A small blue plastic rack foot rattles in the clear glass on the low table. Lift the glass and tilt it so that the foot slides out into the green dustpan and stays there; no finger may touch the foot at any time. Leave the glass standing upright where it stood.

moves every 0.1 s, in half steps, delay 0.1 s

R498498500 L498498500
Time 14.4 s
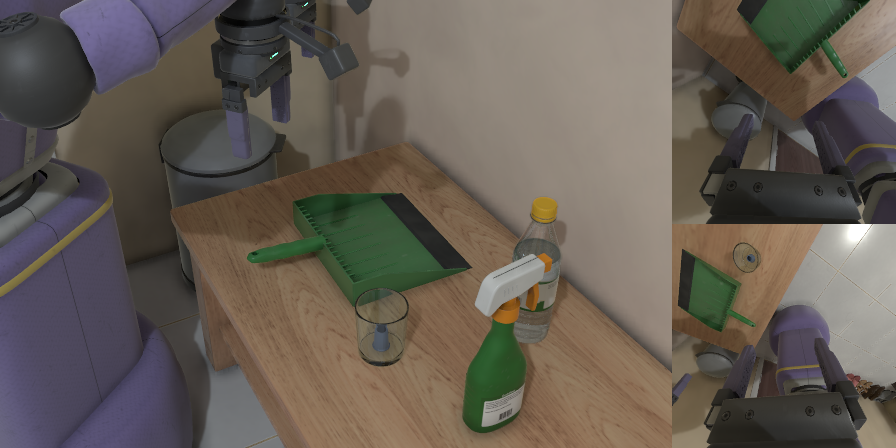C536 R478605435500600500455500411068e440565394 L483626520500600500455500411068e436585551

hold
L498502500500498500500
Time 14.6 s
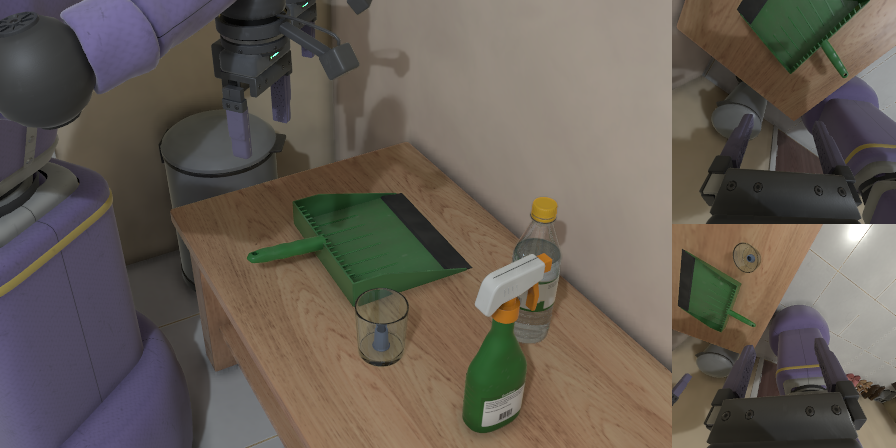C536 R478605435500600500455500411068e440565395 L483626520500600500455500411068e436585551

L502508498498494498500
R496500499 L505514497498490498500e507510497
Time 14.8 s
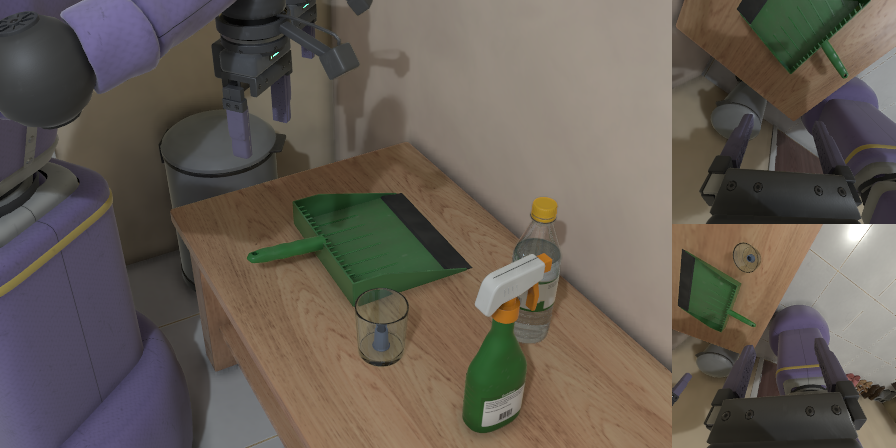C536 R478605435500600500455500411068e440565395 L483627520500600499457500410068e436585551

L507520495498488498500e507516497
L509526493497484495500e507518495
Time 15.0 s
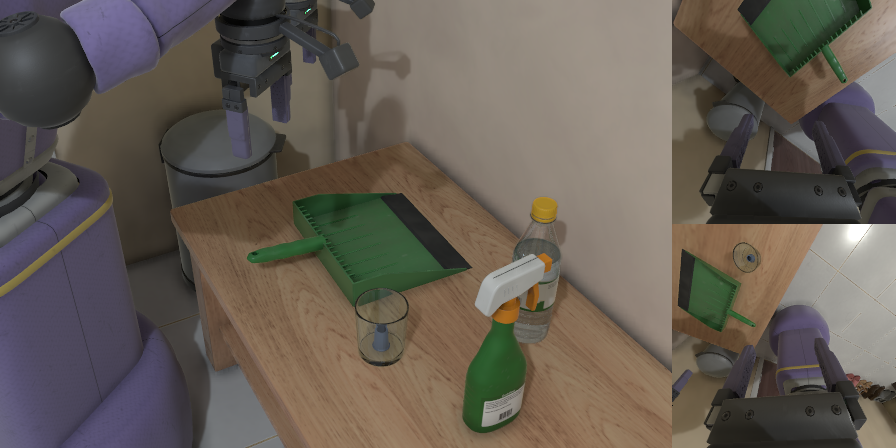C536 R478605435500600500455500411068e440566394 L484630519501600499461499408068e437587550

L511532492495482495500e507522493
L512538486495482495500e509526491
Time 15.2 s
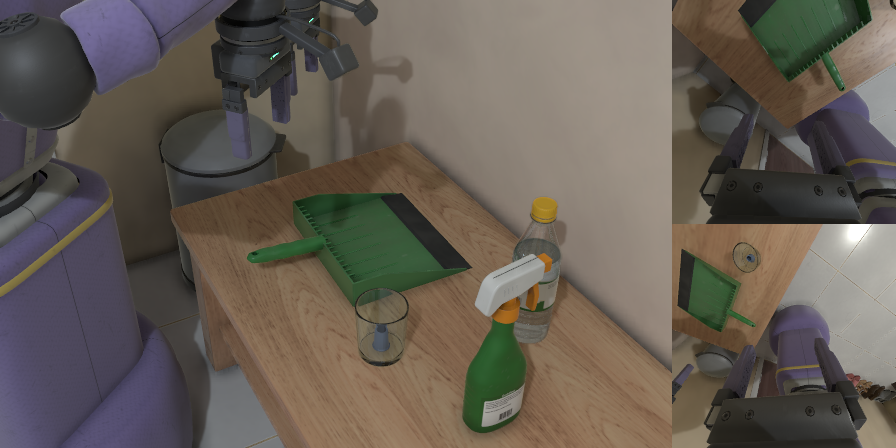C536 R478605435500600500455500411068e440565394 L486634518503600497468498405068e437589550

L515544480495480493500e512532488
L518548474493480493500e515534484
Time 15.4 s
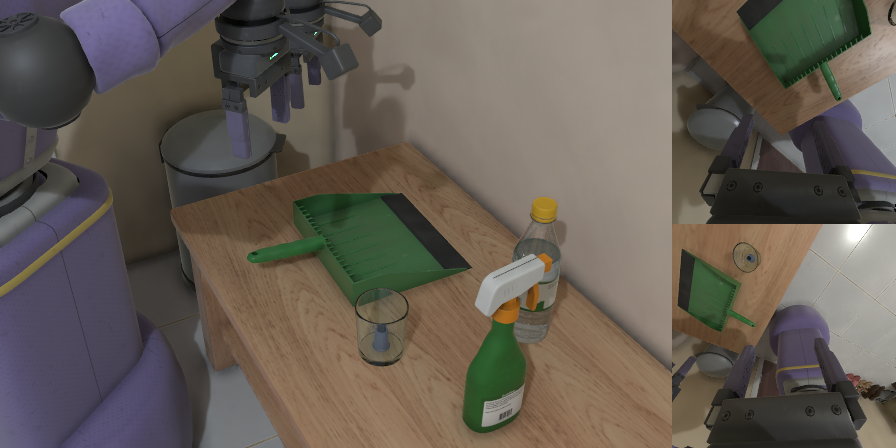C536 R478605435500600500455500411068e440566394 L488639516505600496475497403068e437593549

L517550466493480493500e519532483
L519550458493482493500e521536479
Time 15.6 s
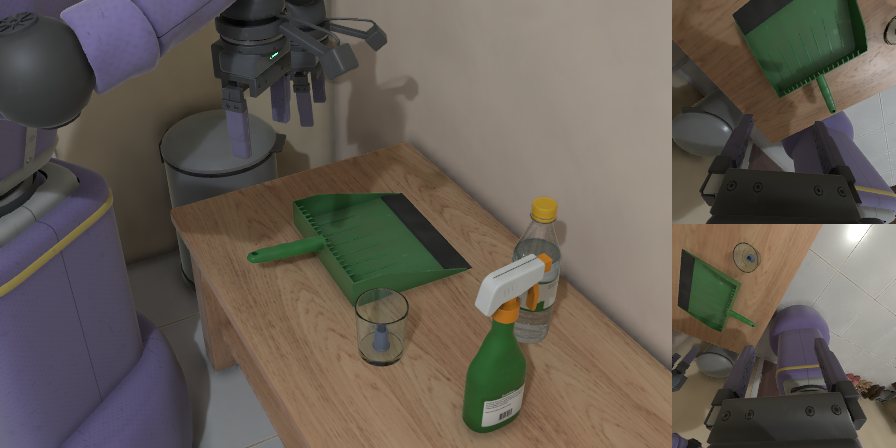C536 R478605435500600500455500411068e440565394 L490645512508599493482495402068e439597547

L520550450493484491500e524538473
L521550441494488489500e529536470
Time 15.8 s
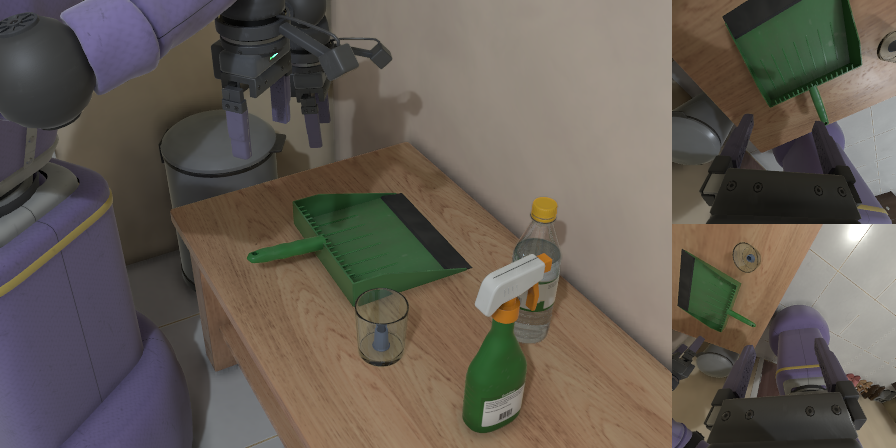C536 R478605435500600500455500411068e440565394 L493651507511599492488493401068e441601544

L522546433494492489500e533534467
L523540427494494487500e538530465
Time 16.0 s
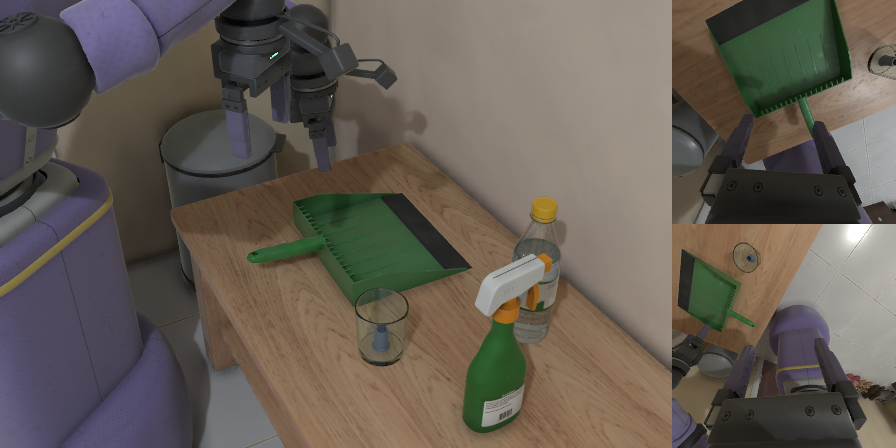C536 R478605435500600500455500411068e440565394 L495657500515598490491491401068e445605540

L522534422494498485500e538526463
L523528418493502483500e539522459
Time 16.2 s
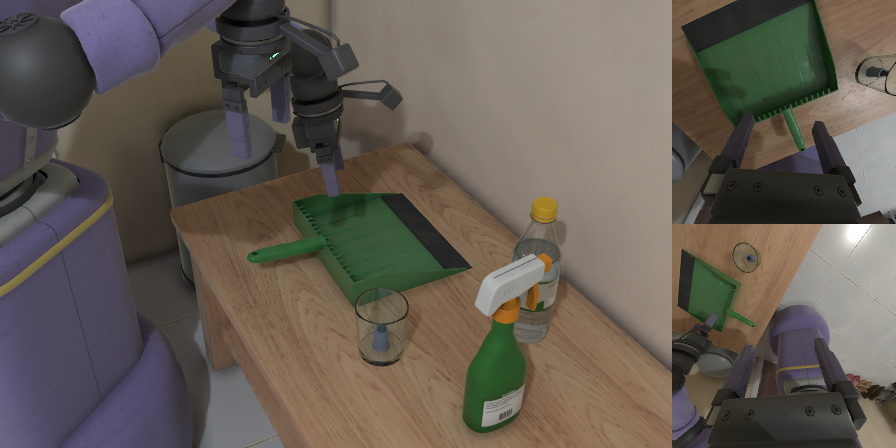C536 R478605435500600500455500411068e440566394 L498661491521597489492490401068e449608537

L523520418493504481500e541516458
L521514418495508479500e543512458
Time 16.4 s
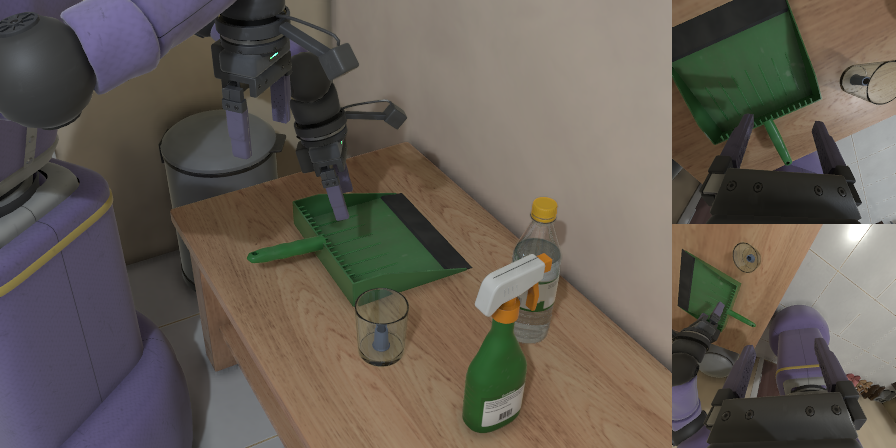C536 R478605435500600500455500411068e440565395 L501664482527595486490488401068e453609532

L520508424497510479500e543506460
L519504428497512479500e541500460
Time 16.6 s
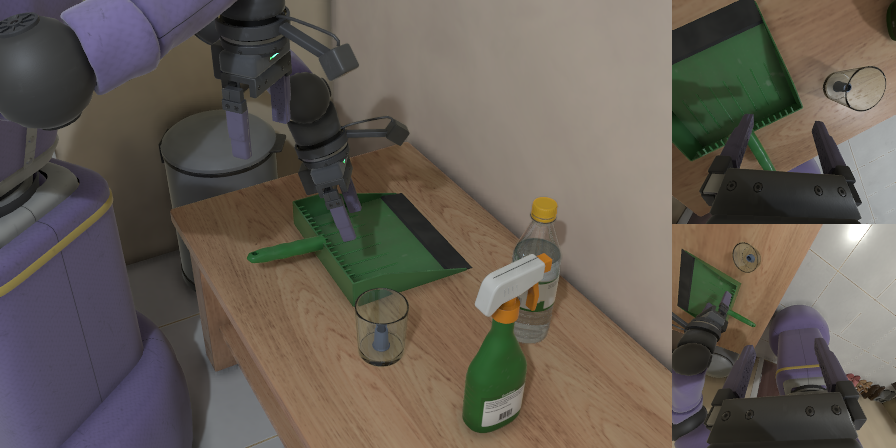C536 R478605435500600500455500411068e440566395 L503665474534593484485489402068e458610528

L518498436495514479500e536496463
L515496444497514479500e533492467
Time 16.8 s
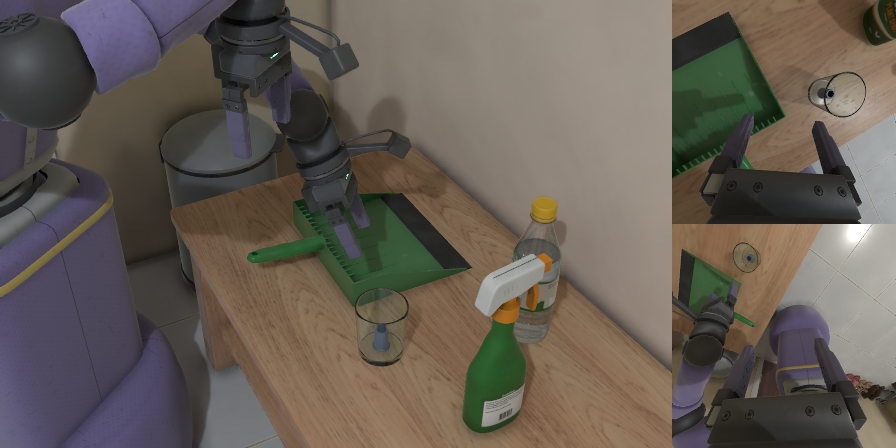C536 R478605435500600500455500411068e440565395 L505665466541589481479489403068e461609524

L514494451499514480500e531490468
L513492457499514482500e529490472
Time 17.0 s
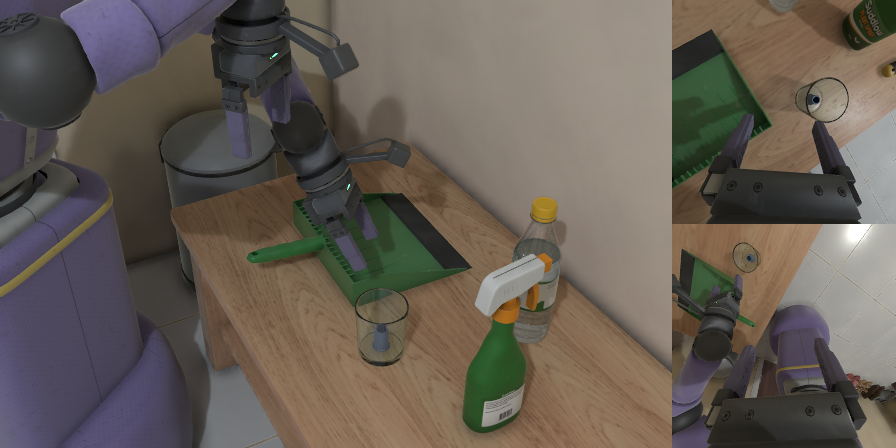C536 R478605435500600500455500411068e440565395 L507665461546586479474490404068e465608521

L511492465498512486500e524490475
L510492475500510488500e519490479
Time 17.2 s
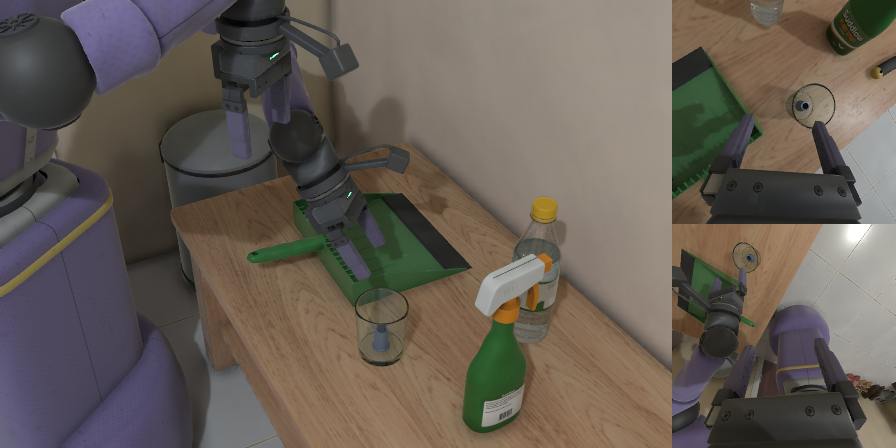C536 R478605435500600500455500411068e440565395 L509665457550583476469492405068e467607519

L507492481500510490500e517490484
L504494486499506492500e512494486
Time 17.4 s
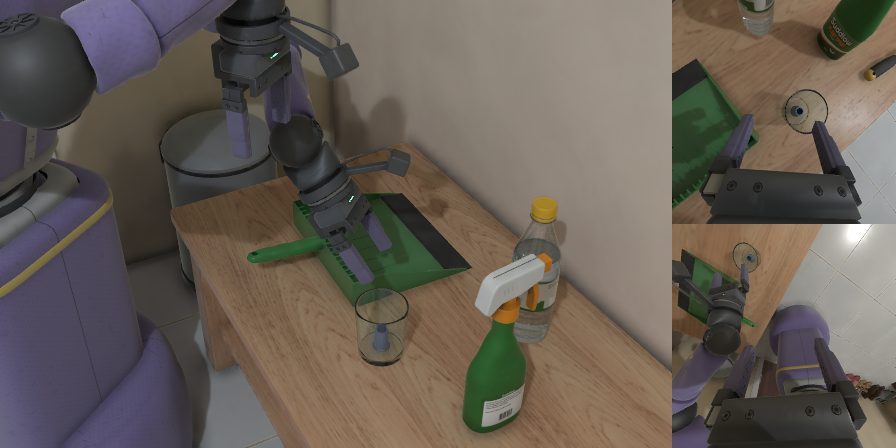C536 R478605435500600500455500411068e440565395 L510664455552581474465493407068e469606517

L501496492501504494500e508496489
L499496496
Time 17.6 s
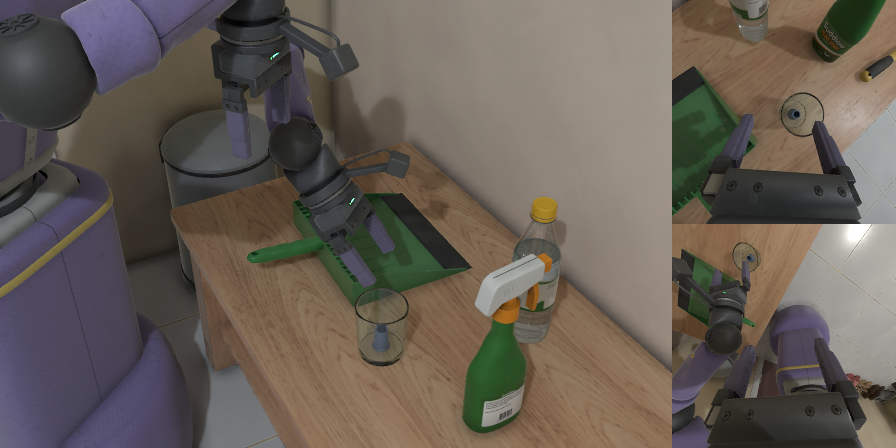C536 R478605435500600500455500411068e440565395 L510664454554580473463494407068e470605517

hold
hold
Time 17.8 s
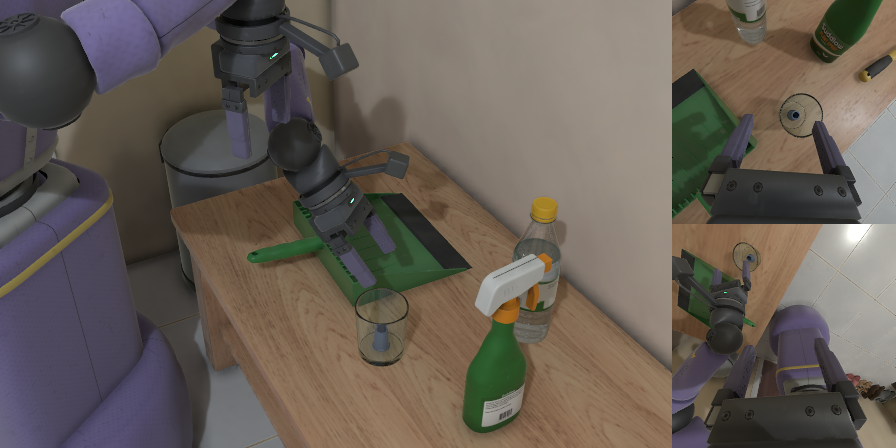C536 R478605435500600500455500411068e440565395 L510664453554580473463494407068e470605516

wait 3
L496496501
hold
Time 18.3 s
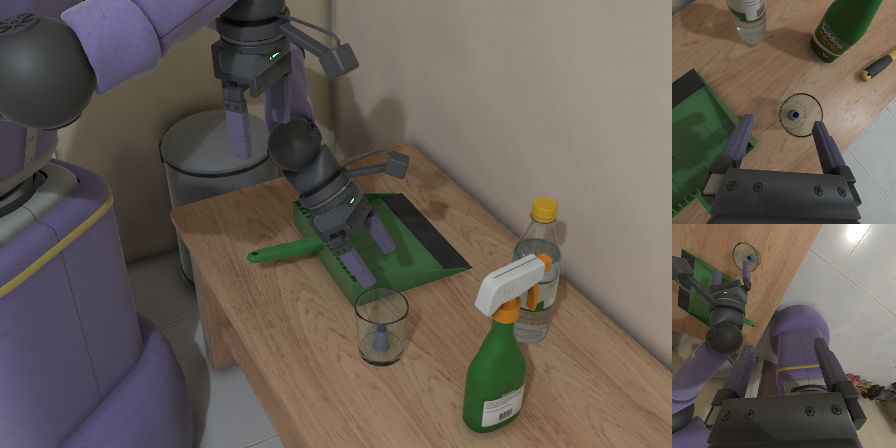C536 R478605435500600500455500411068e440565395 L510663454554580473463494407068e470605517

hold
L498500498500500500460
L500506498500500500460
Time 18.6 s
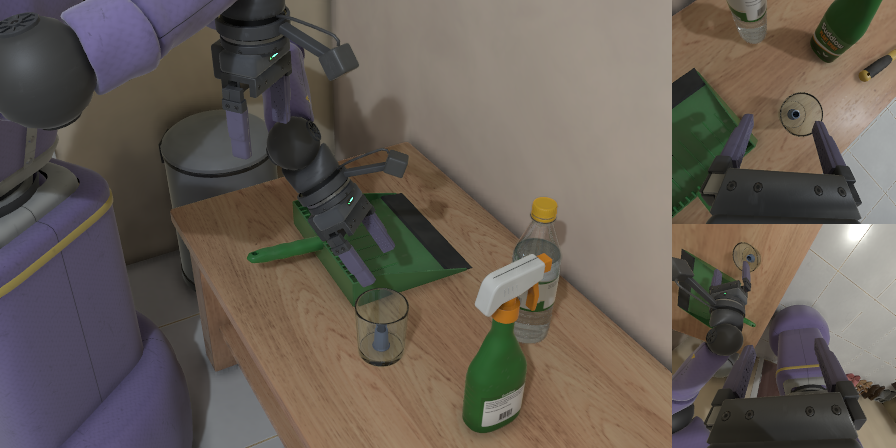C536 R478605435500600500455500411068e440565395 L510663454554580473463494407068e470605517

L504516499500500500460
L511532496
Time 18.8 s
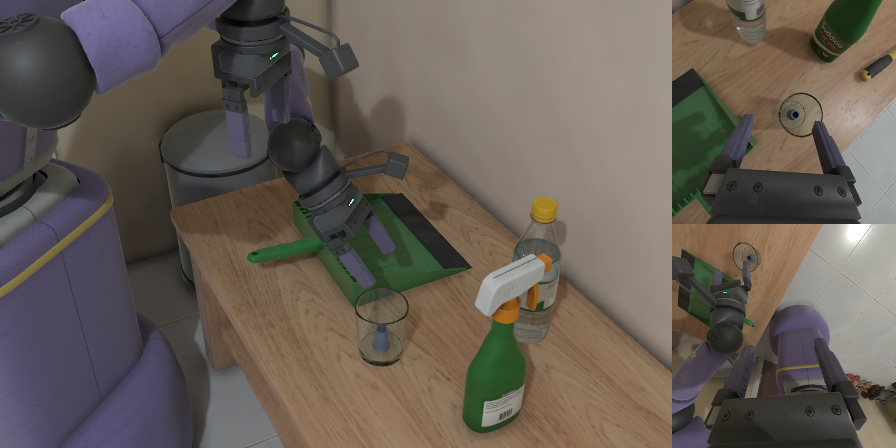C536 R478605435500600500455500411068e440565395 L510665453554580473463494407060e470606516

L515544494500500500473
L515546494
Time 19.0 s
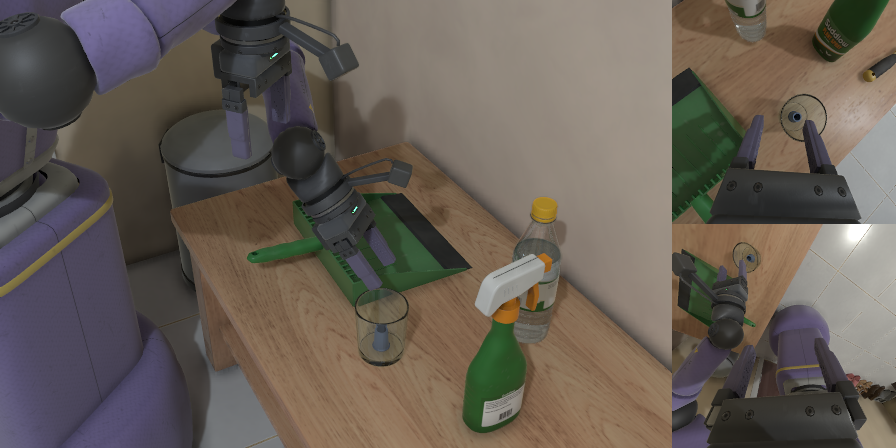C536 R478605435500600500455500411068e440565395 L512669453554580473463494407031e469608513

L513540494
L509528495
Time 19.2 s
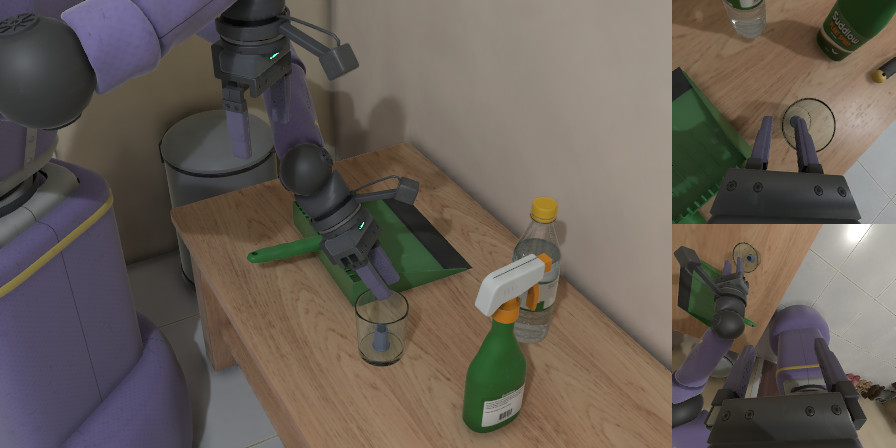C536 R478605435500600500455500411068e440565395 L514675452554580473463494407025e469610510

L505516497
L502508498
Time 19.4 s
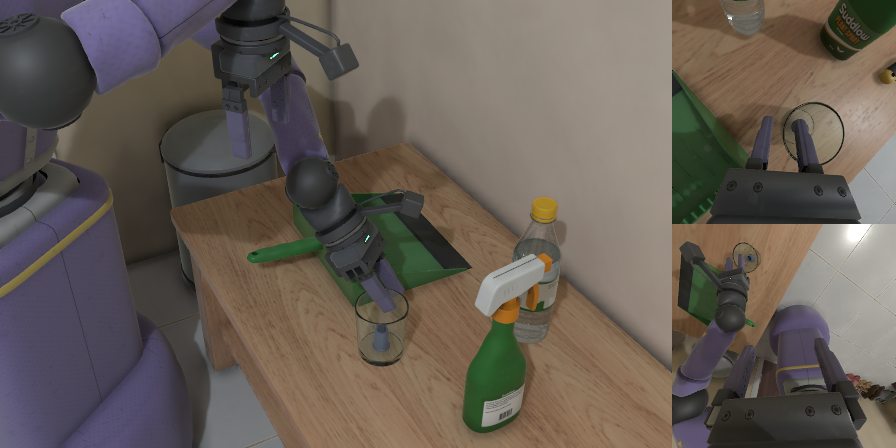C536 R478605435500600500455500411068e440565395 L515678451554580473463494407025e469612508

hold
hold
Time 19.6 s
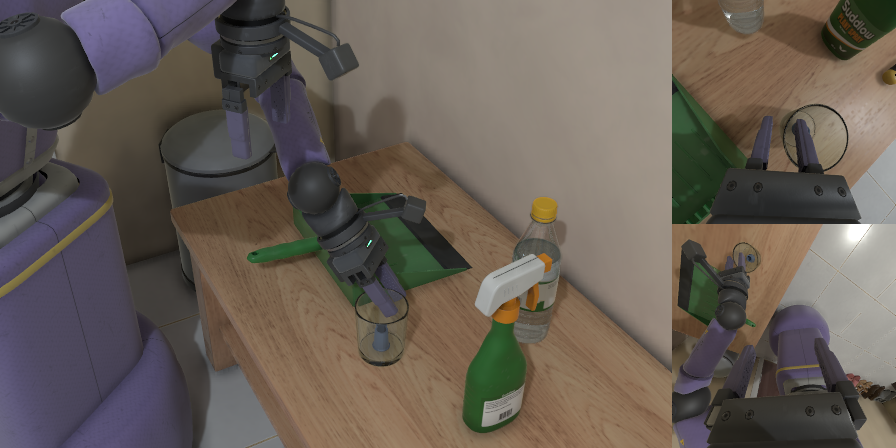C536 R478605435500600500455500411068e440565395 L515679451554580473463494407025e469612508

L496496499500500500475
hold
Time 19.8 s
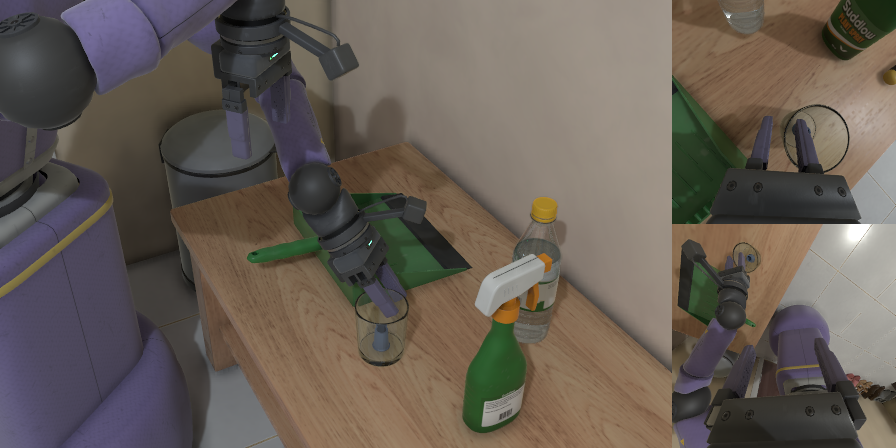C536 R478605435500600500455500411068e440565395 L515678451554580473463494407025e469612508

L498498502
hold
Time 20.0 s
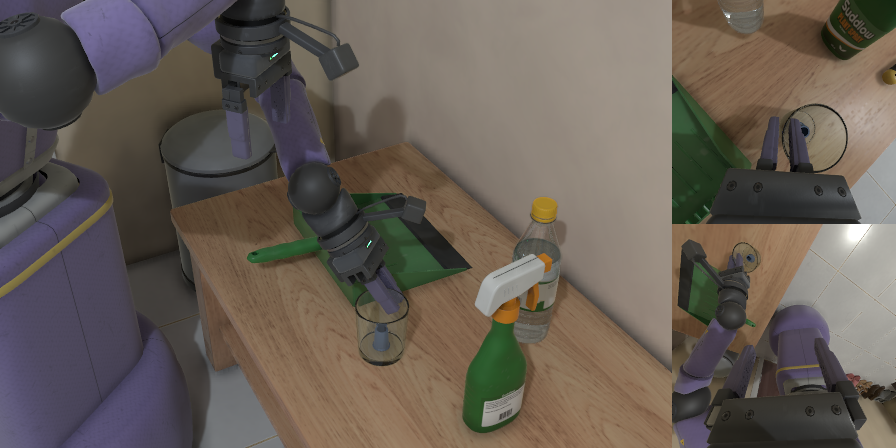C536 R478605435500600500455500411068e440565395 L515678451554580473463494407008e469612508

hold
hold
hold
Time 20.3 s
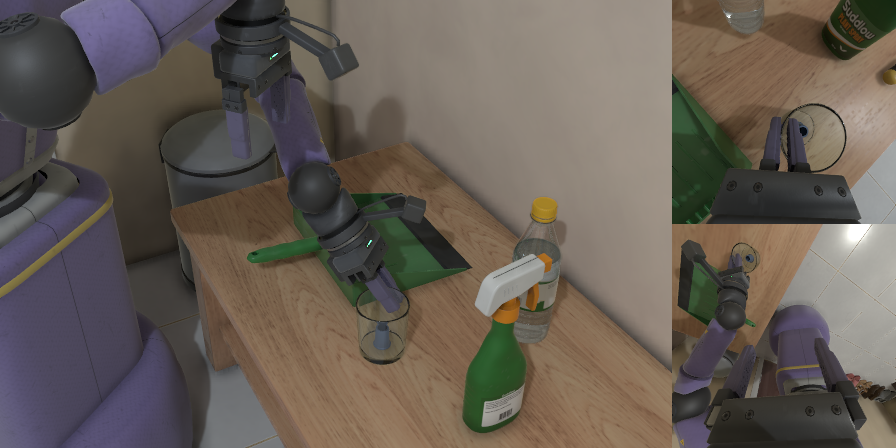C536 R478605435500600500455500411068e440565395 L515678451554580473463494407007e469612508

hold
L498486500
L498470500500500498500
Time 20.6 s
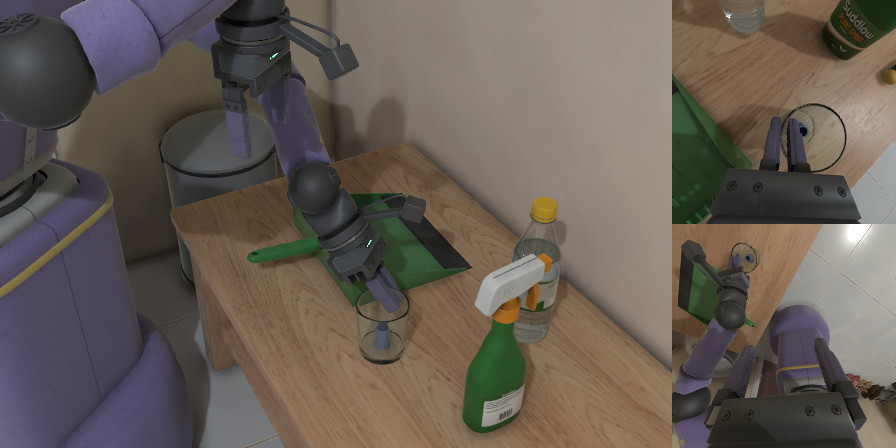C536 R478605435500600500455500411068e440565395 L515678452554580473463494407007e469611508

L498444498501502496500
L498426498503506494500e517466519
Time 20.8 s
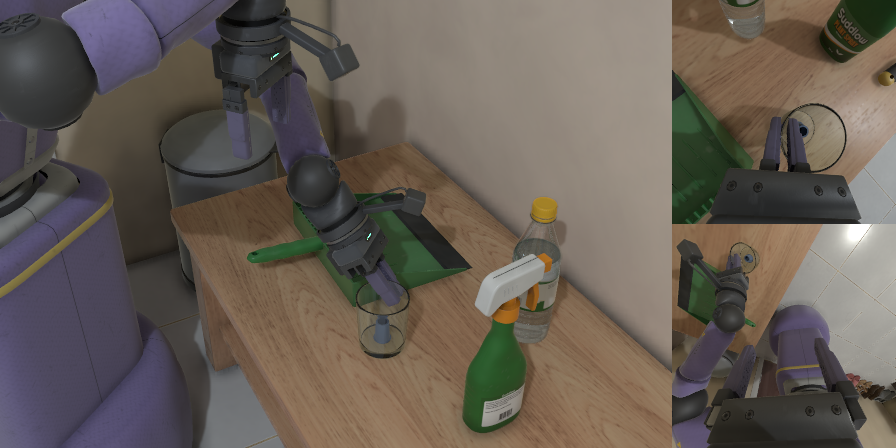C536 R478605435500600500455500411068e440565395 L515672451554580473462495408007e470609511

L500430500508516489500
L502442502513522482500
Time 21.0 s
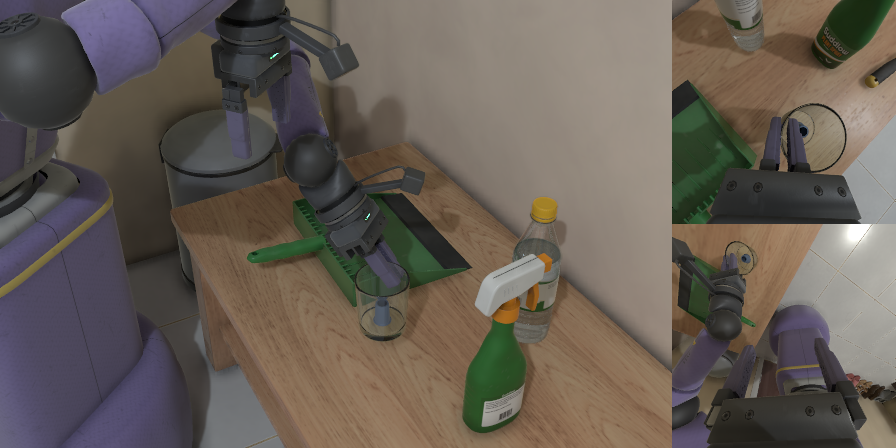C536 R478605435500600500455500411068e440565395 L515664451556578473457499410007e471605513

L501452508515524478500
L500460516517524478500
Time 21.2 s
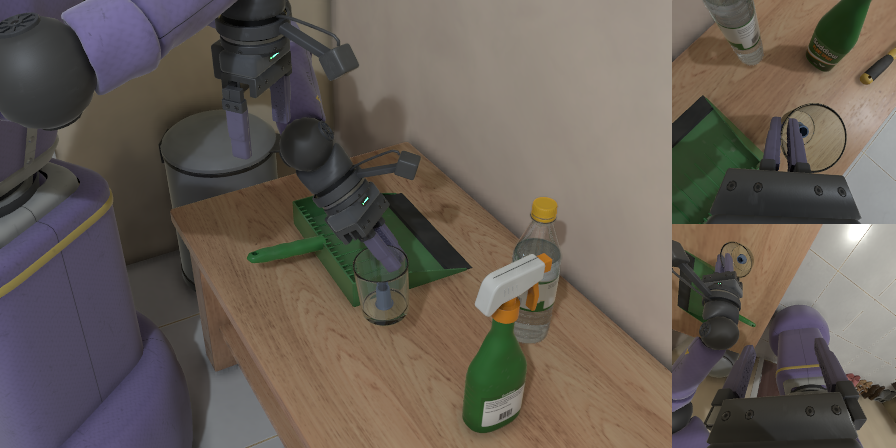C536 R478605435500600500455500411068e440565395 L516659452560575472449508414007e472603516

L500468528517524478500
L500474536517522478500
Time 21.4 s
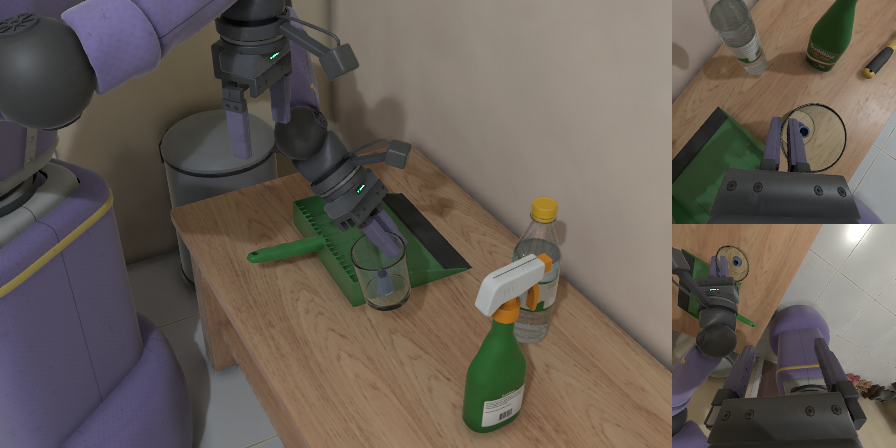C536 R478605435500600500455500411068e440565395 L516656455563572471443518420007e471600519

L501478545519520479500
L500482553520520477500
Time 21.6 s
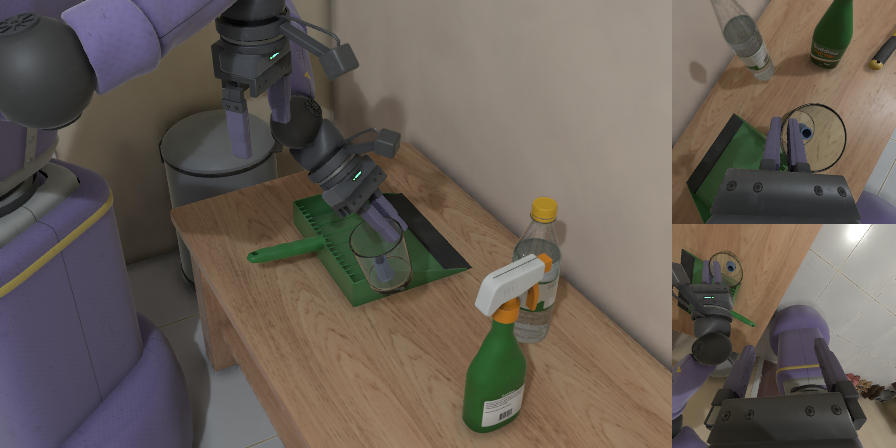C536 R478605435500600500455500411068e440565395 L516654460567569471439529427007e470598523

L500486563520520477500
L499490571521520479500
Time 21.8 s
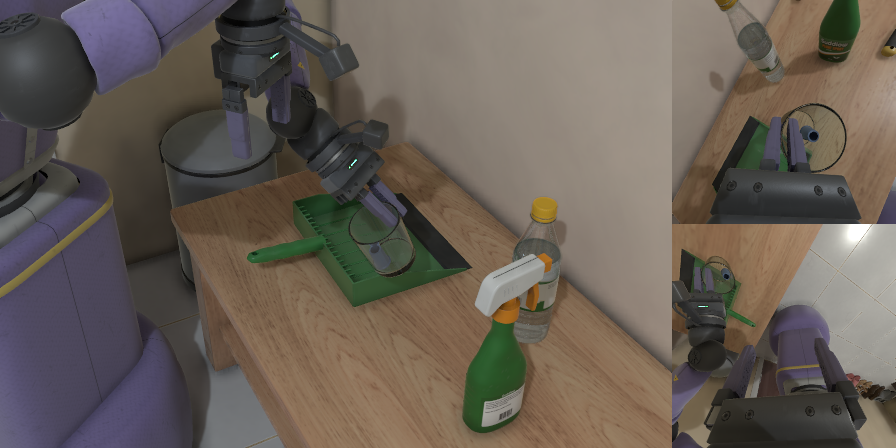C536 R478605435500600500455500411068e440565395 L516652467570565471436540434007e467595529

L500496577523518479500
L500500581524516477500
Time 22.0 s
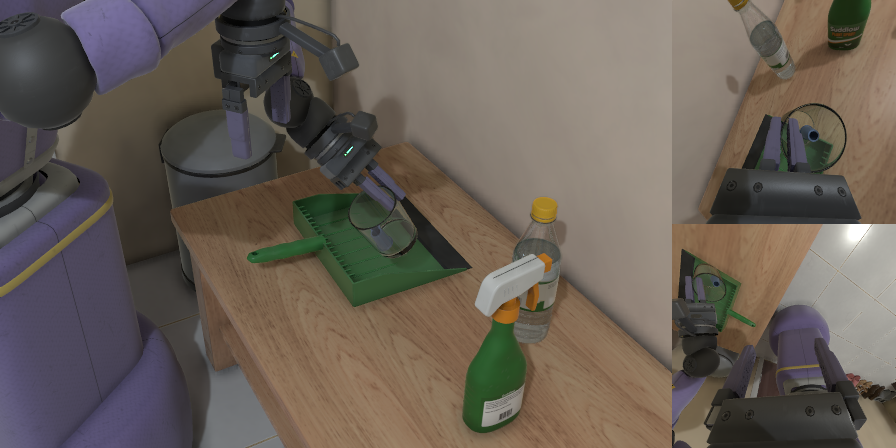C536 R478605435500600500455500411068e440565394 L517652476573562471435551443007e464592534

L499504583524516477500
L499510583524516477500
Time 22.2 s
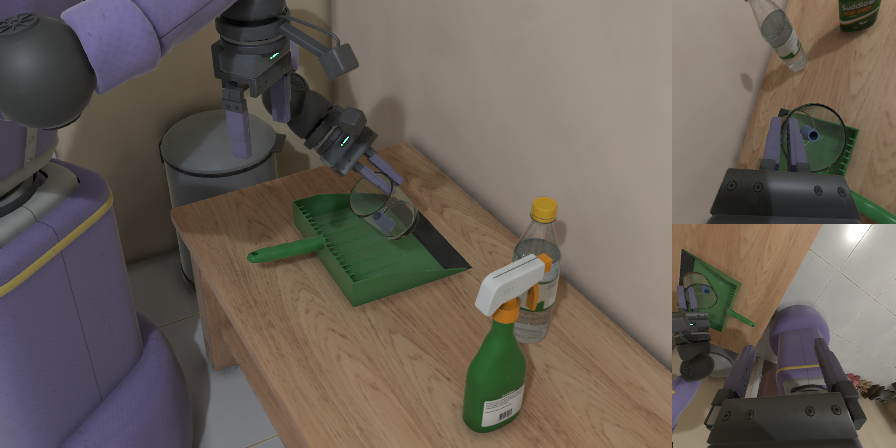C536 R478605435500600500455500411068e440565394 L517652485577557472437561452007e461590538

L500516579524514477500
L499522575526514478500
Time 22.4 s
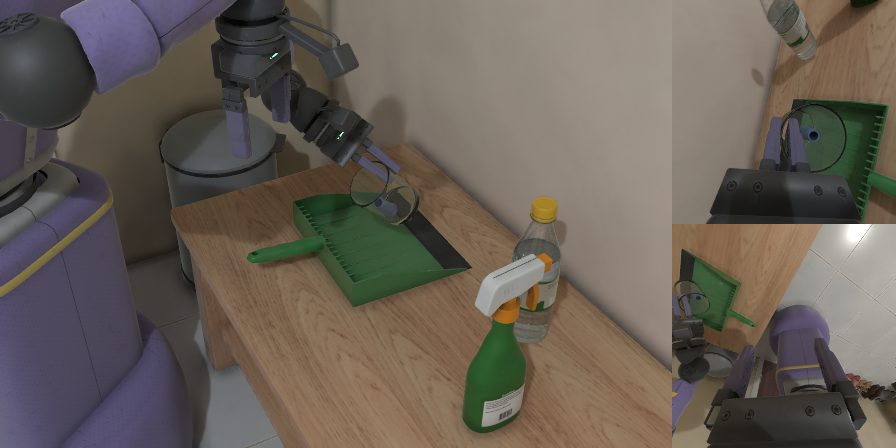C536 R478605435500600500455500411068e440565394 L517654494580553472440570462007e458588540

L496528564526514478500
L496530554525512480500
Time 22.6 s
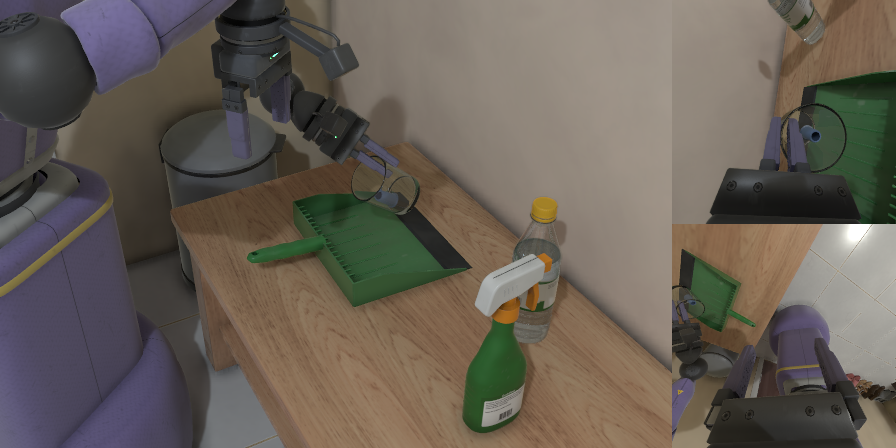C536 R478605435500600500455500411068e440565394 L517658501583549472445578472007e457589541

L494534538523512481500
L493532519521510483500e509532481
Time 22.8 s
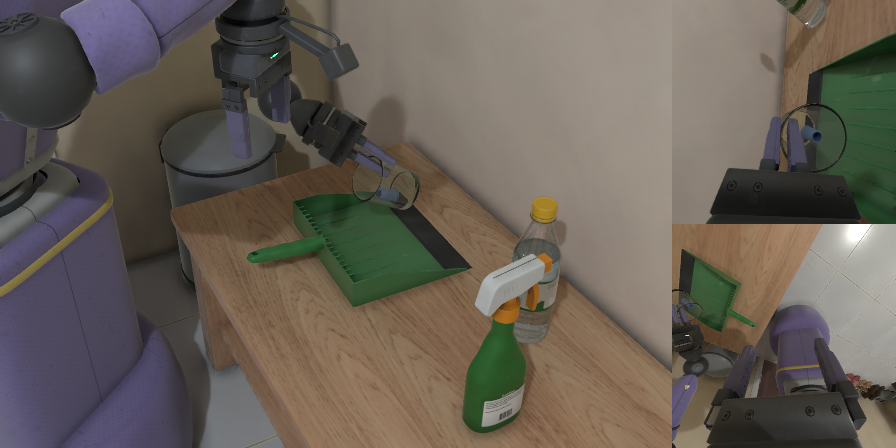C536 R478605435500600500455500411068e440565394 L517662506585545472449584482007e457592540

L495524509514506486500
L498514502509504491500
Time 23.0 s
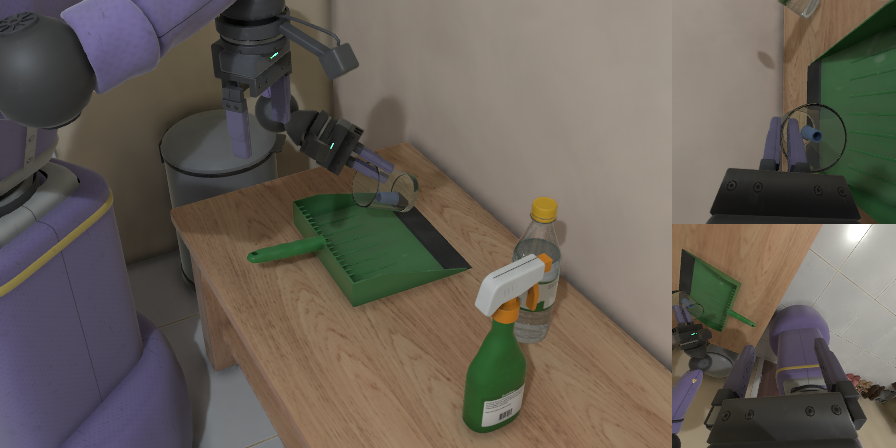C536 R478605435500600500455500411068e440565394 L516665507587542473454588488007e458595538

L496506499
hold
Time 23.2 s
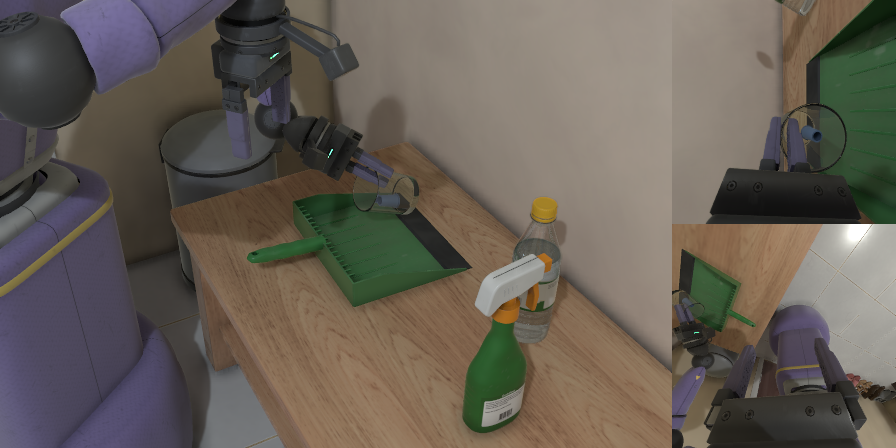C536 R478605435500600500455500411068e440565394 L516666507587541473455589491007e458596538

hold
hold
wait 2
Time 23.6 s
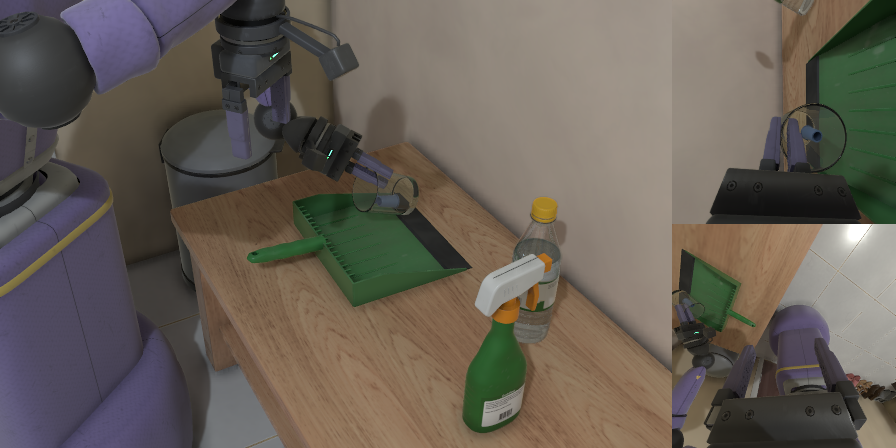C536 R478605435500600500455500411068e440565394 L516666507587542473455589491007e458596538

L500496500
hold
hold
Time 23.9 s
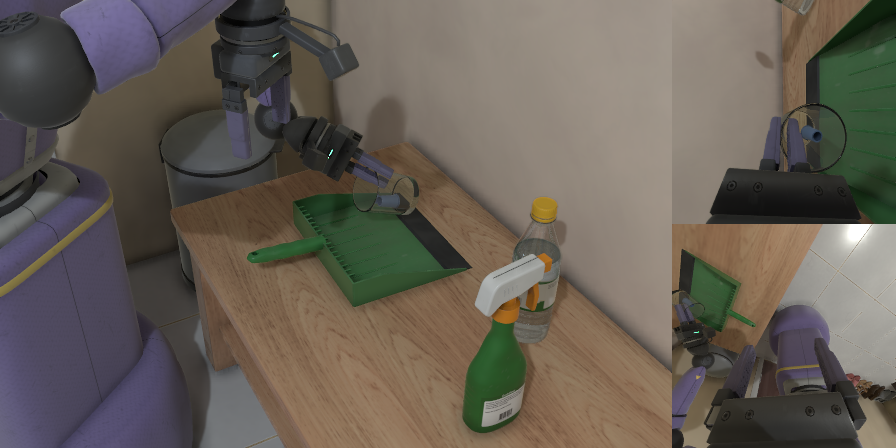C536 R478605435500600500455500411068e440565394 L516666507587542473455589491007e458596538

hold
L496494497505502497500
L495494495507504493500
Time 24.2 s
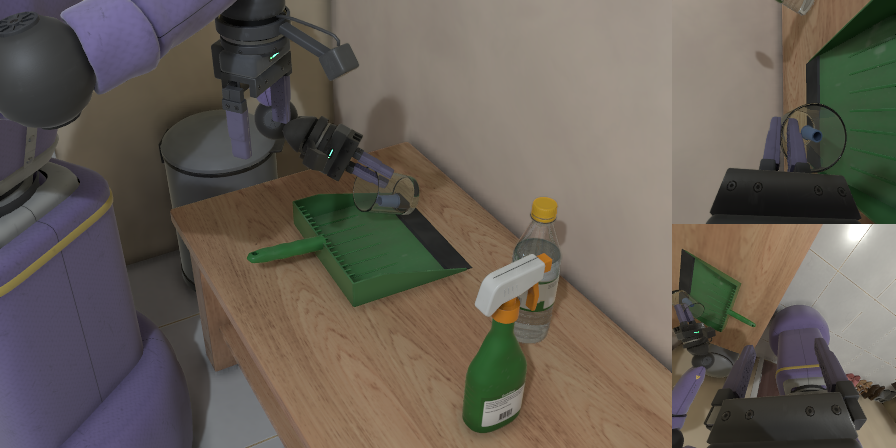C536 R478605435500600500455500411068e440565394 L516666507587541473455589491007e458595538

L493494493514506488500
L491492491521508483500
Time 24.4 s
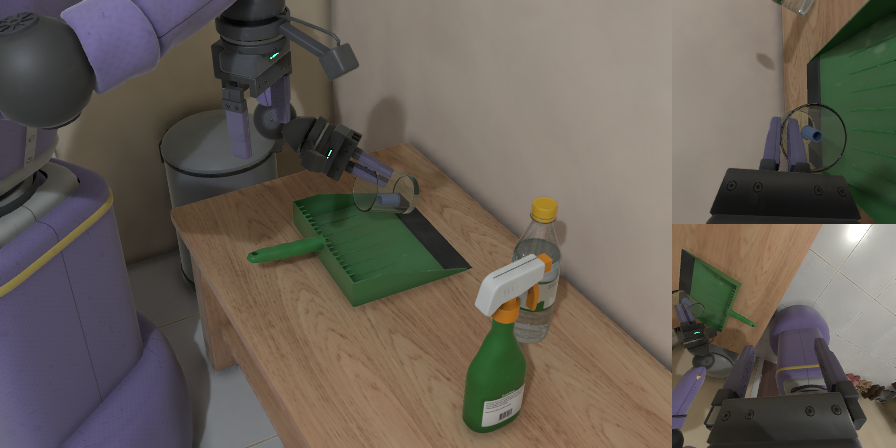C536 R478605435500600500455500411068e440565394 L516666506588540473458590495007e458596537

L487492490523510479500
L485494490525510480500
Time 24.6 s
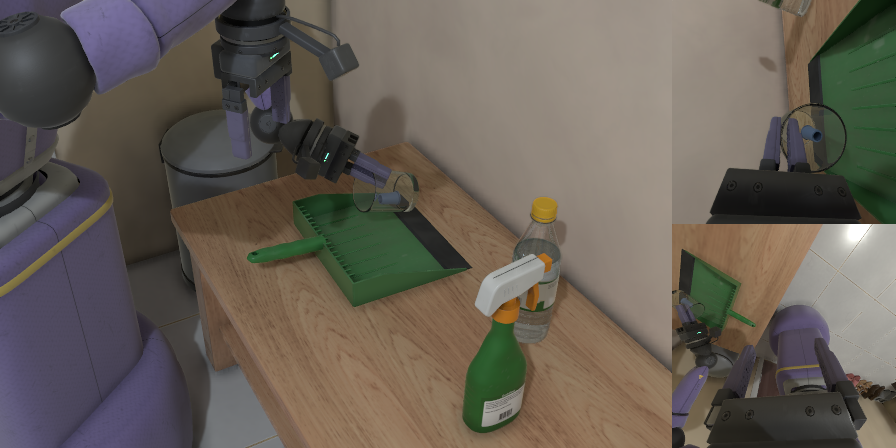C536 R478605435500600500455500411068e440565394 L515665505589536473464593504007e458597537

L486496488528510478500
L486498488528508478500
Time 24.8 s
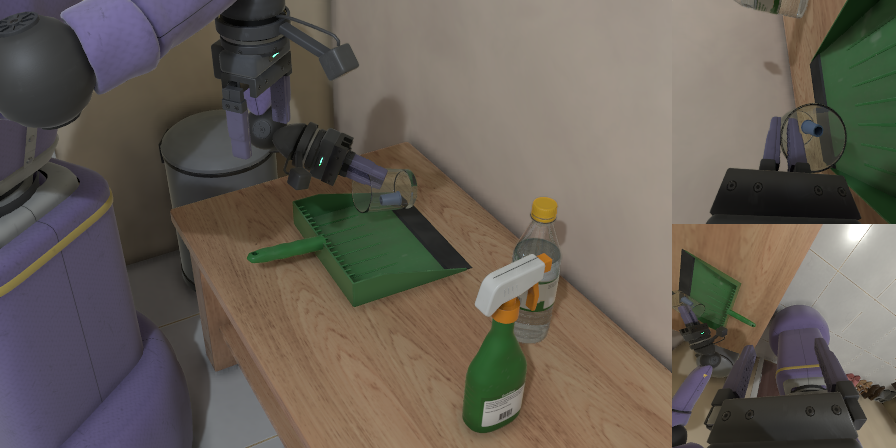C536 R478605435500600500455500411068e440565394 L513665504591531473472595515007e457599536

L487500490525506480500
L487500490523506479500
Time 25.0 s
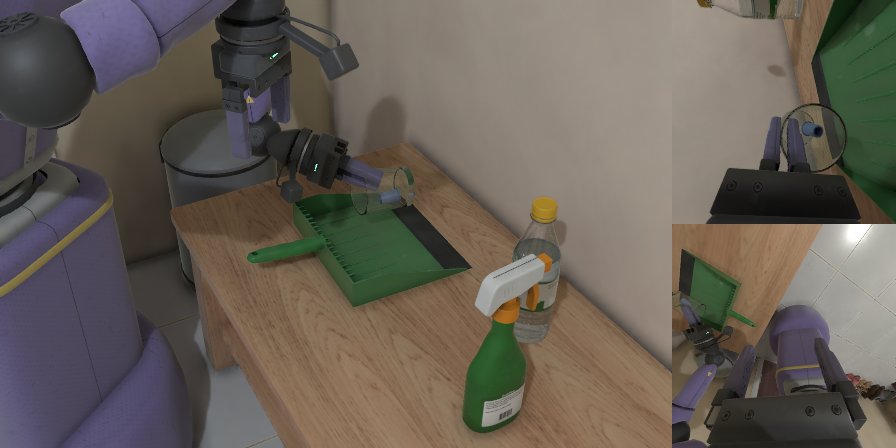C536 R478605435500600500455500411068e440565394 L512665503593526474481595526007e457601535

L487500492523506481500
L487498492523504483500
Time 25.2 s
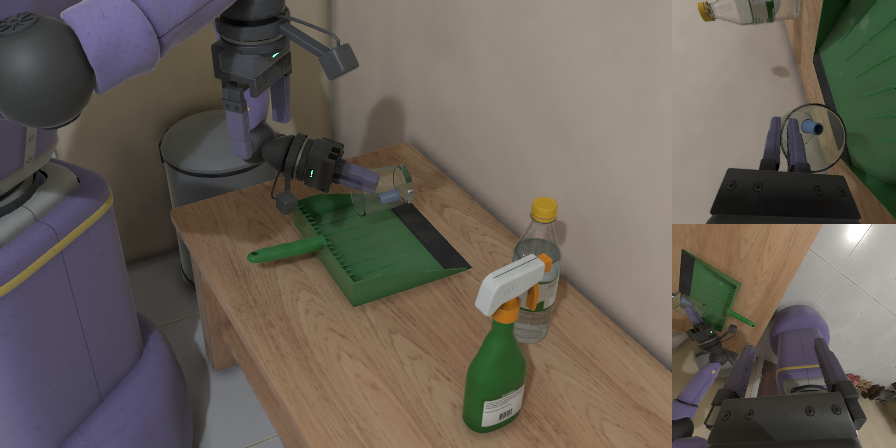C536 R478605435500600500455500411068e440565394 L511665502594522473488593535007e457603534

L489498492521504483500
L489498494519504485500
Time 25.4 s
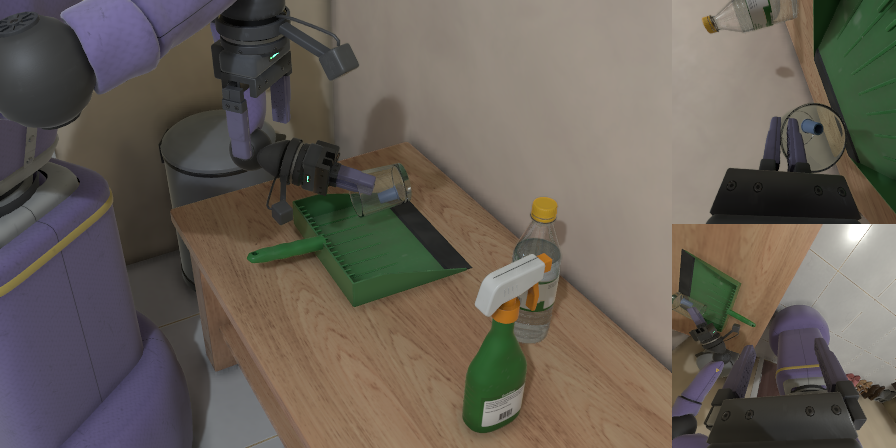C536 R478605435500600500455500411068e440565394 L509665501595518474495590543007e456605533

L491498495516502486500
L491498495516502486500
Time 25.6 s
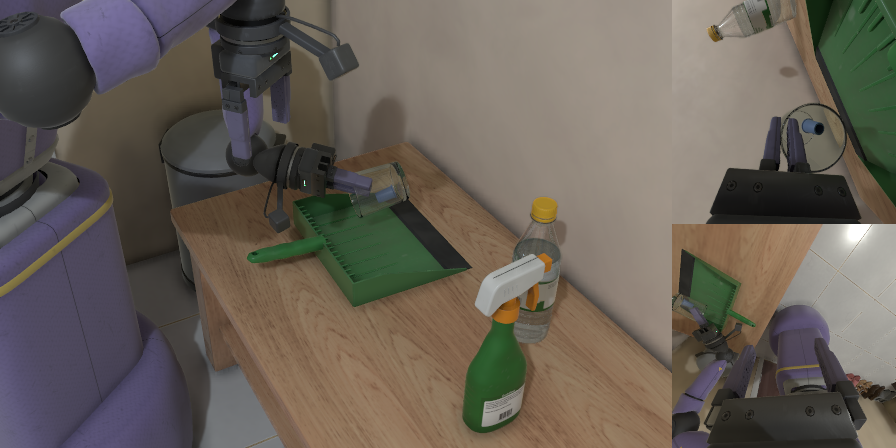C536 R478605435500600500455500411068e440565394 L508666501595515474500587549007e456607532

L491500495516502486500
L491500495516500486500
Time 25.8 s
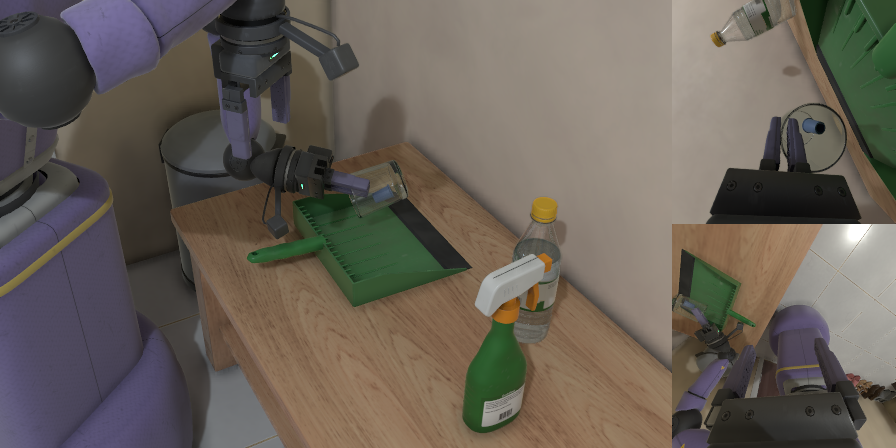C536 R478605435500600500455500411068e440565394 L508666500596511474505584554007e456608531

L491498495516500486500
L492498497516500486500e504512486
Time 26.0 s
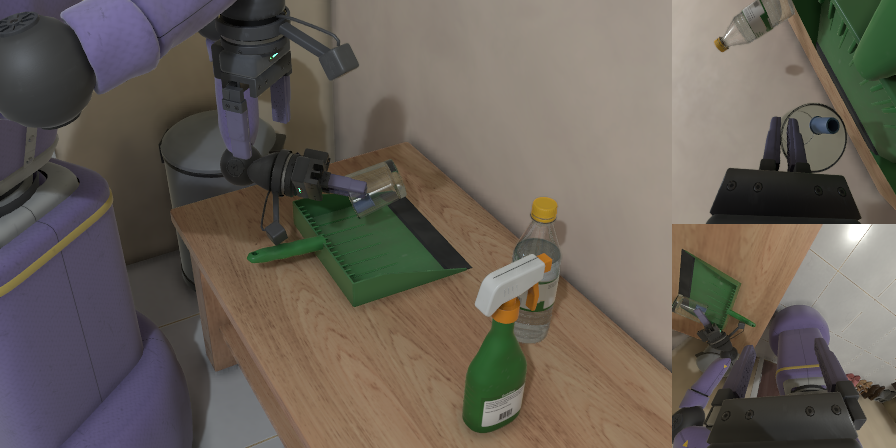C536 R478605435500600500455500411068e440565394 L507666500596508474509580559007e455610530

L492498497514502490500
L495498495509500493500
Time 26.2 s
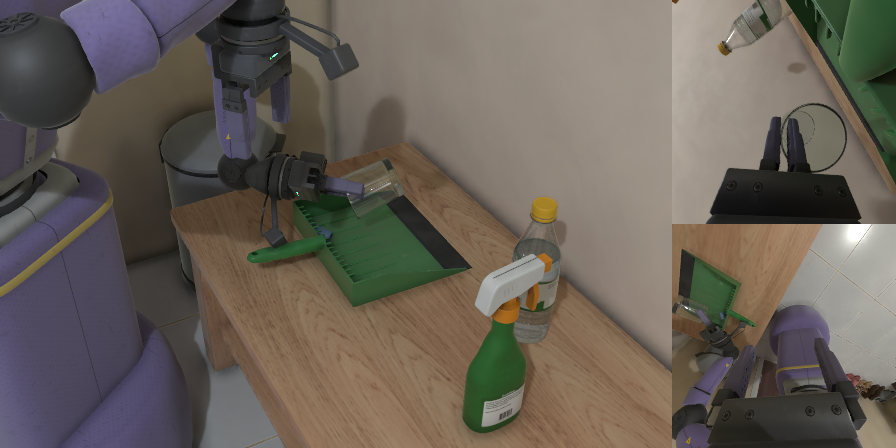C536 R478605435500600500455500411068e440566394 L506666499597505474513576564007e456611529

L496498497505500495500
L498498500
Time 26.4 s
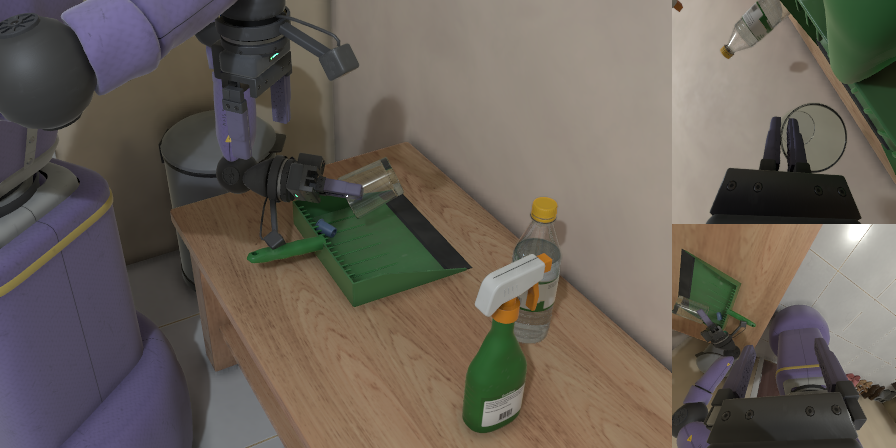C536 R478605435500600500455500411068e440566394 L506666499597504475514574566007e456611528

hold
hold
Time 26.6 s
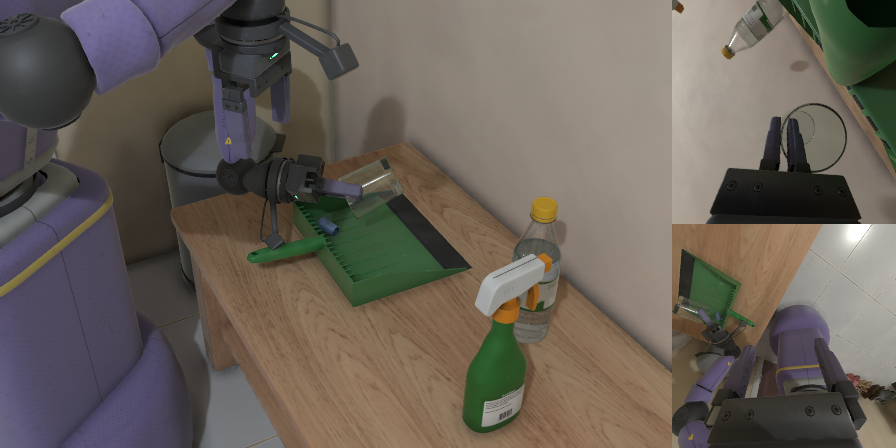C536 R478605435500600500455500411068e440566394 L506666499597503474515574566007e456612528

hold
hold
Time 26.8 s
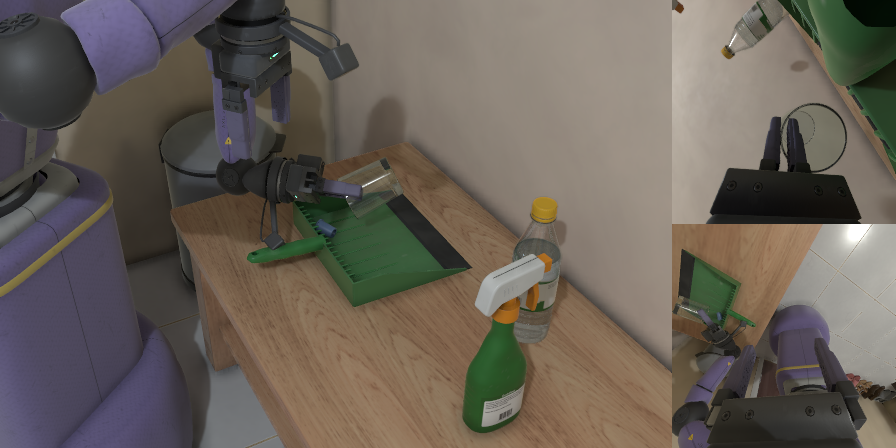C536 R478605435500600500455500411068e440566394 L506666499597503474515574566007e456612528

hold
hold
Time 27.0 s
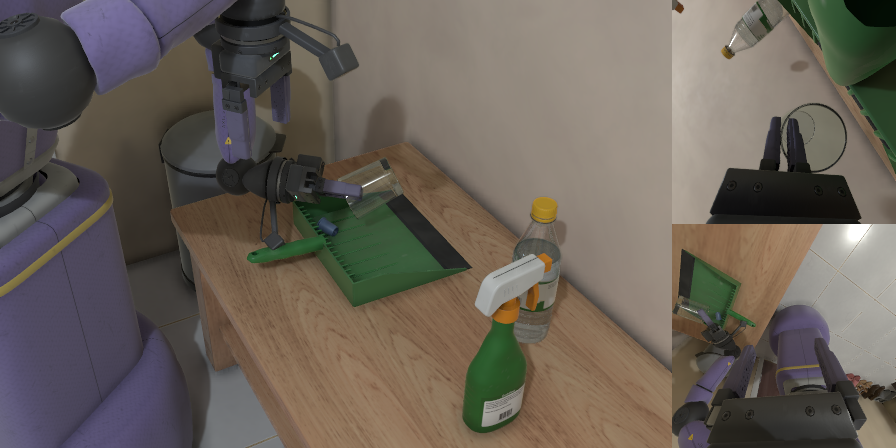C536 R478605435500600500455500411068e440566394 L506666499597503474515574566007e456612528

hold
hold
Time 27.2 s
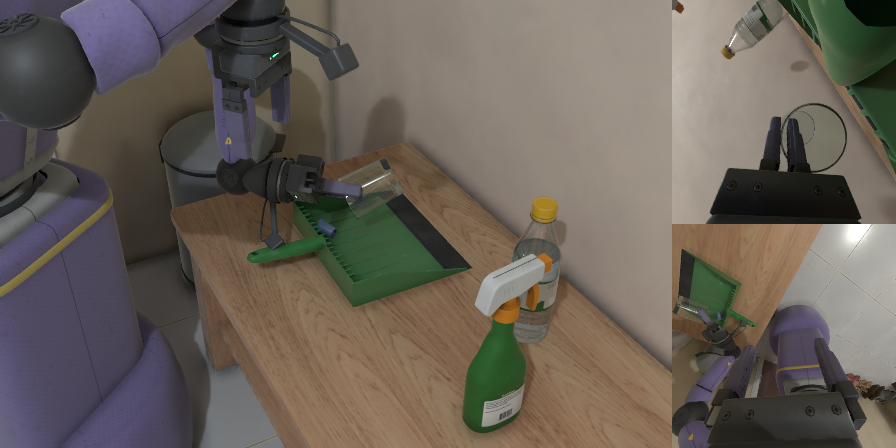C536 R478605435500600500455500411068e440566394 L506666499597503474515574566007e456612528

hold
hold
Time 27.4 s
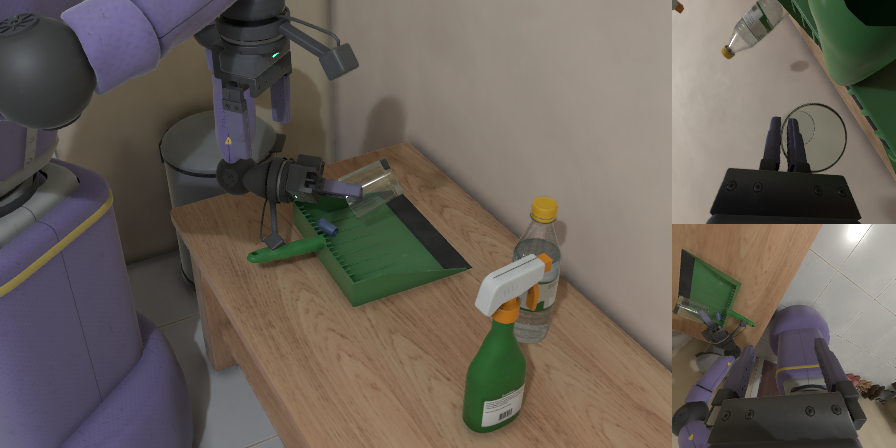C536 R478605435500600500455500411068e440566394 L506666499597503474515574566007e456612528

hold
hold
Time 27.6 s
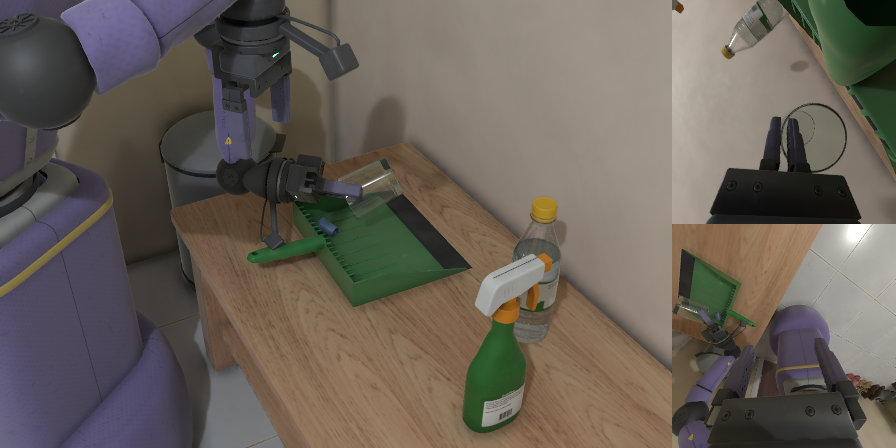C536 R478605435500600500455500411068e440566394 L506666499597503474515574566007e456612528

hold
hold
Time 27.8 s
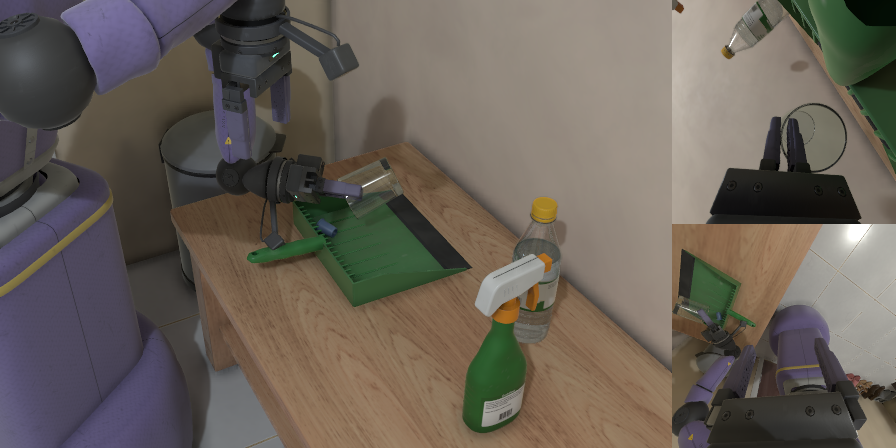C536 R478605435500600500455500411068e440566394 L506666499597503474515574566007e456612528

hold
hold
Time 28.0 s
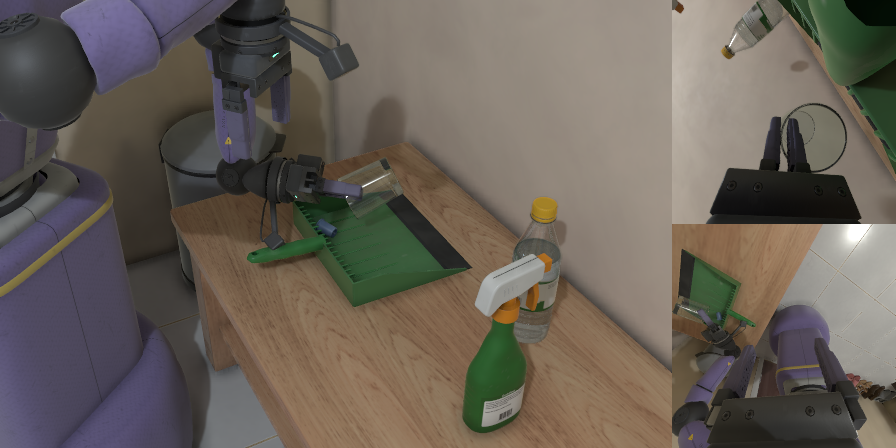C536 R478605435500600500455500411068e440566394 L506666499597503474515574566007e456612528

hold
hold
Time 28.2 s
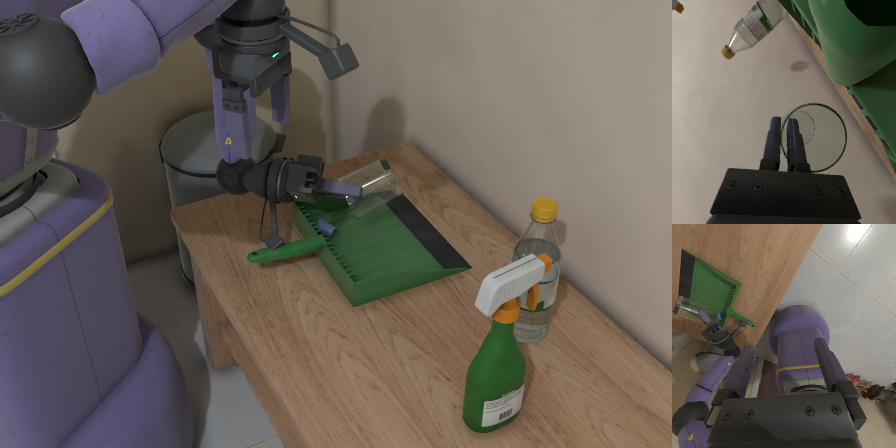C536 R478605435500600500455500411068e440566394 L506666499597503474515574566007e456612528

hold
hold
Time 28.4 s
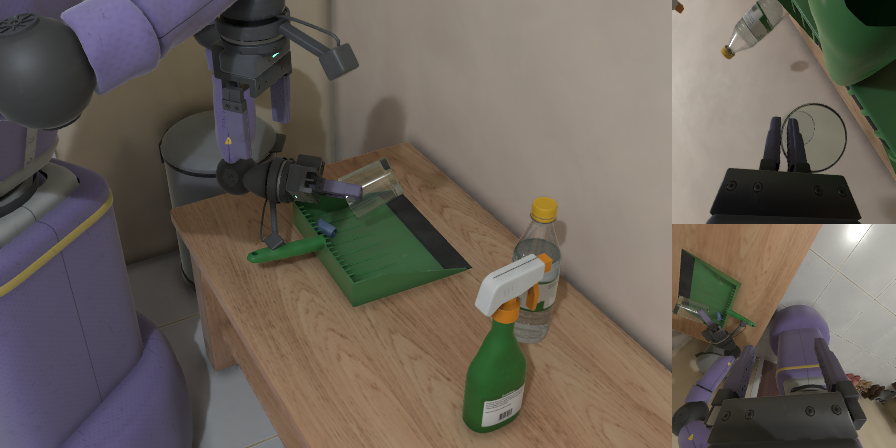C536 R478605435500600500455500411068e440566394 L506666499597503474515574566007e456612528

hold
hold
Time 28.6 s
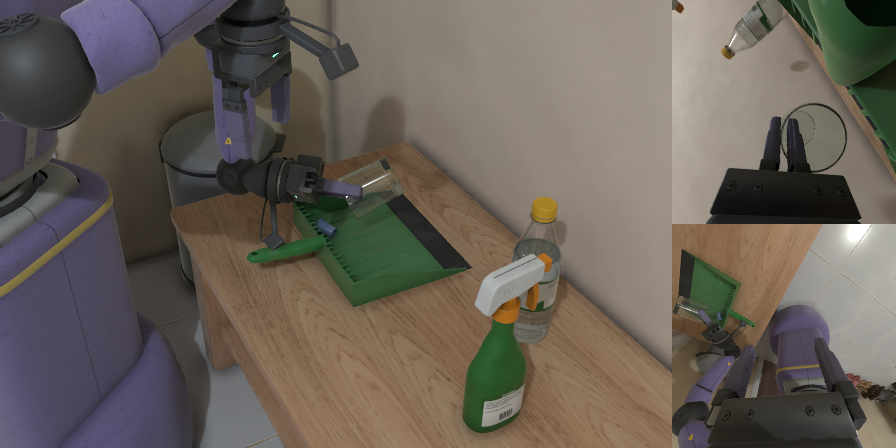C536 R478605435500600500455500411068e440566394 L506666499597503474515574566007e456612528

hold
L498492500497500504500
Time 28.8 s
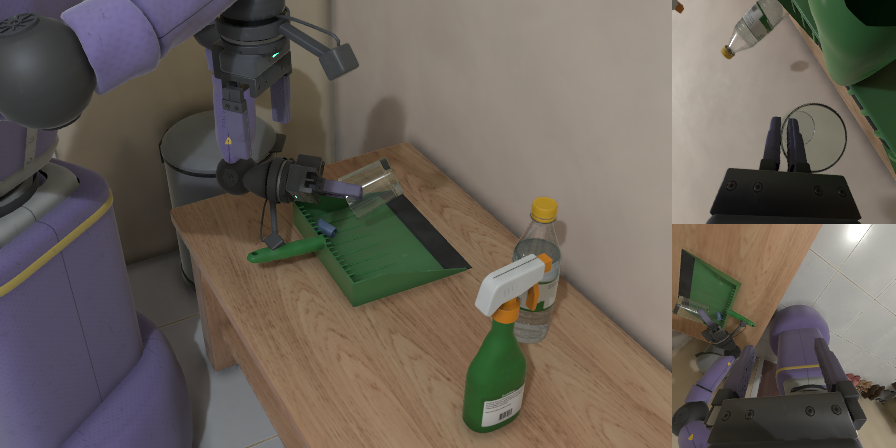C536 R478605435500600500455500411068e440566394 L506666499597503474515574566007e456612528

L498486500493500507500
L501480496486500510500
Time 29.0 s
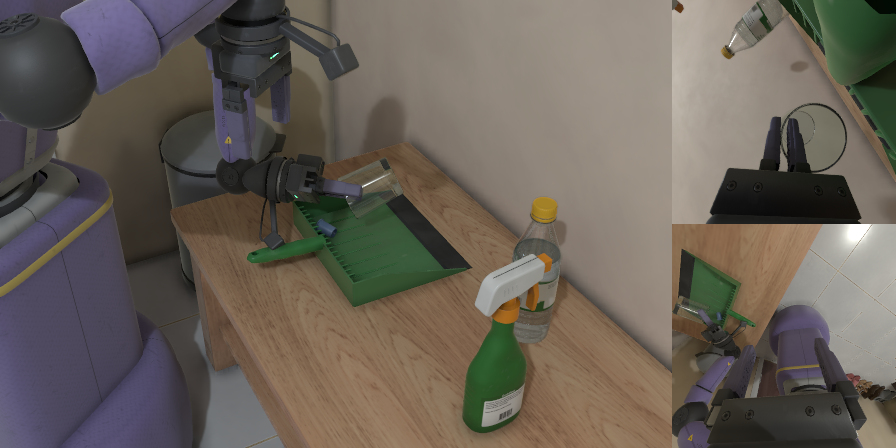C536 R478605435500600500455500411068e440566394 L506666499596505474513575565007e456610530

L501476492480498513500
L502474488475498516500
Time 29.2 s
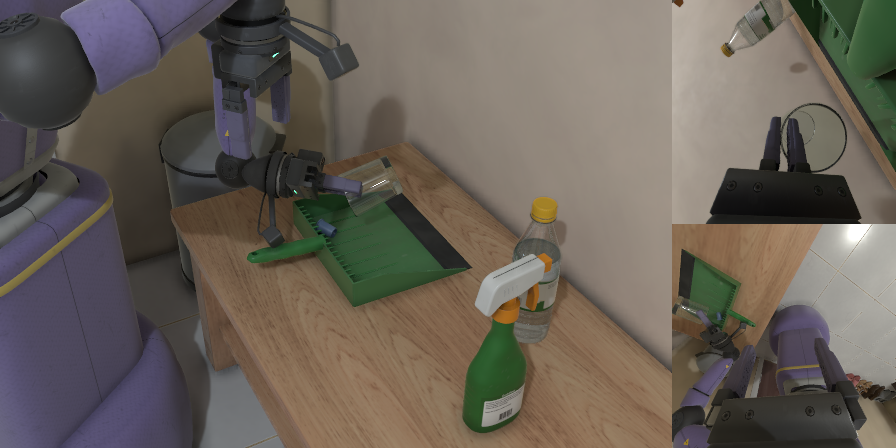C536 R478605435500600500455500411068e440566394 L506664498596508474509580560007e456607532

L503472482473498520500
L503472478473498520500
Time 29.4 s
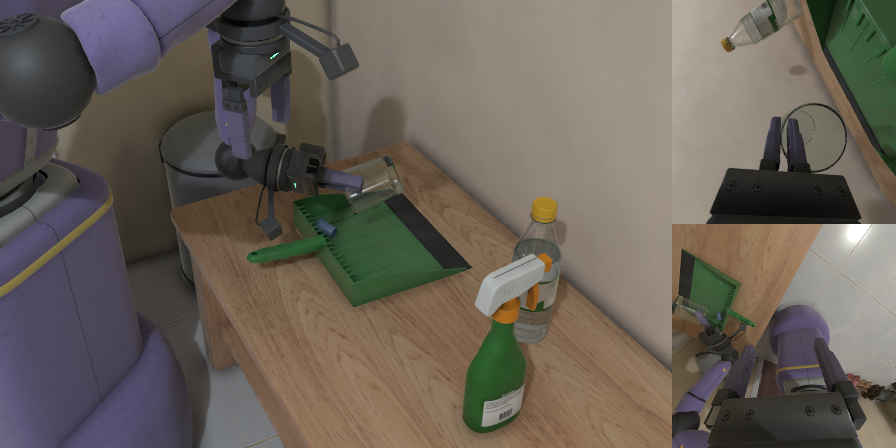C536 R478605435500600500455500411068e440566394 L506661497596513474502586551007e457603534

L504474472473498520500
L505478468473496520500
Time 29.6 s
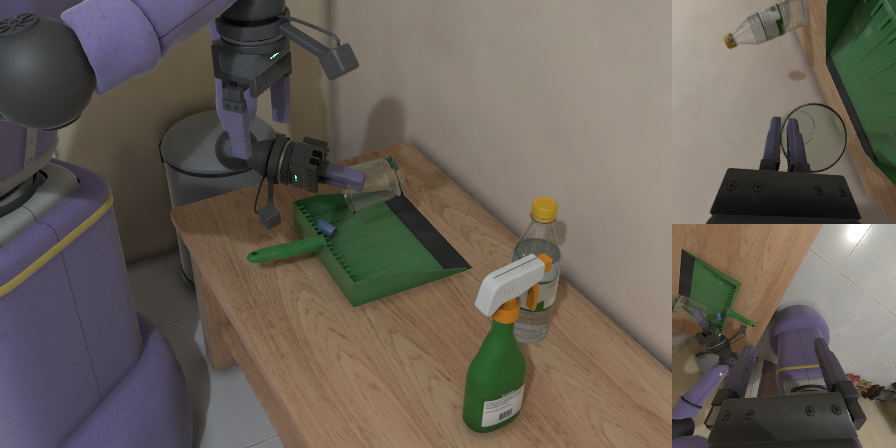C536 R478605435500600500455500411068e440566394 L507658494595518473494591542007e458601535

L503480466473496520500
L504482462473496520500
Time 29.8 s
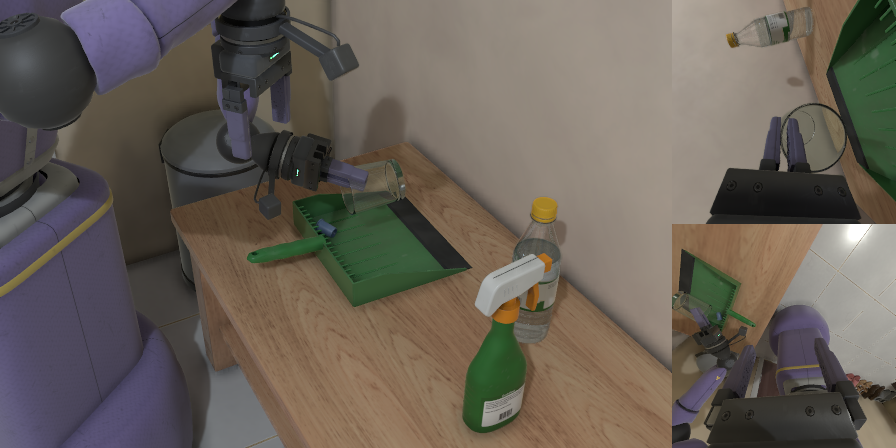C536 R478605435500600500455500411068e440566394 L507656491593523473486594531007e458599536

L504484460474494522500
L506484458474492522500
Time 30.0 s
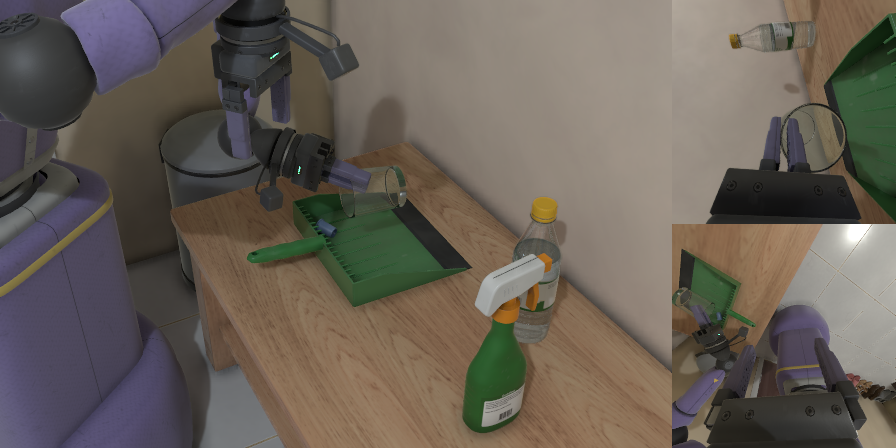C536 R478605435500600500455500411068e440566394 L508655486592528472477595521007e459598536

L506486458473492520500
L505490456473492520500
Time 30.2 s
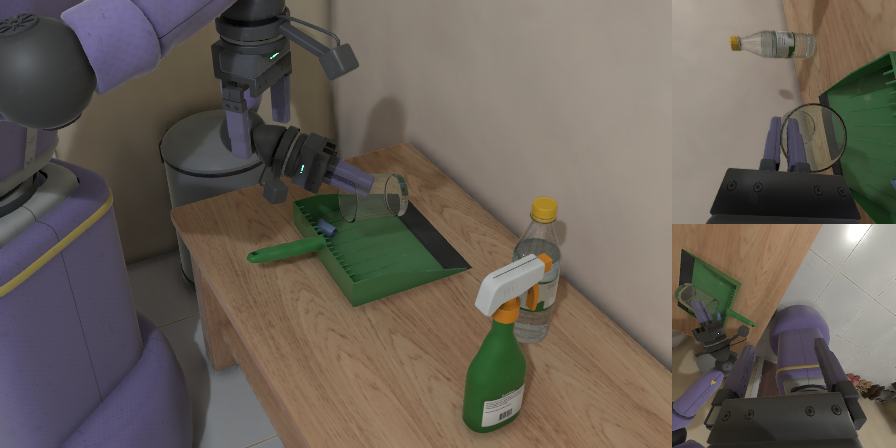C536 R478605435500600500455500411068e440566394 L509654482590534472468594510007e460598535

L505492456475492520500
L507492457475490520500e519506479
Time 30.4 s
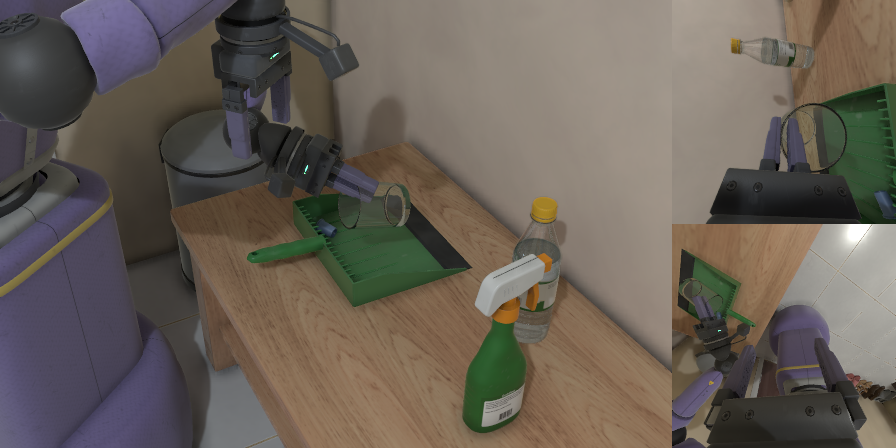C536 R478605435500600500455500411068e440566394 L510653477588538471460592500007e461599533

L506496458474490522500
L506498460476488523500
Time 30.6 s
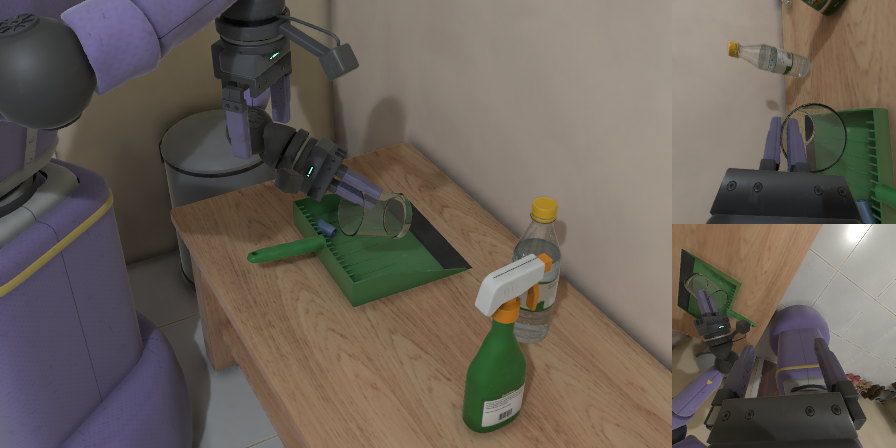C536 R478605435500600500455500411068e440566394 L510653472585543470453587489007e463600531

L506498462477488521500
L506500462475488520500
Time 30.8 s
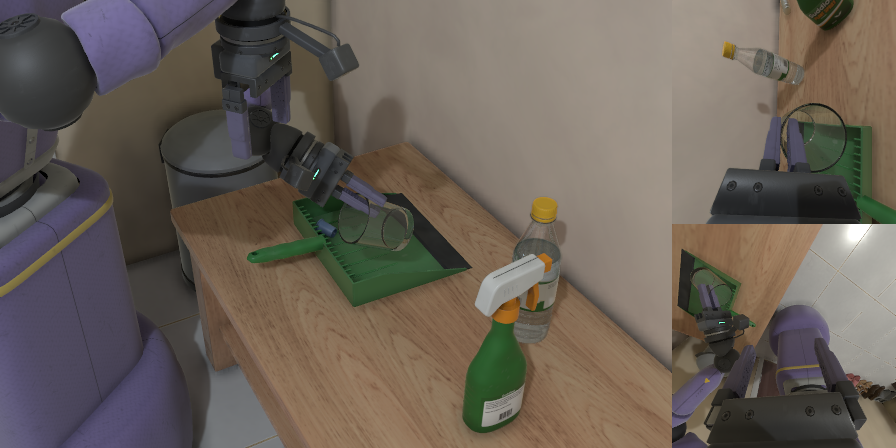C536 R478605435500600500455500411068e440566394 L511653468583547470446581479007e465601529

L506502462477486521500
L505502466477484521500
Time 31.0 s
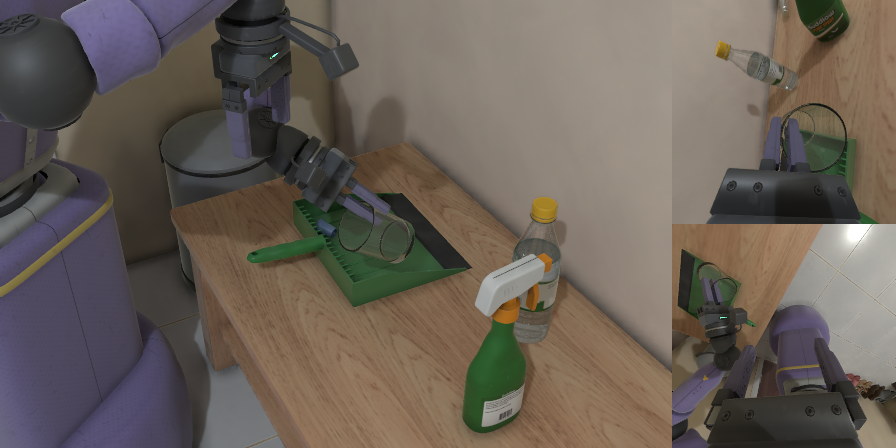C536 R478605435500600500455500411068e440566394 L512653464580551469441574468007e466602526

L505506470476484523500
L504508472478484523500
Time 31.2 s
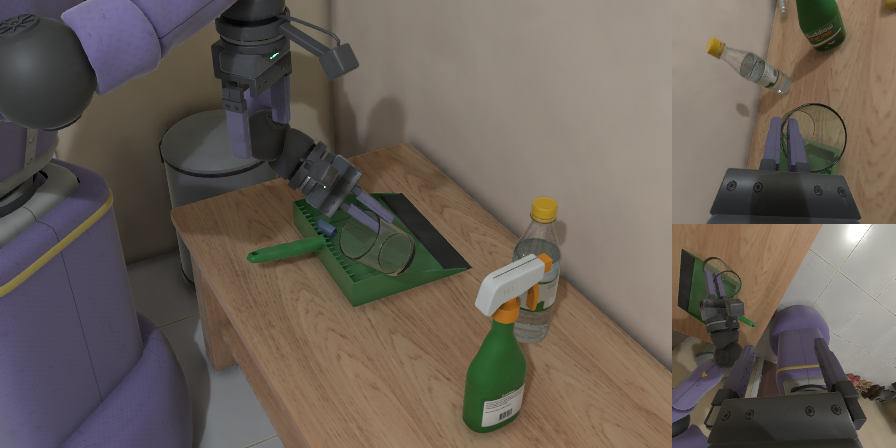C536 R478605435500600500455500411068e440566395 L513654460578555470437565458007e467604524

L504508474479484521500
L504510476479482521500
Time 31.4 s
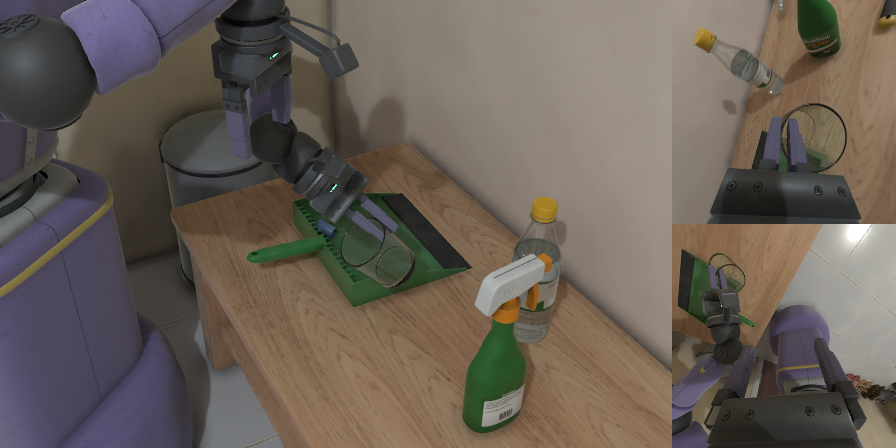C536 R478605435500600500455500411068e440566395 L514655457574560469434555449007e467605521

L503510480479480521500
L502512484479480521500
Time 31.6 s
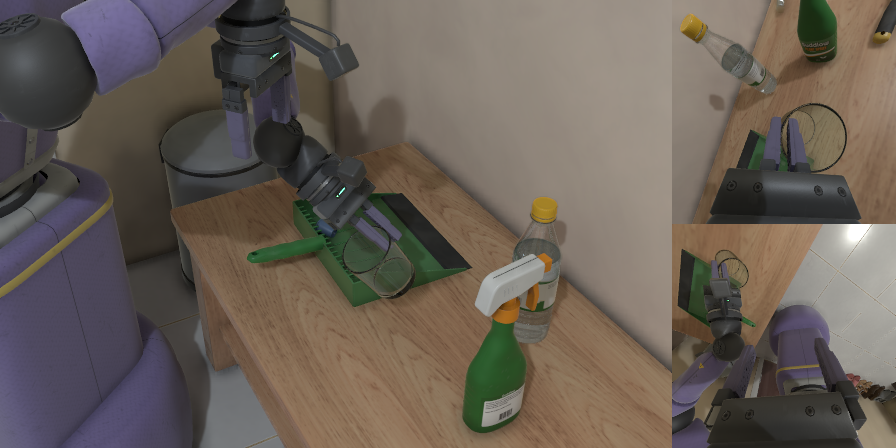C536 R478605435500600500455500411068e440566395 L515657454571563470434545440007e468606519

L502516486481480521500e508506477
L502516488483480522500
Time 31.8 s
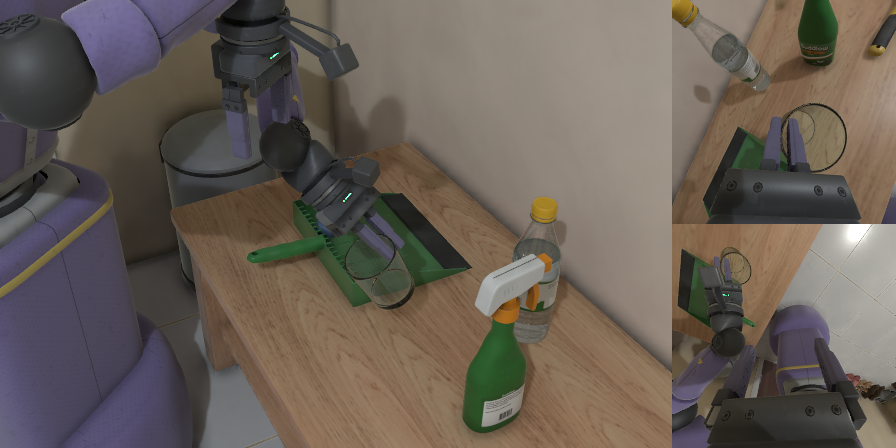C536 R478605435500600500455500411068e440565395 L515659453568567470436534431007e468607517

L499516492481480519500
L499520494481478519500
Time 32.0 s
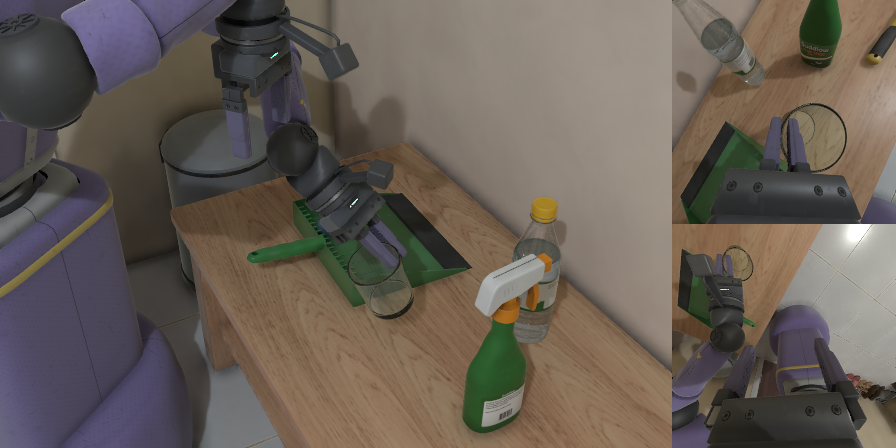C536 R478605435500600500455500411068e440565395 L515661451565570470439524424007e468608515

L498522498483476522500
L498524500485476522500
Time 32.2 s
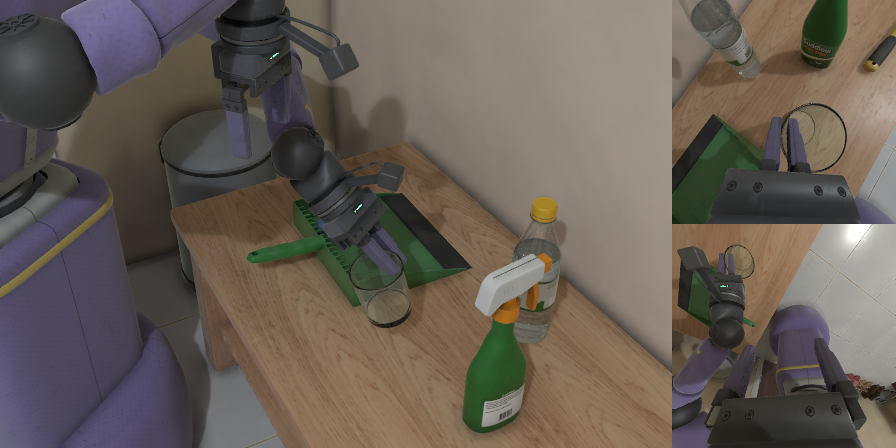C536 R478605435500600500455500411068e440565395 L516664451562573471445514418007e468609514

L496528501485476520500
L495532503485478518500
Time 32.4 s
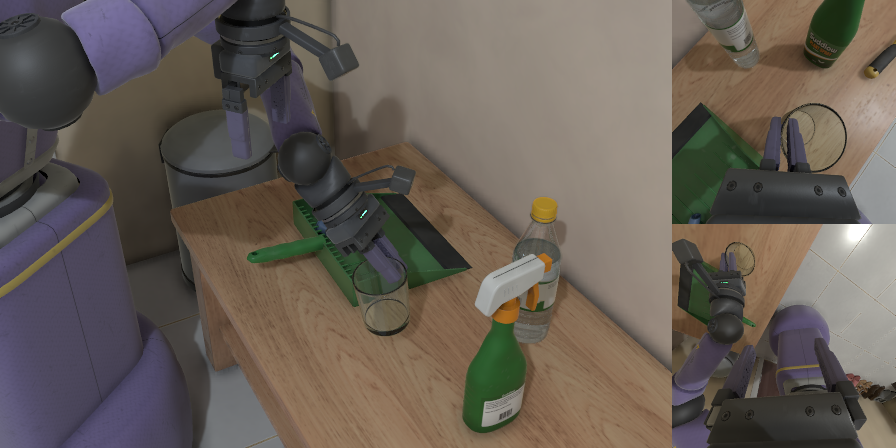C536 R478605435500600500455500411068e440565395 L516667451558576472452504412007e468611512

L495534503488480514500
L496536501495488509500
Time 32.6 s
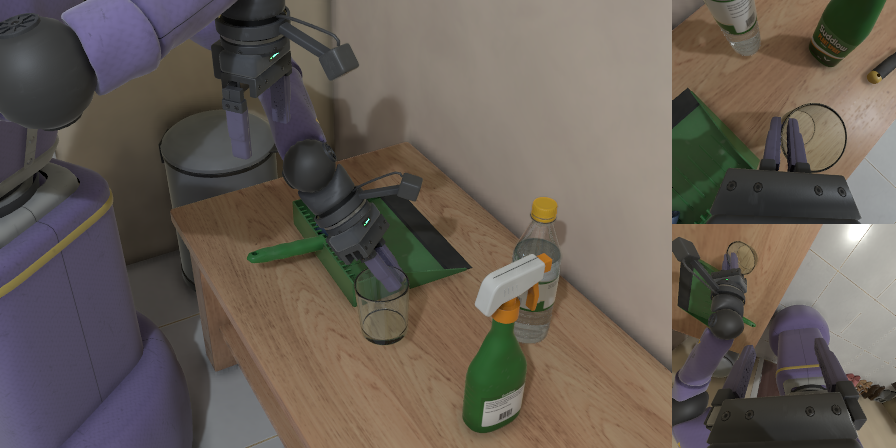C536 R478605435500600500455500411068e440565395 L516671451555579473459497409007e467613511

L498534502
L498522502500500500500
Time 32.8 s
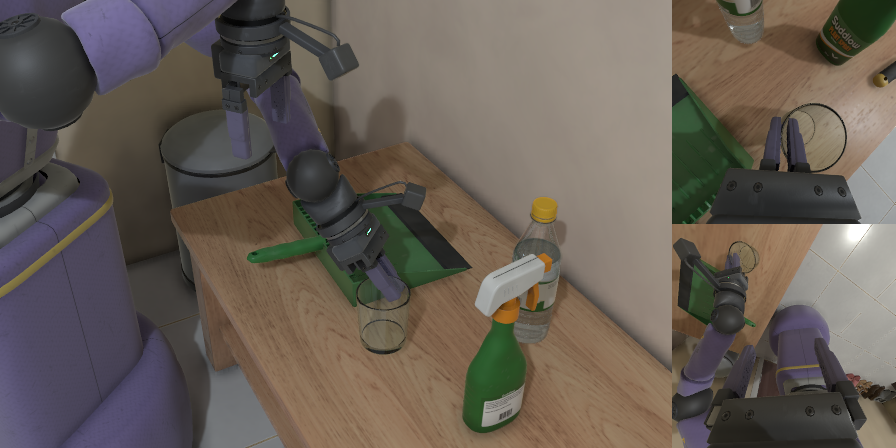C536 R478605435500600500455500411068e440565395 L515676451554580473463494407007e466614509

L496510501
hold
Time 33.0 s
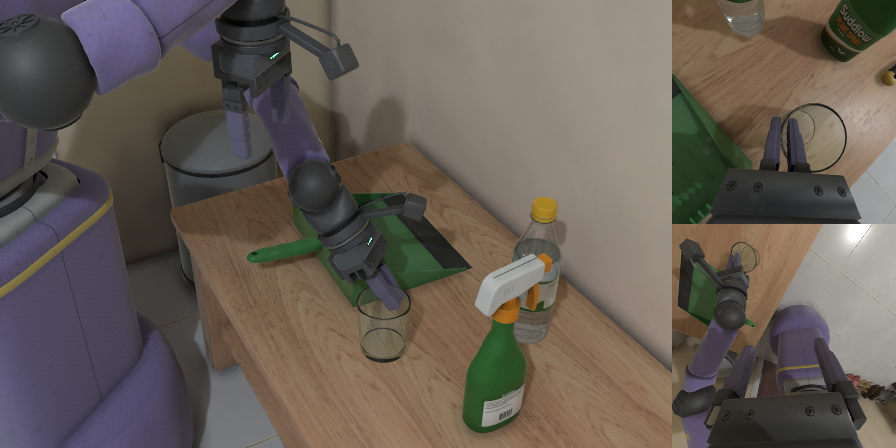C536 R478605435500600500455500411068e440565395 L515678451554580473463494407007e465615509

L498498500
hold
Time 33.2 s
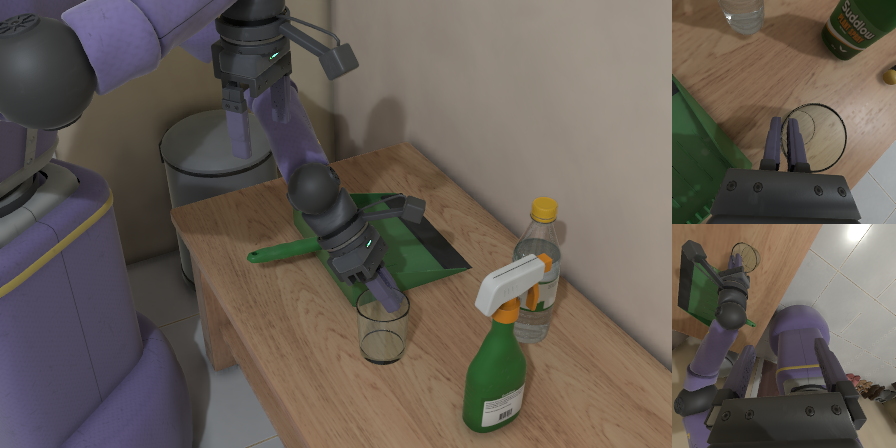C536 R478605435500600500455500411068e440565395 L515678451554580473463494407007e465615508

hold
L498498500500500500519
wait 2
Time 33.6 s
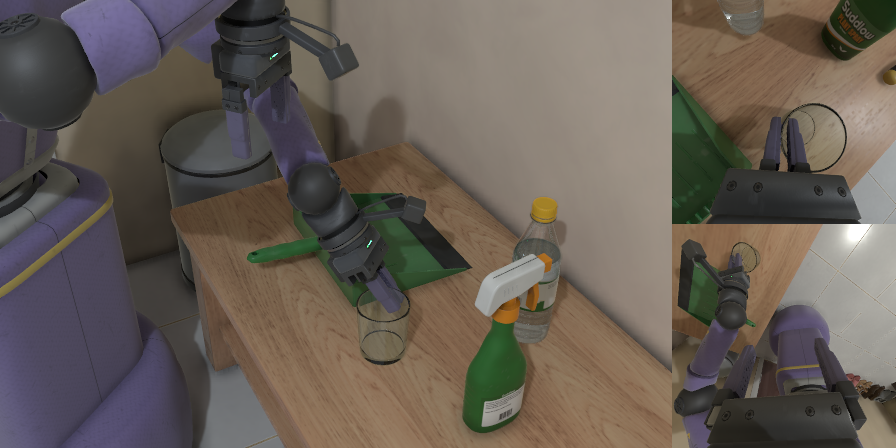C536 R478605435500600500455500411068e440565395 L515678451554580473463494407008e465615508

hold
hold
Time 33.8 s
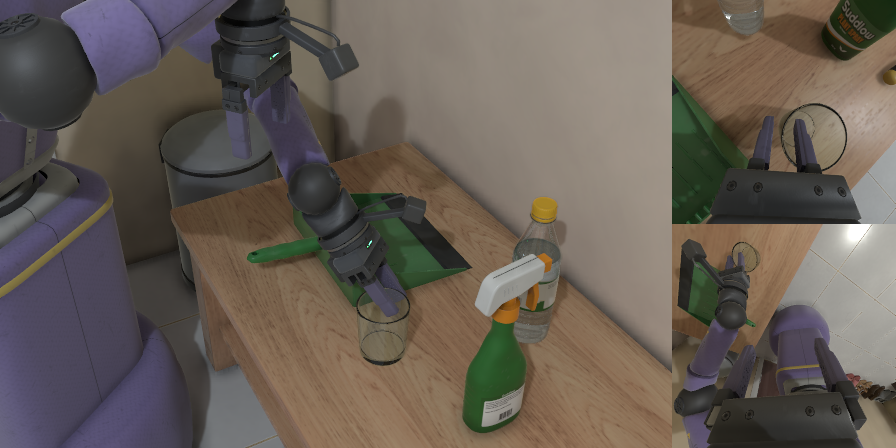C536 R478605435500600500455500411068e440566395 L515678451554580473463494407026e465615508

hold
L498496502500500500540
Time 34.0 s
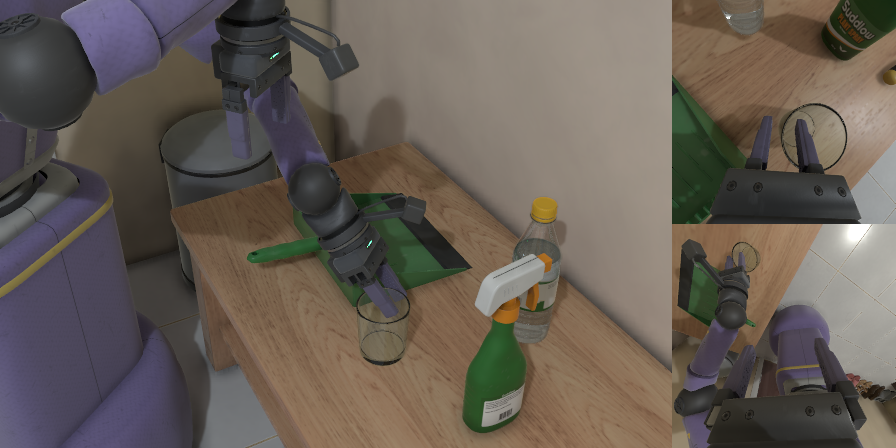C536 R478605435500600500455500411068e440565395 L515678451554580473463494407026e465615508

L493484503500500500540
L487468504500500500528
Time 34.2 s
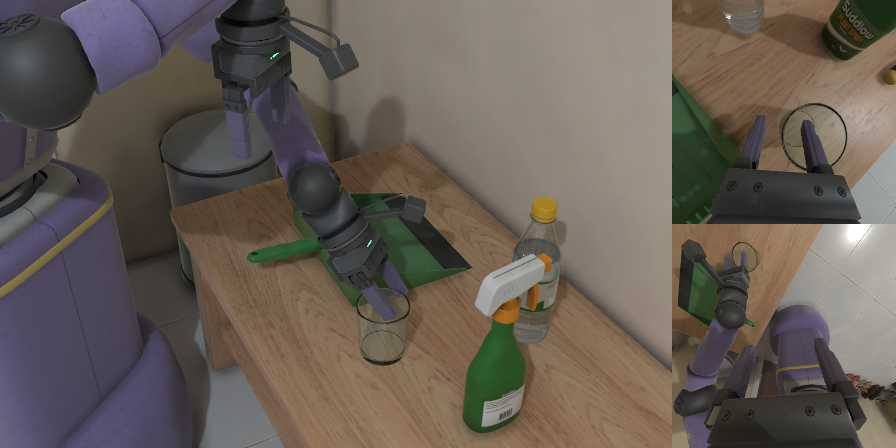C536 R478605435500600500455500411068e440565395 L515677452554580473463494407055e465615509

L481444505e508476526
L474424508e511468536
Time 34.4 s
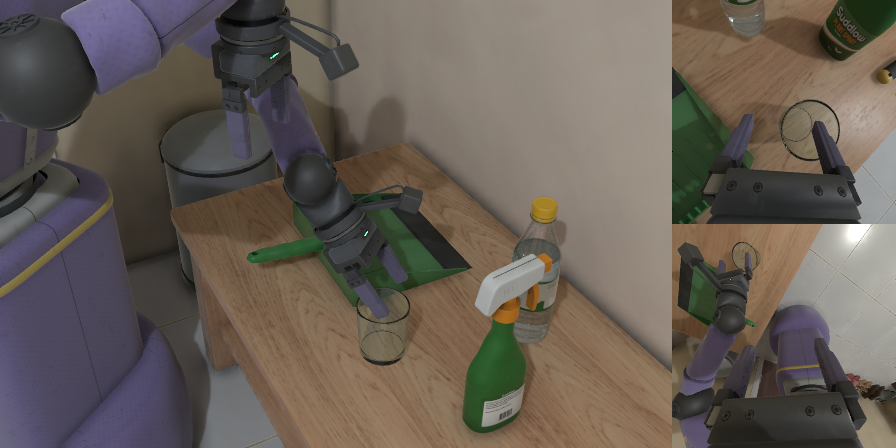C536 R478605435500600500455500411068e440565395 L513671452554580473463494407068e466612513

L472414510e509466536
L474416510e508468529
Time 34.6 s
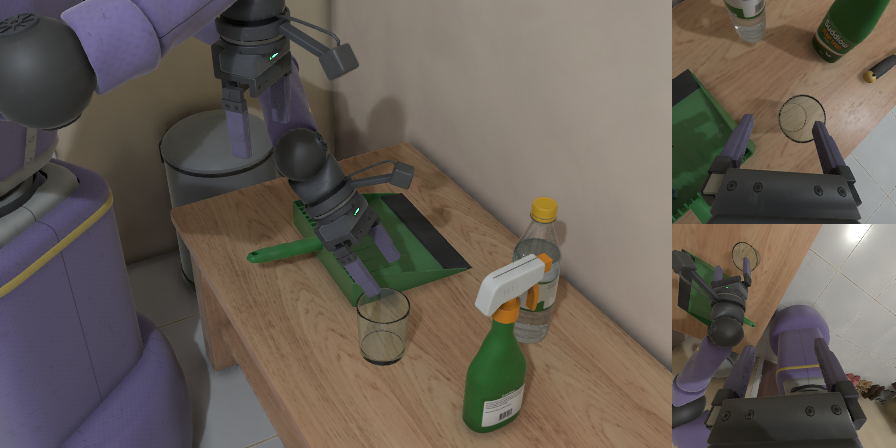C536 R478605435500600500455500411068e440565395 L510662453554580473463494407068e467608517

L481436507e507476517
L488460502
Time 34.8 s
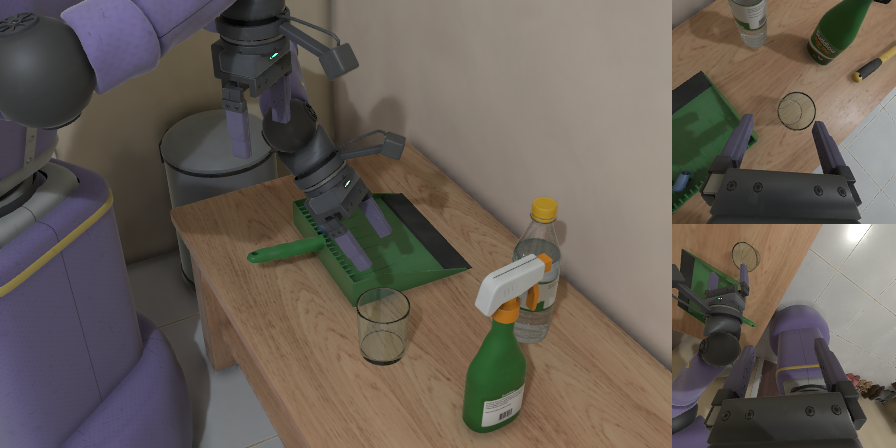C536 R478605435500600500455500411068e440565395 L508655454554580473463494407068e468605520

L496480499
hold
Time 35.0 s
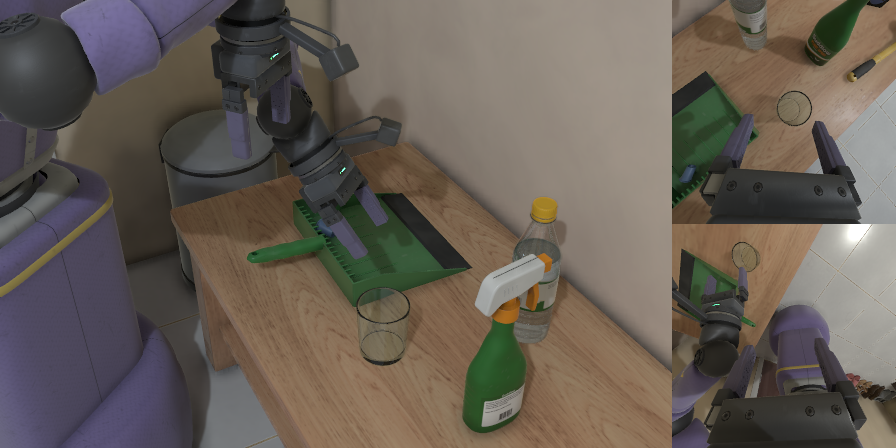C536 R478605435500600500455500411068e440565395 L507653454554580473463494407068e468604521

L498498500
hold
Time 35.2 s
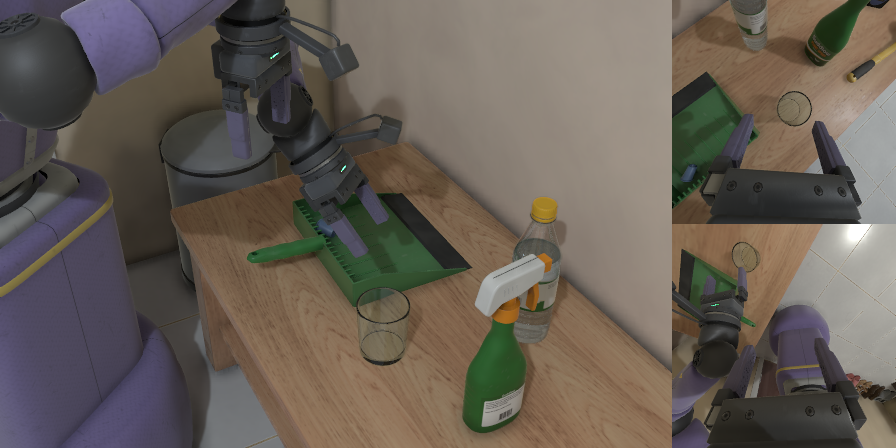C536 R478605435500600500455500411068e440565395 L508653454554580473463494407068e468604521

hold
hold
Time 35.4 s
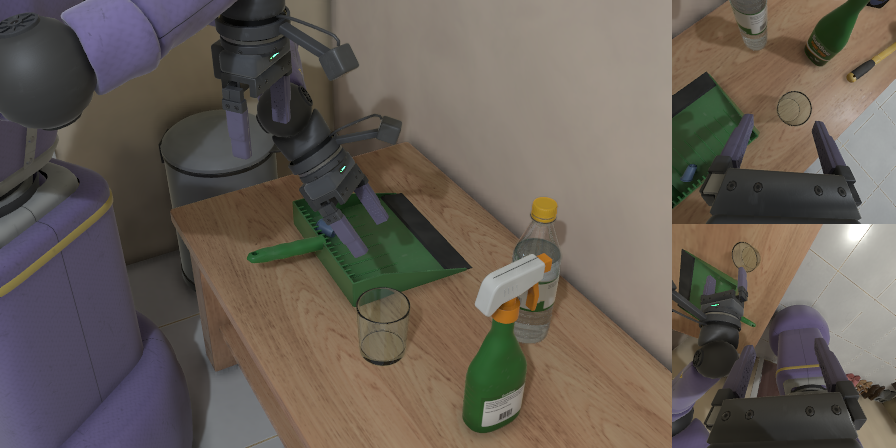C536 R478605435500600500455500411068e440565395 L508653454554580473463494407068e468604521

hold
hold
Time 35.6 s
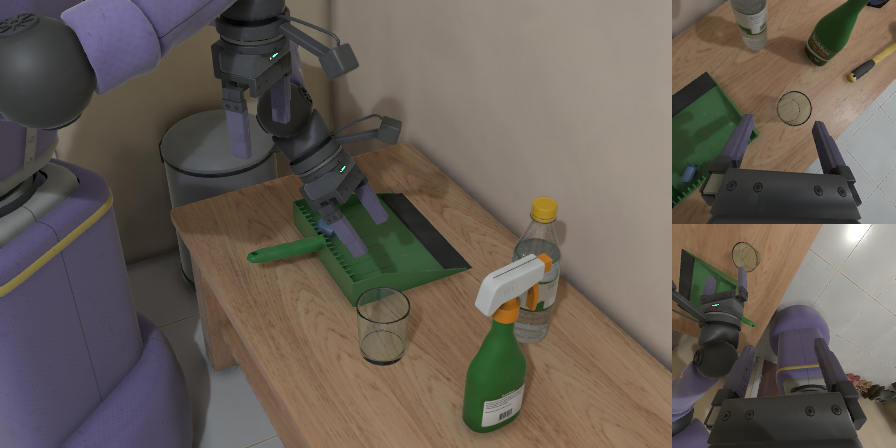C536 R478605435500600500455500411068e440565395 L508653454554580473463494407068e468604521

hold
hold
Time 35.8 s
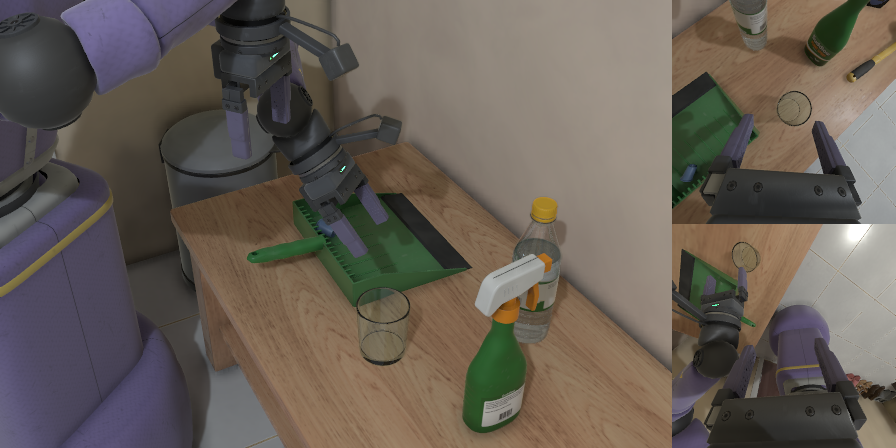C536 R478605435500600500455500411068e440565395 L508653454554580473463494407068e468604521

done
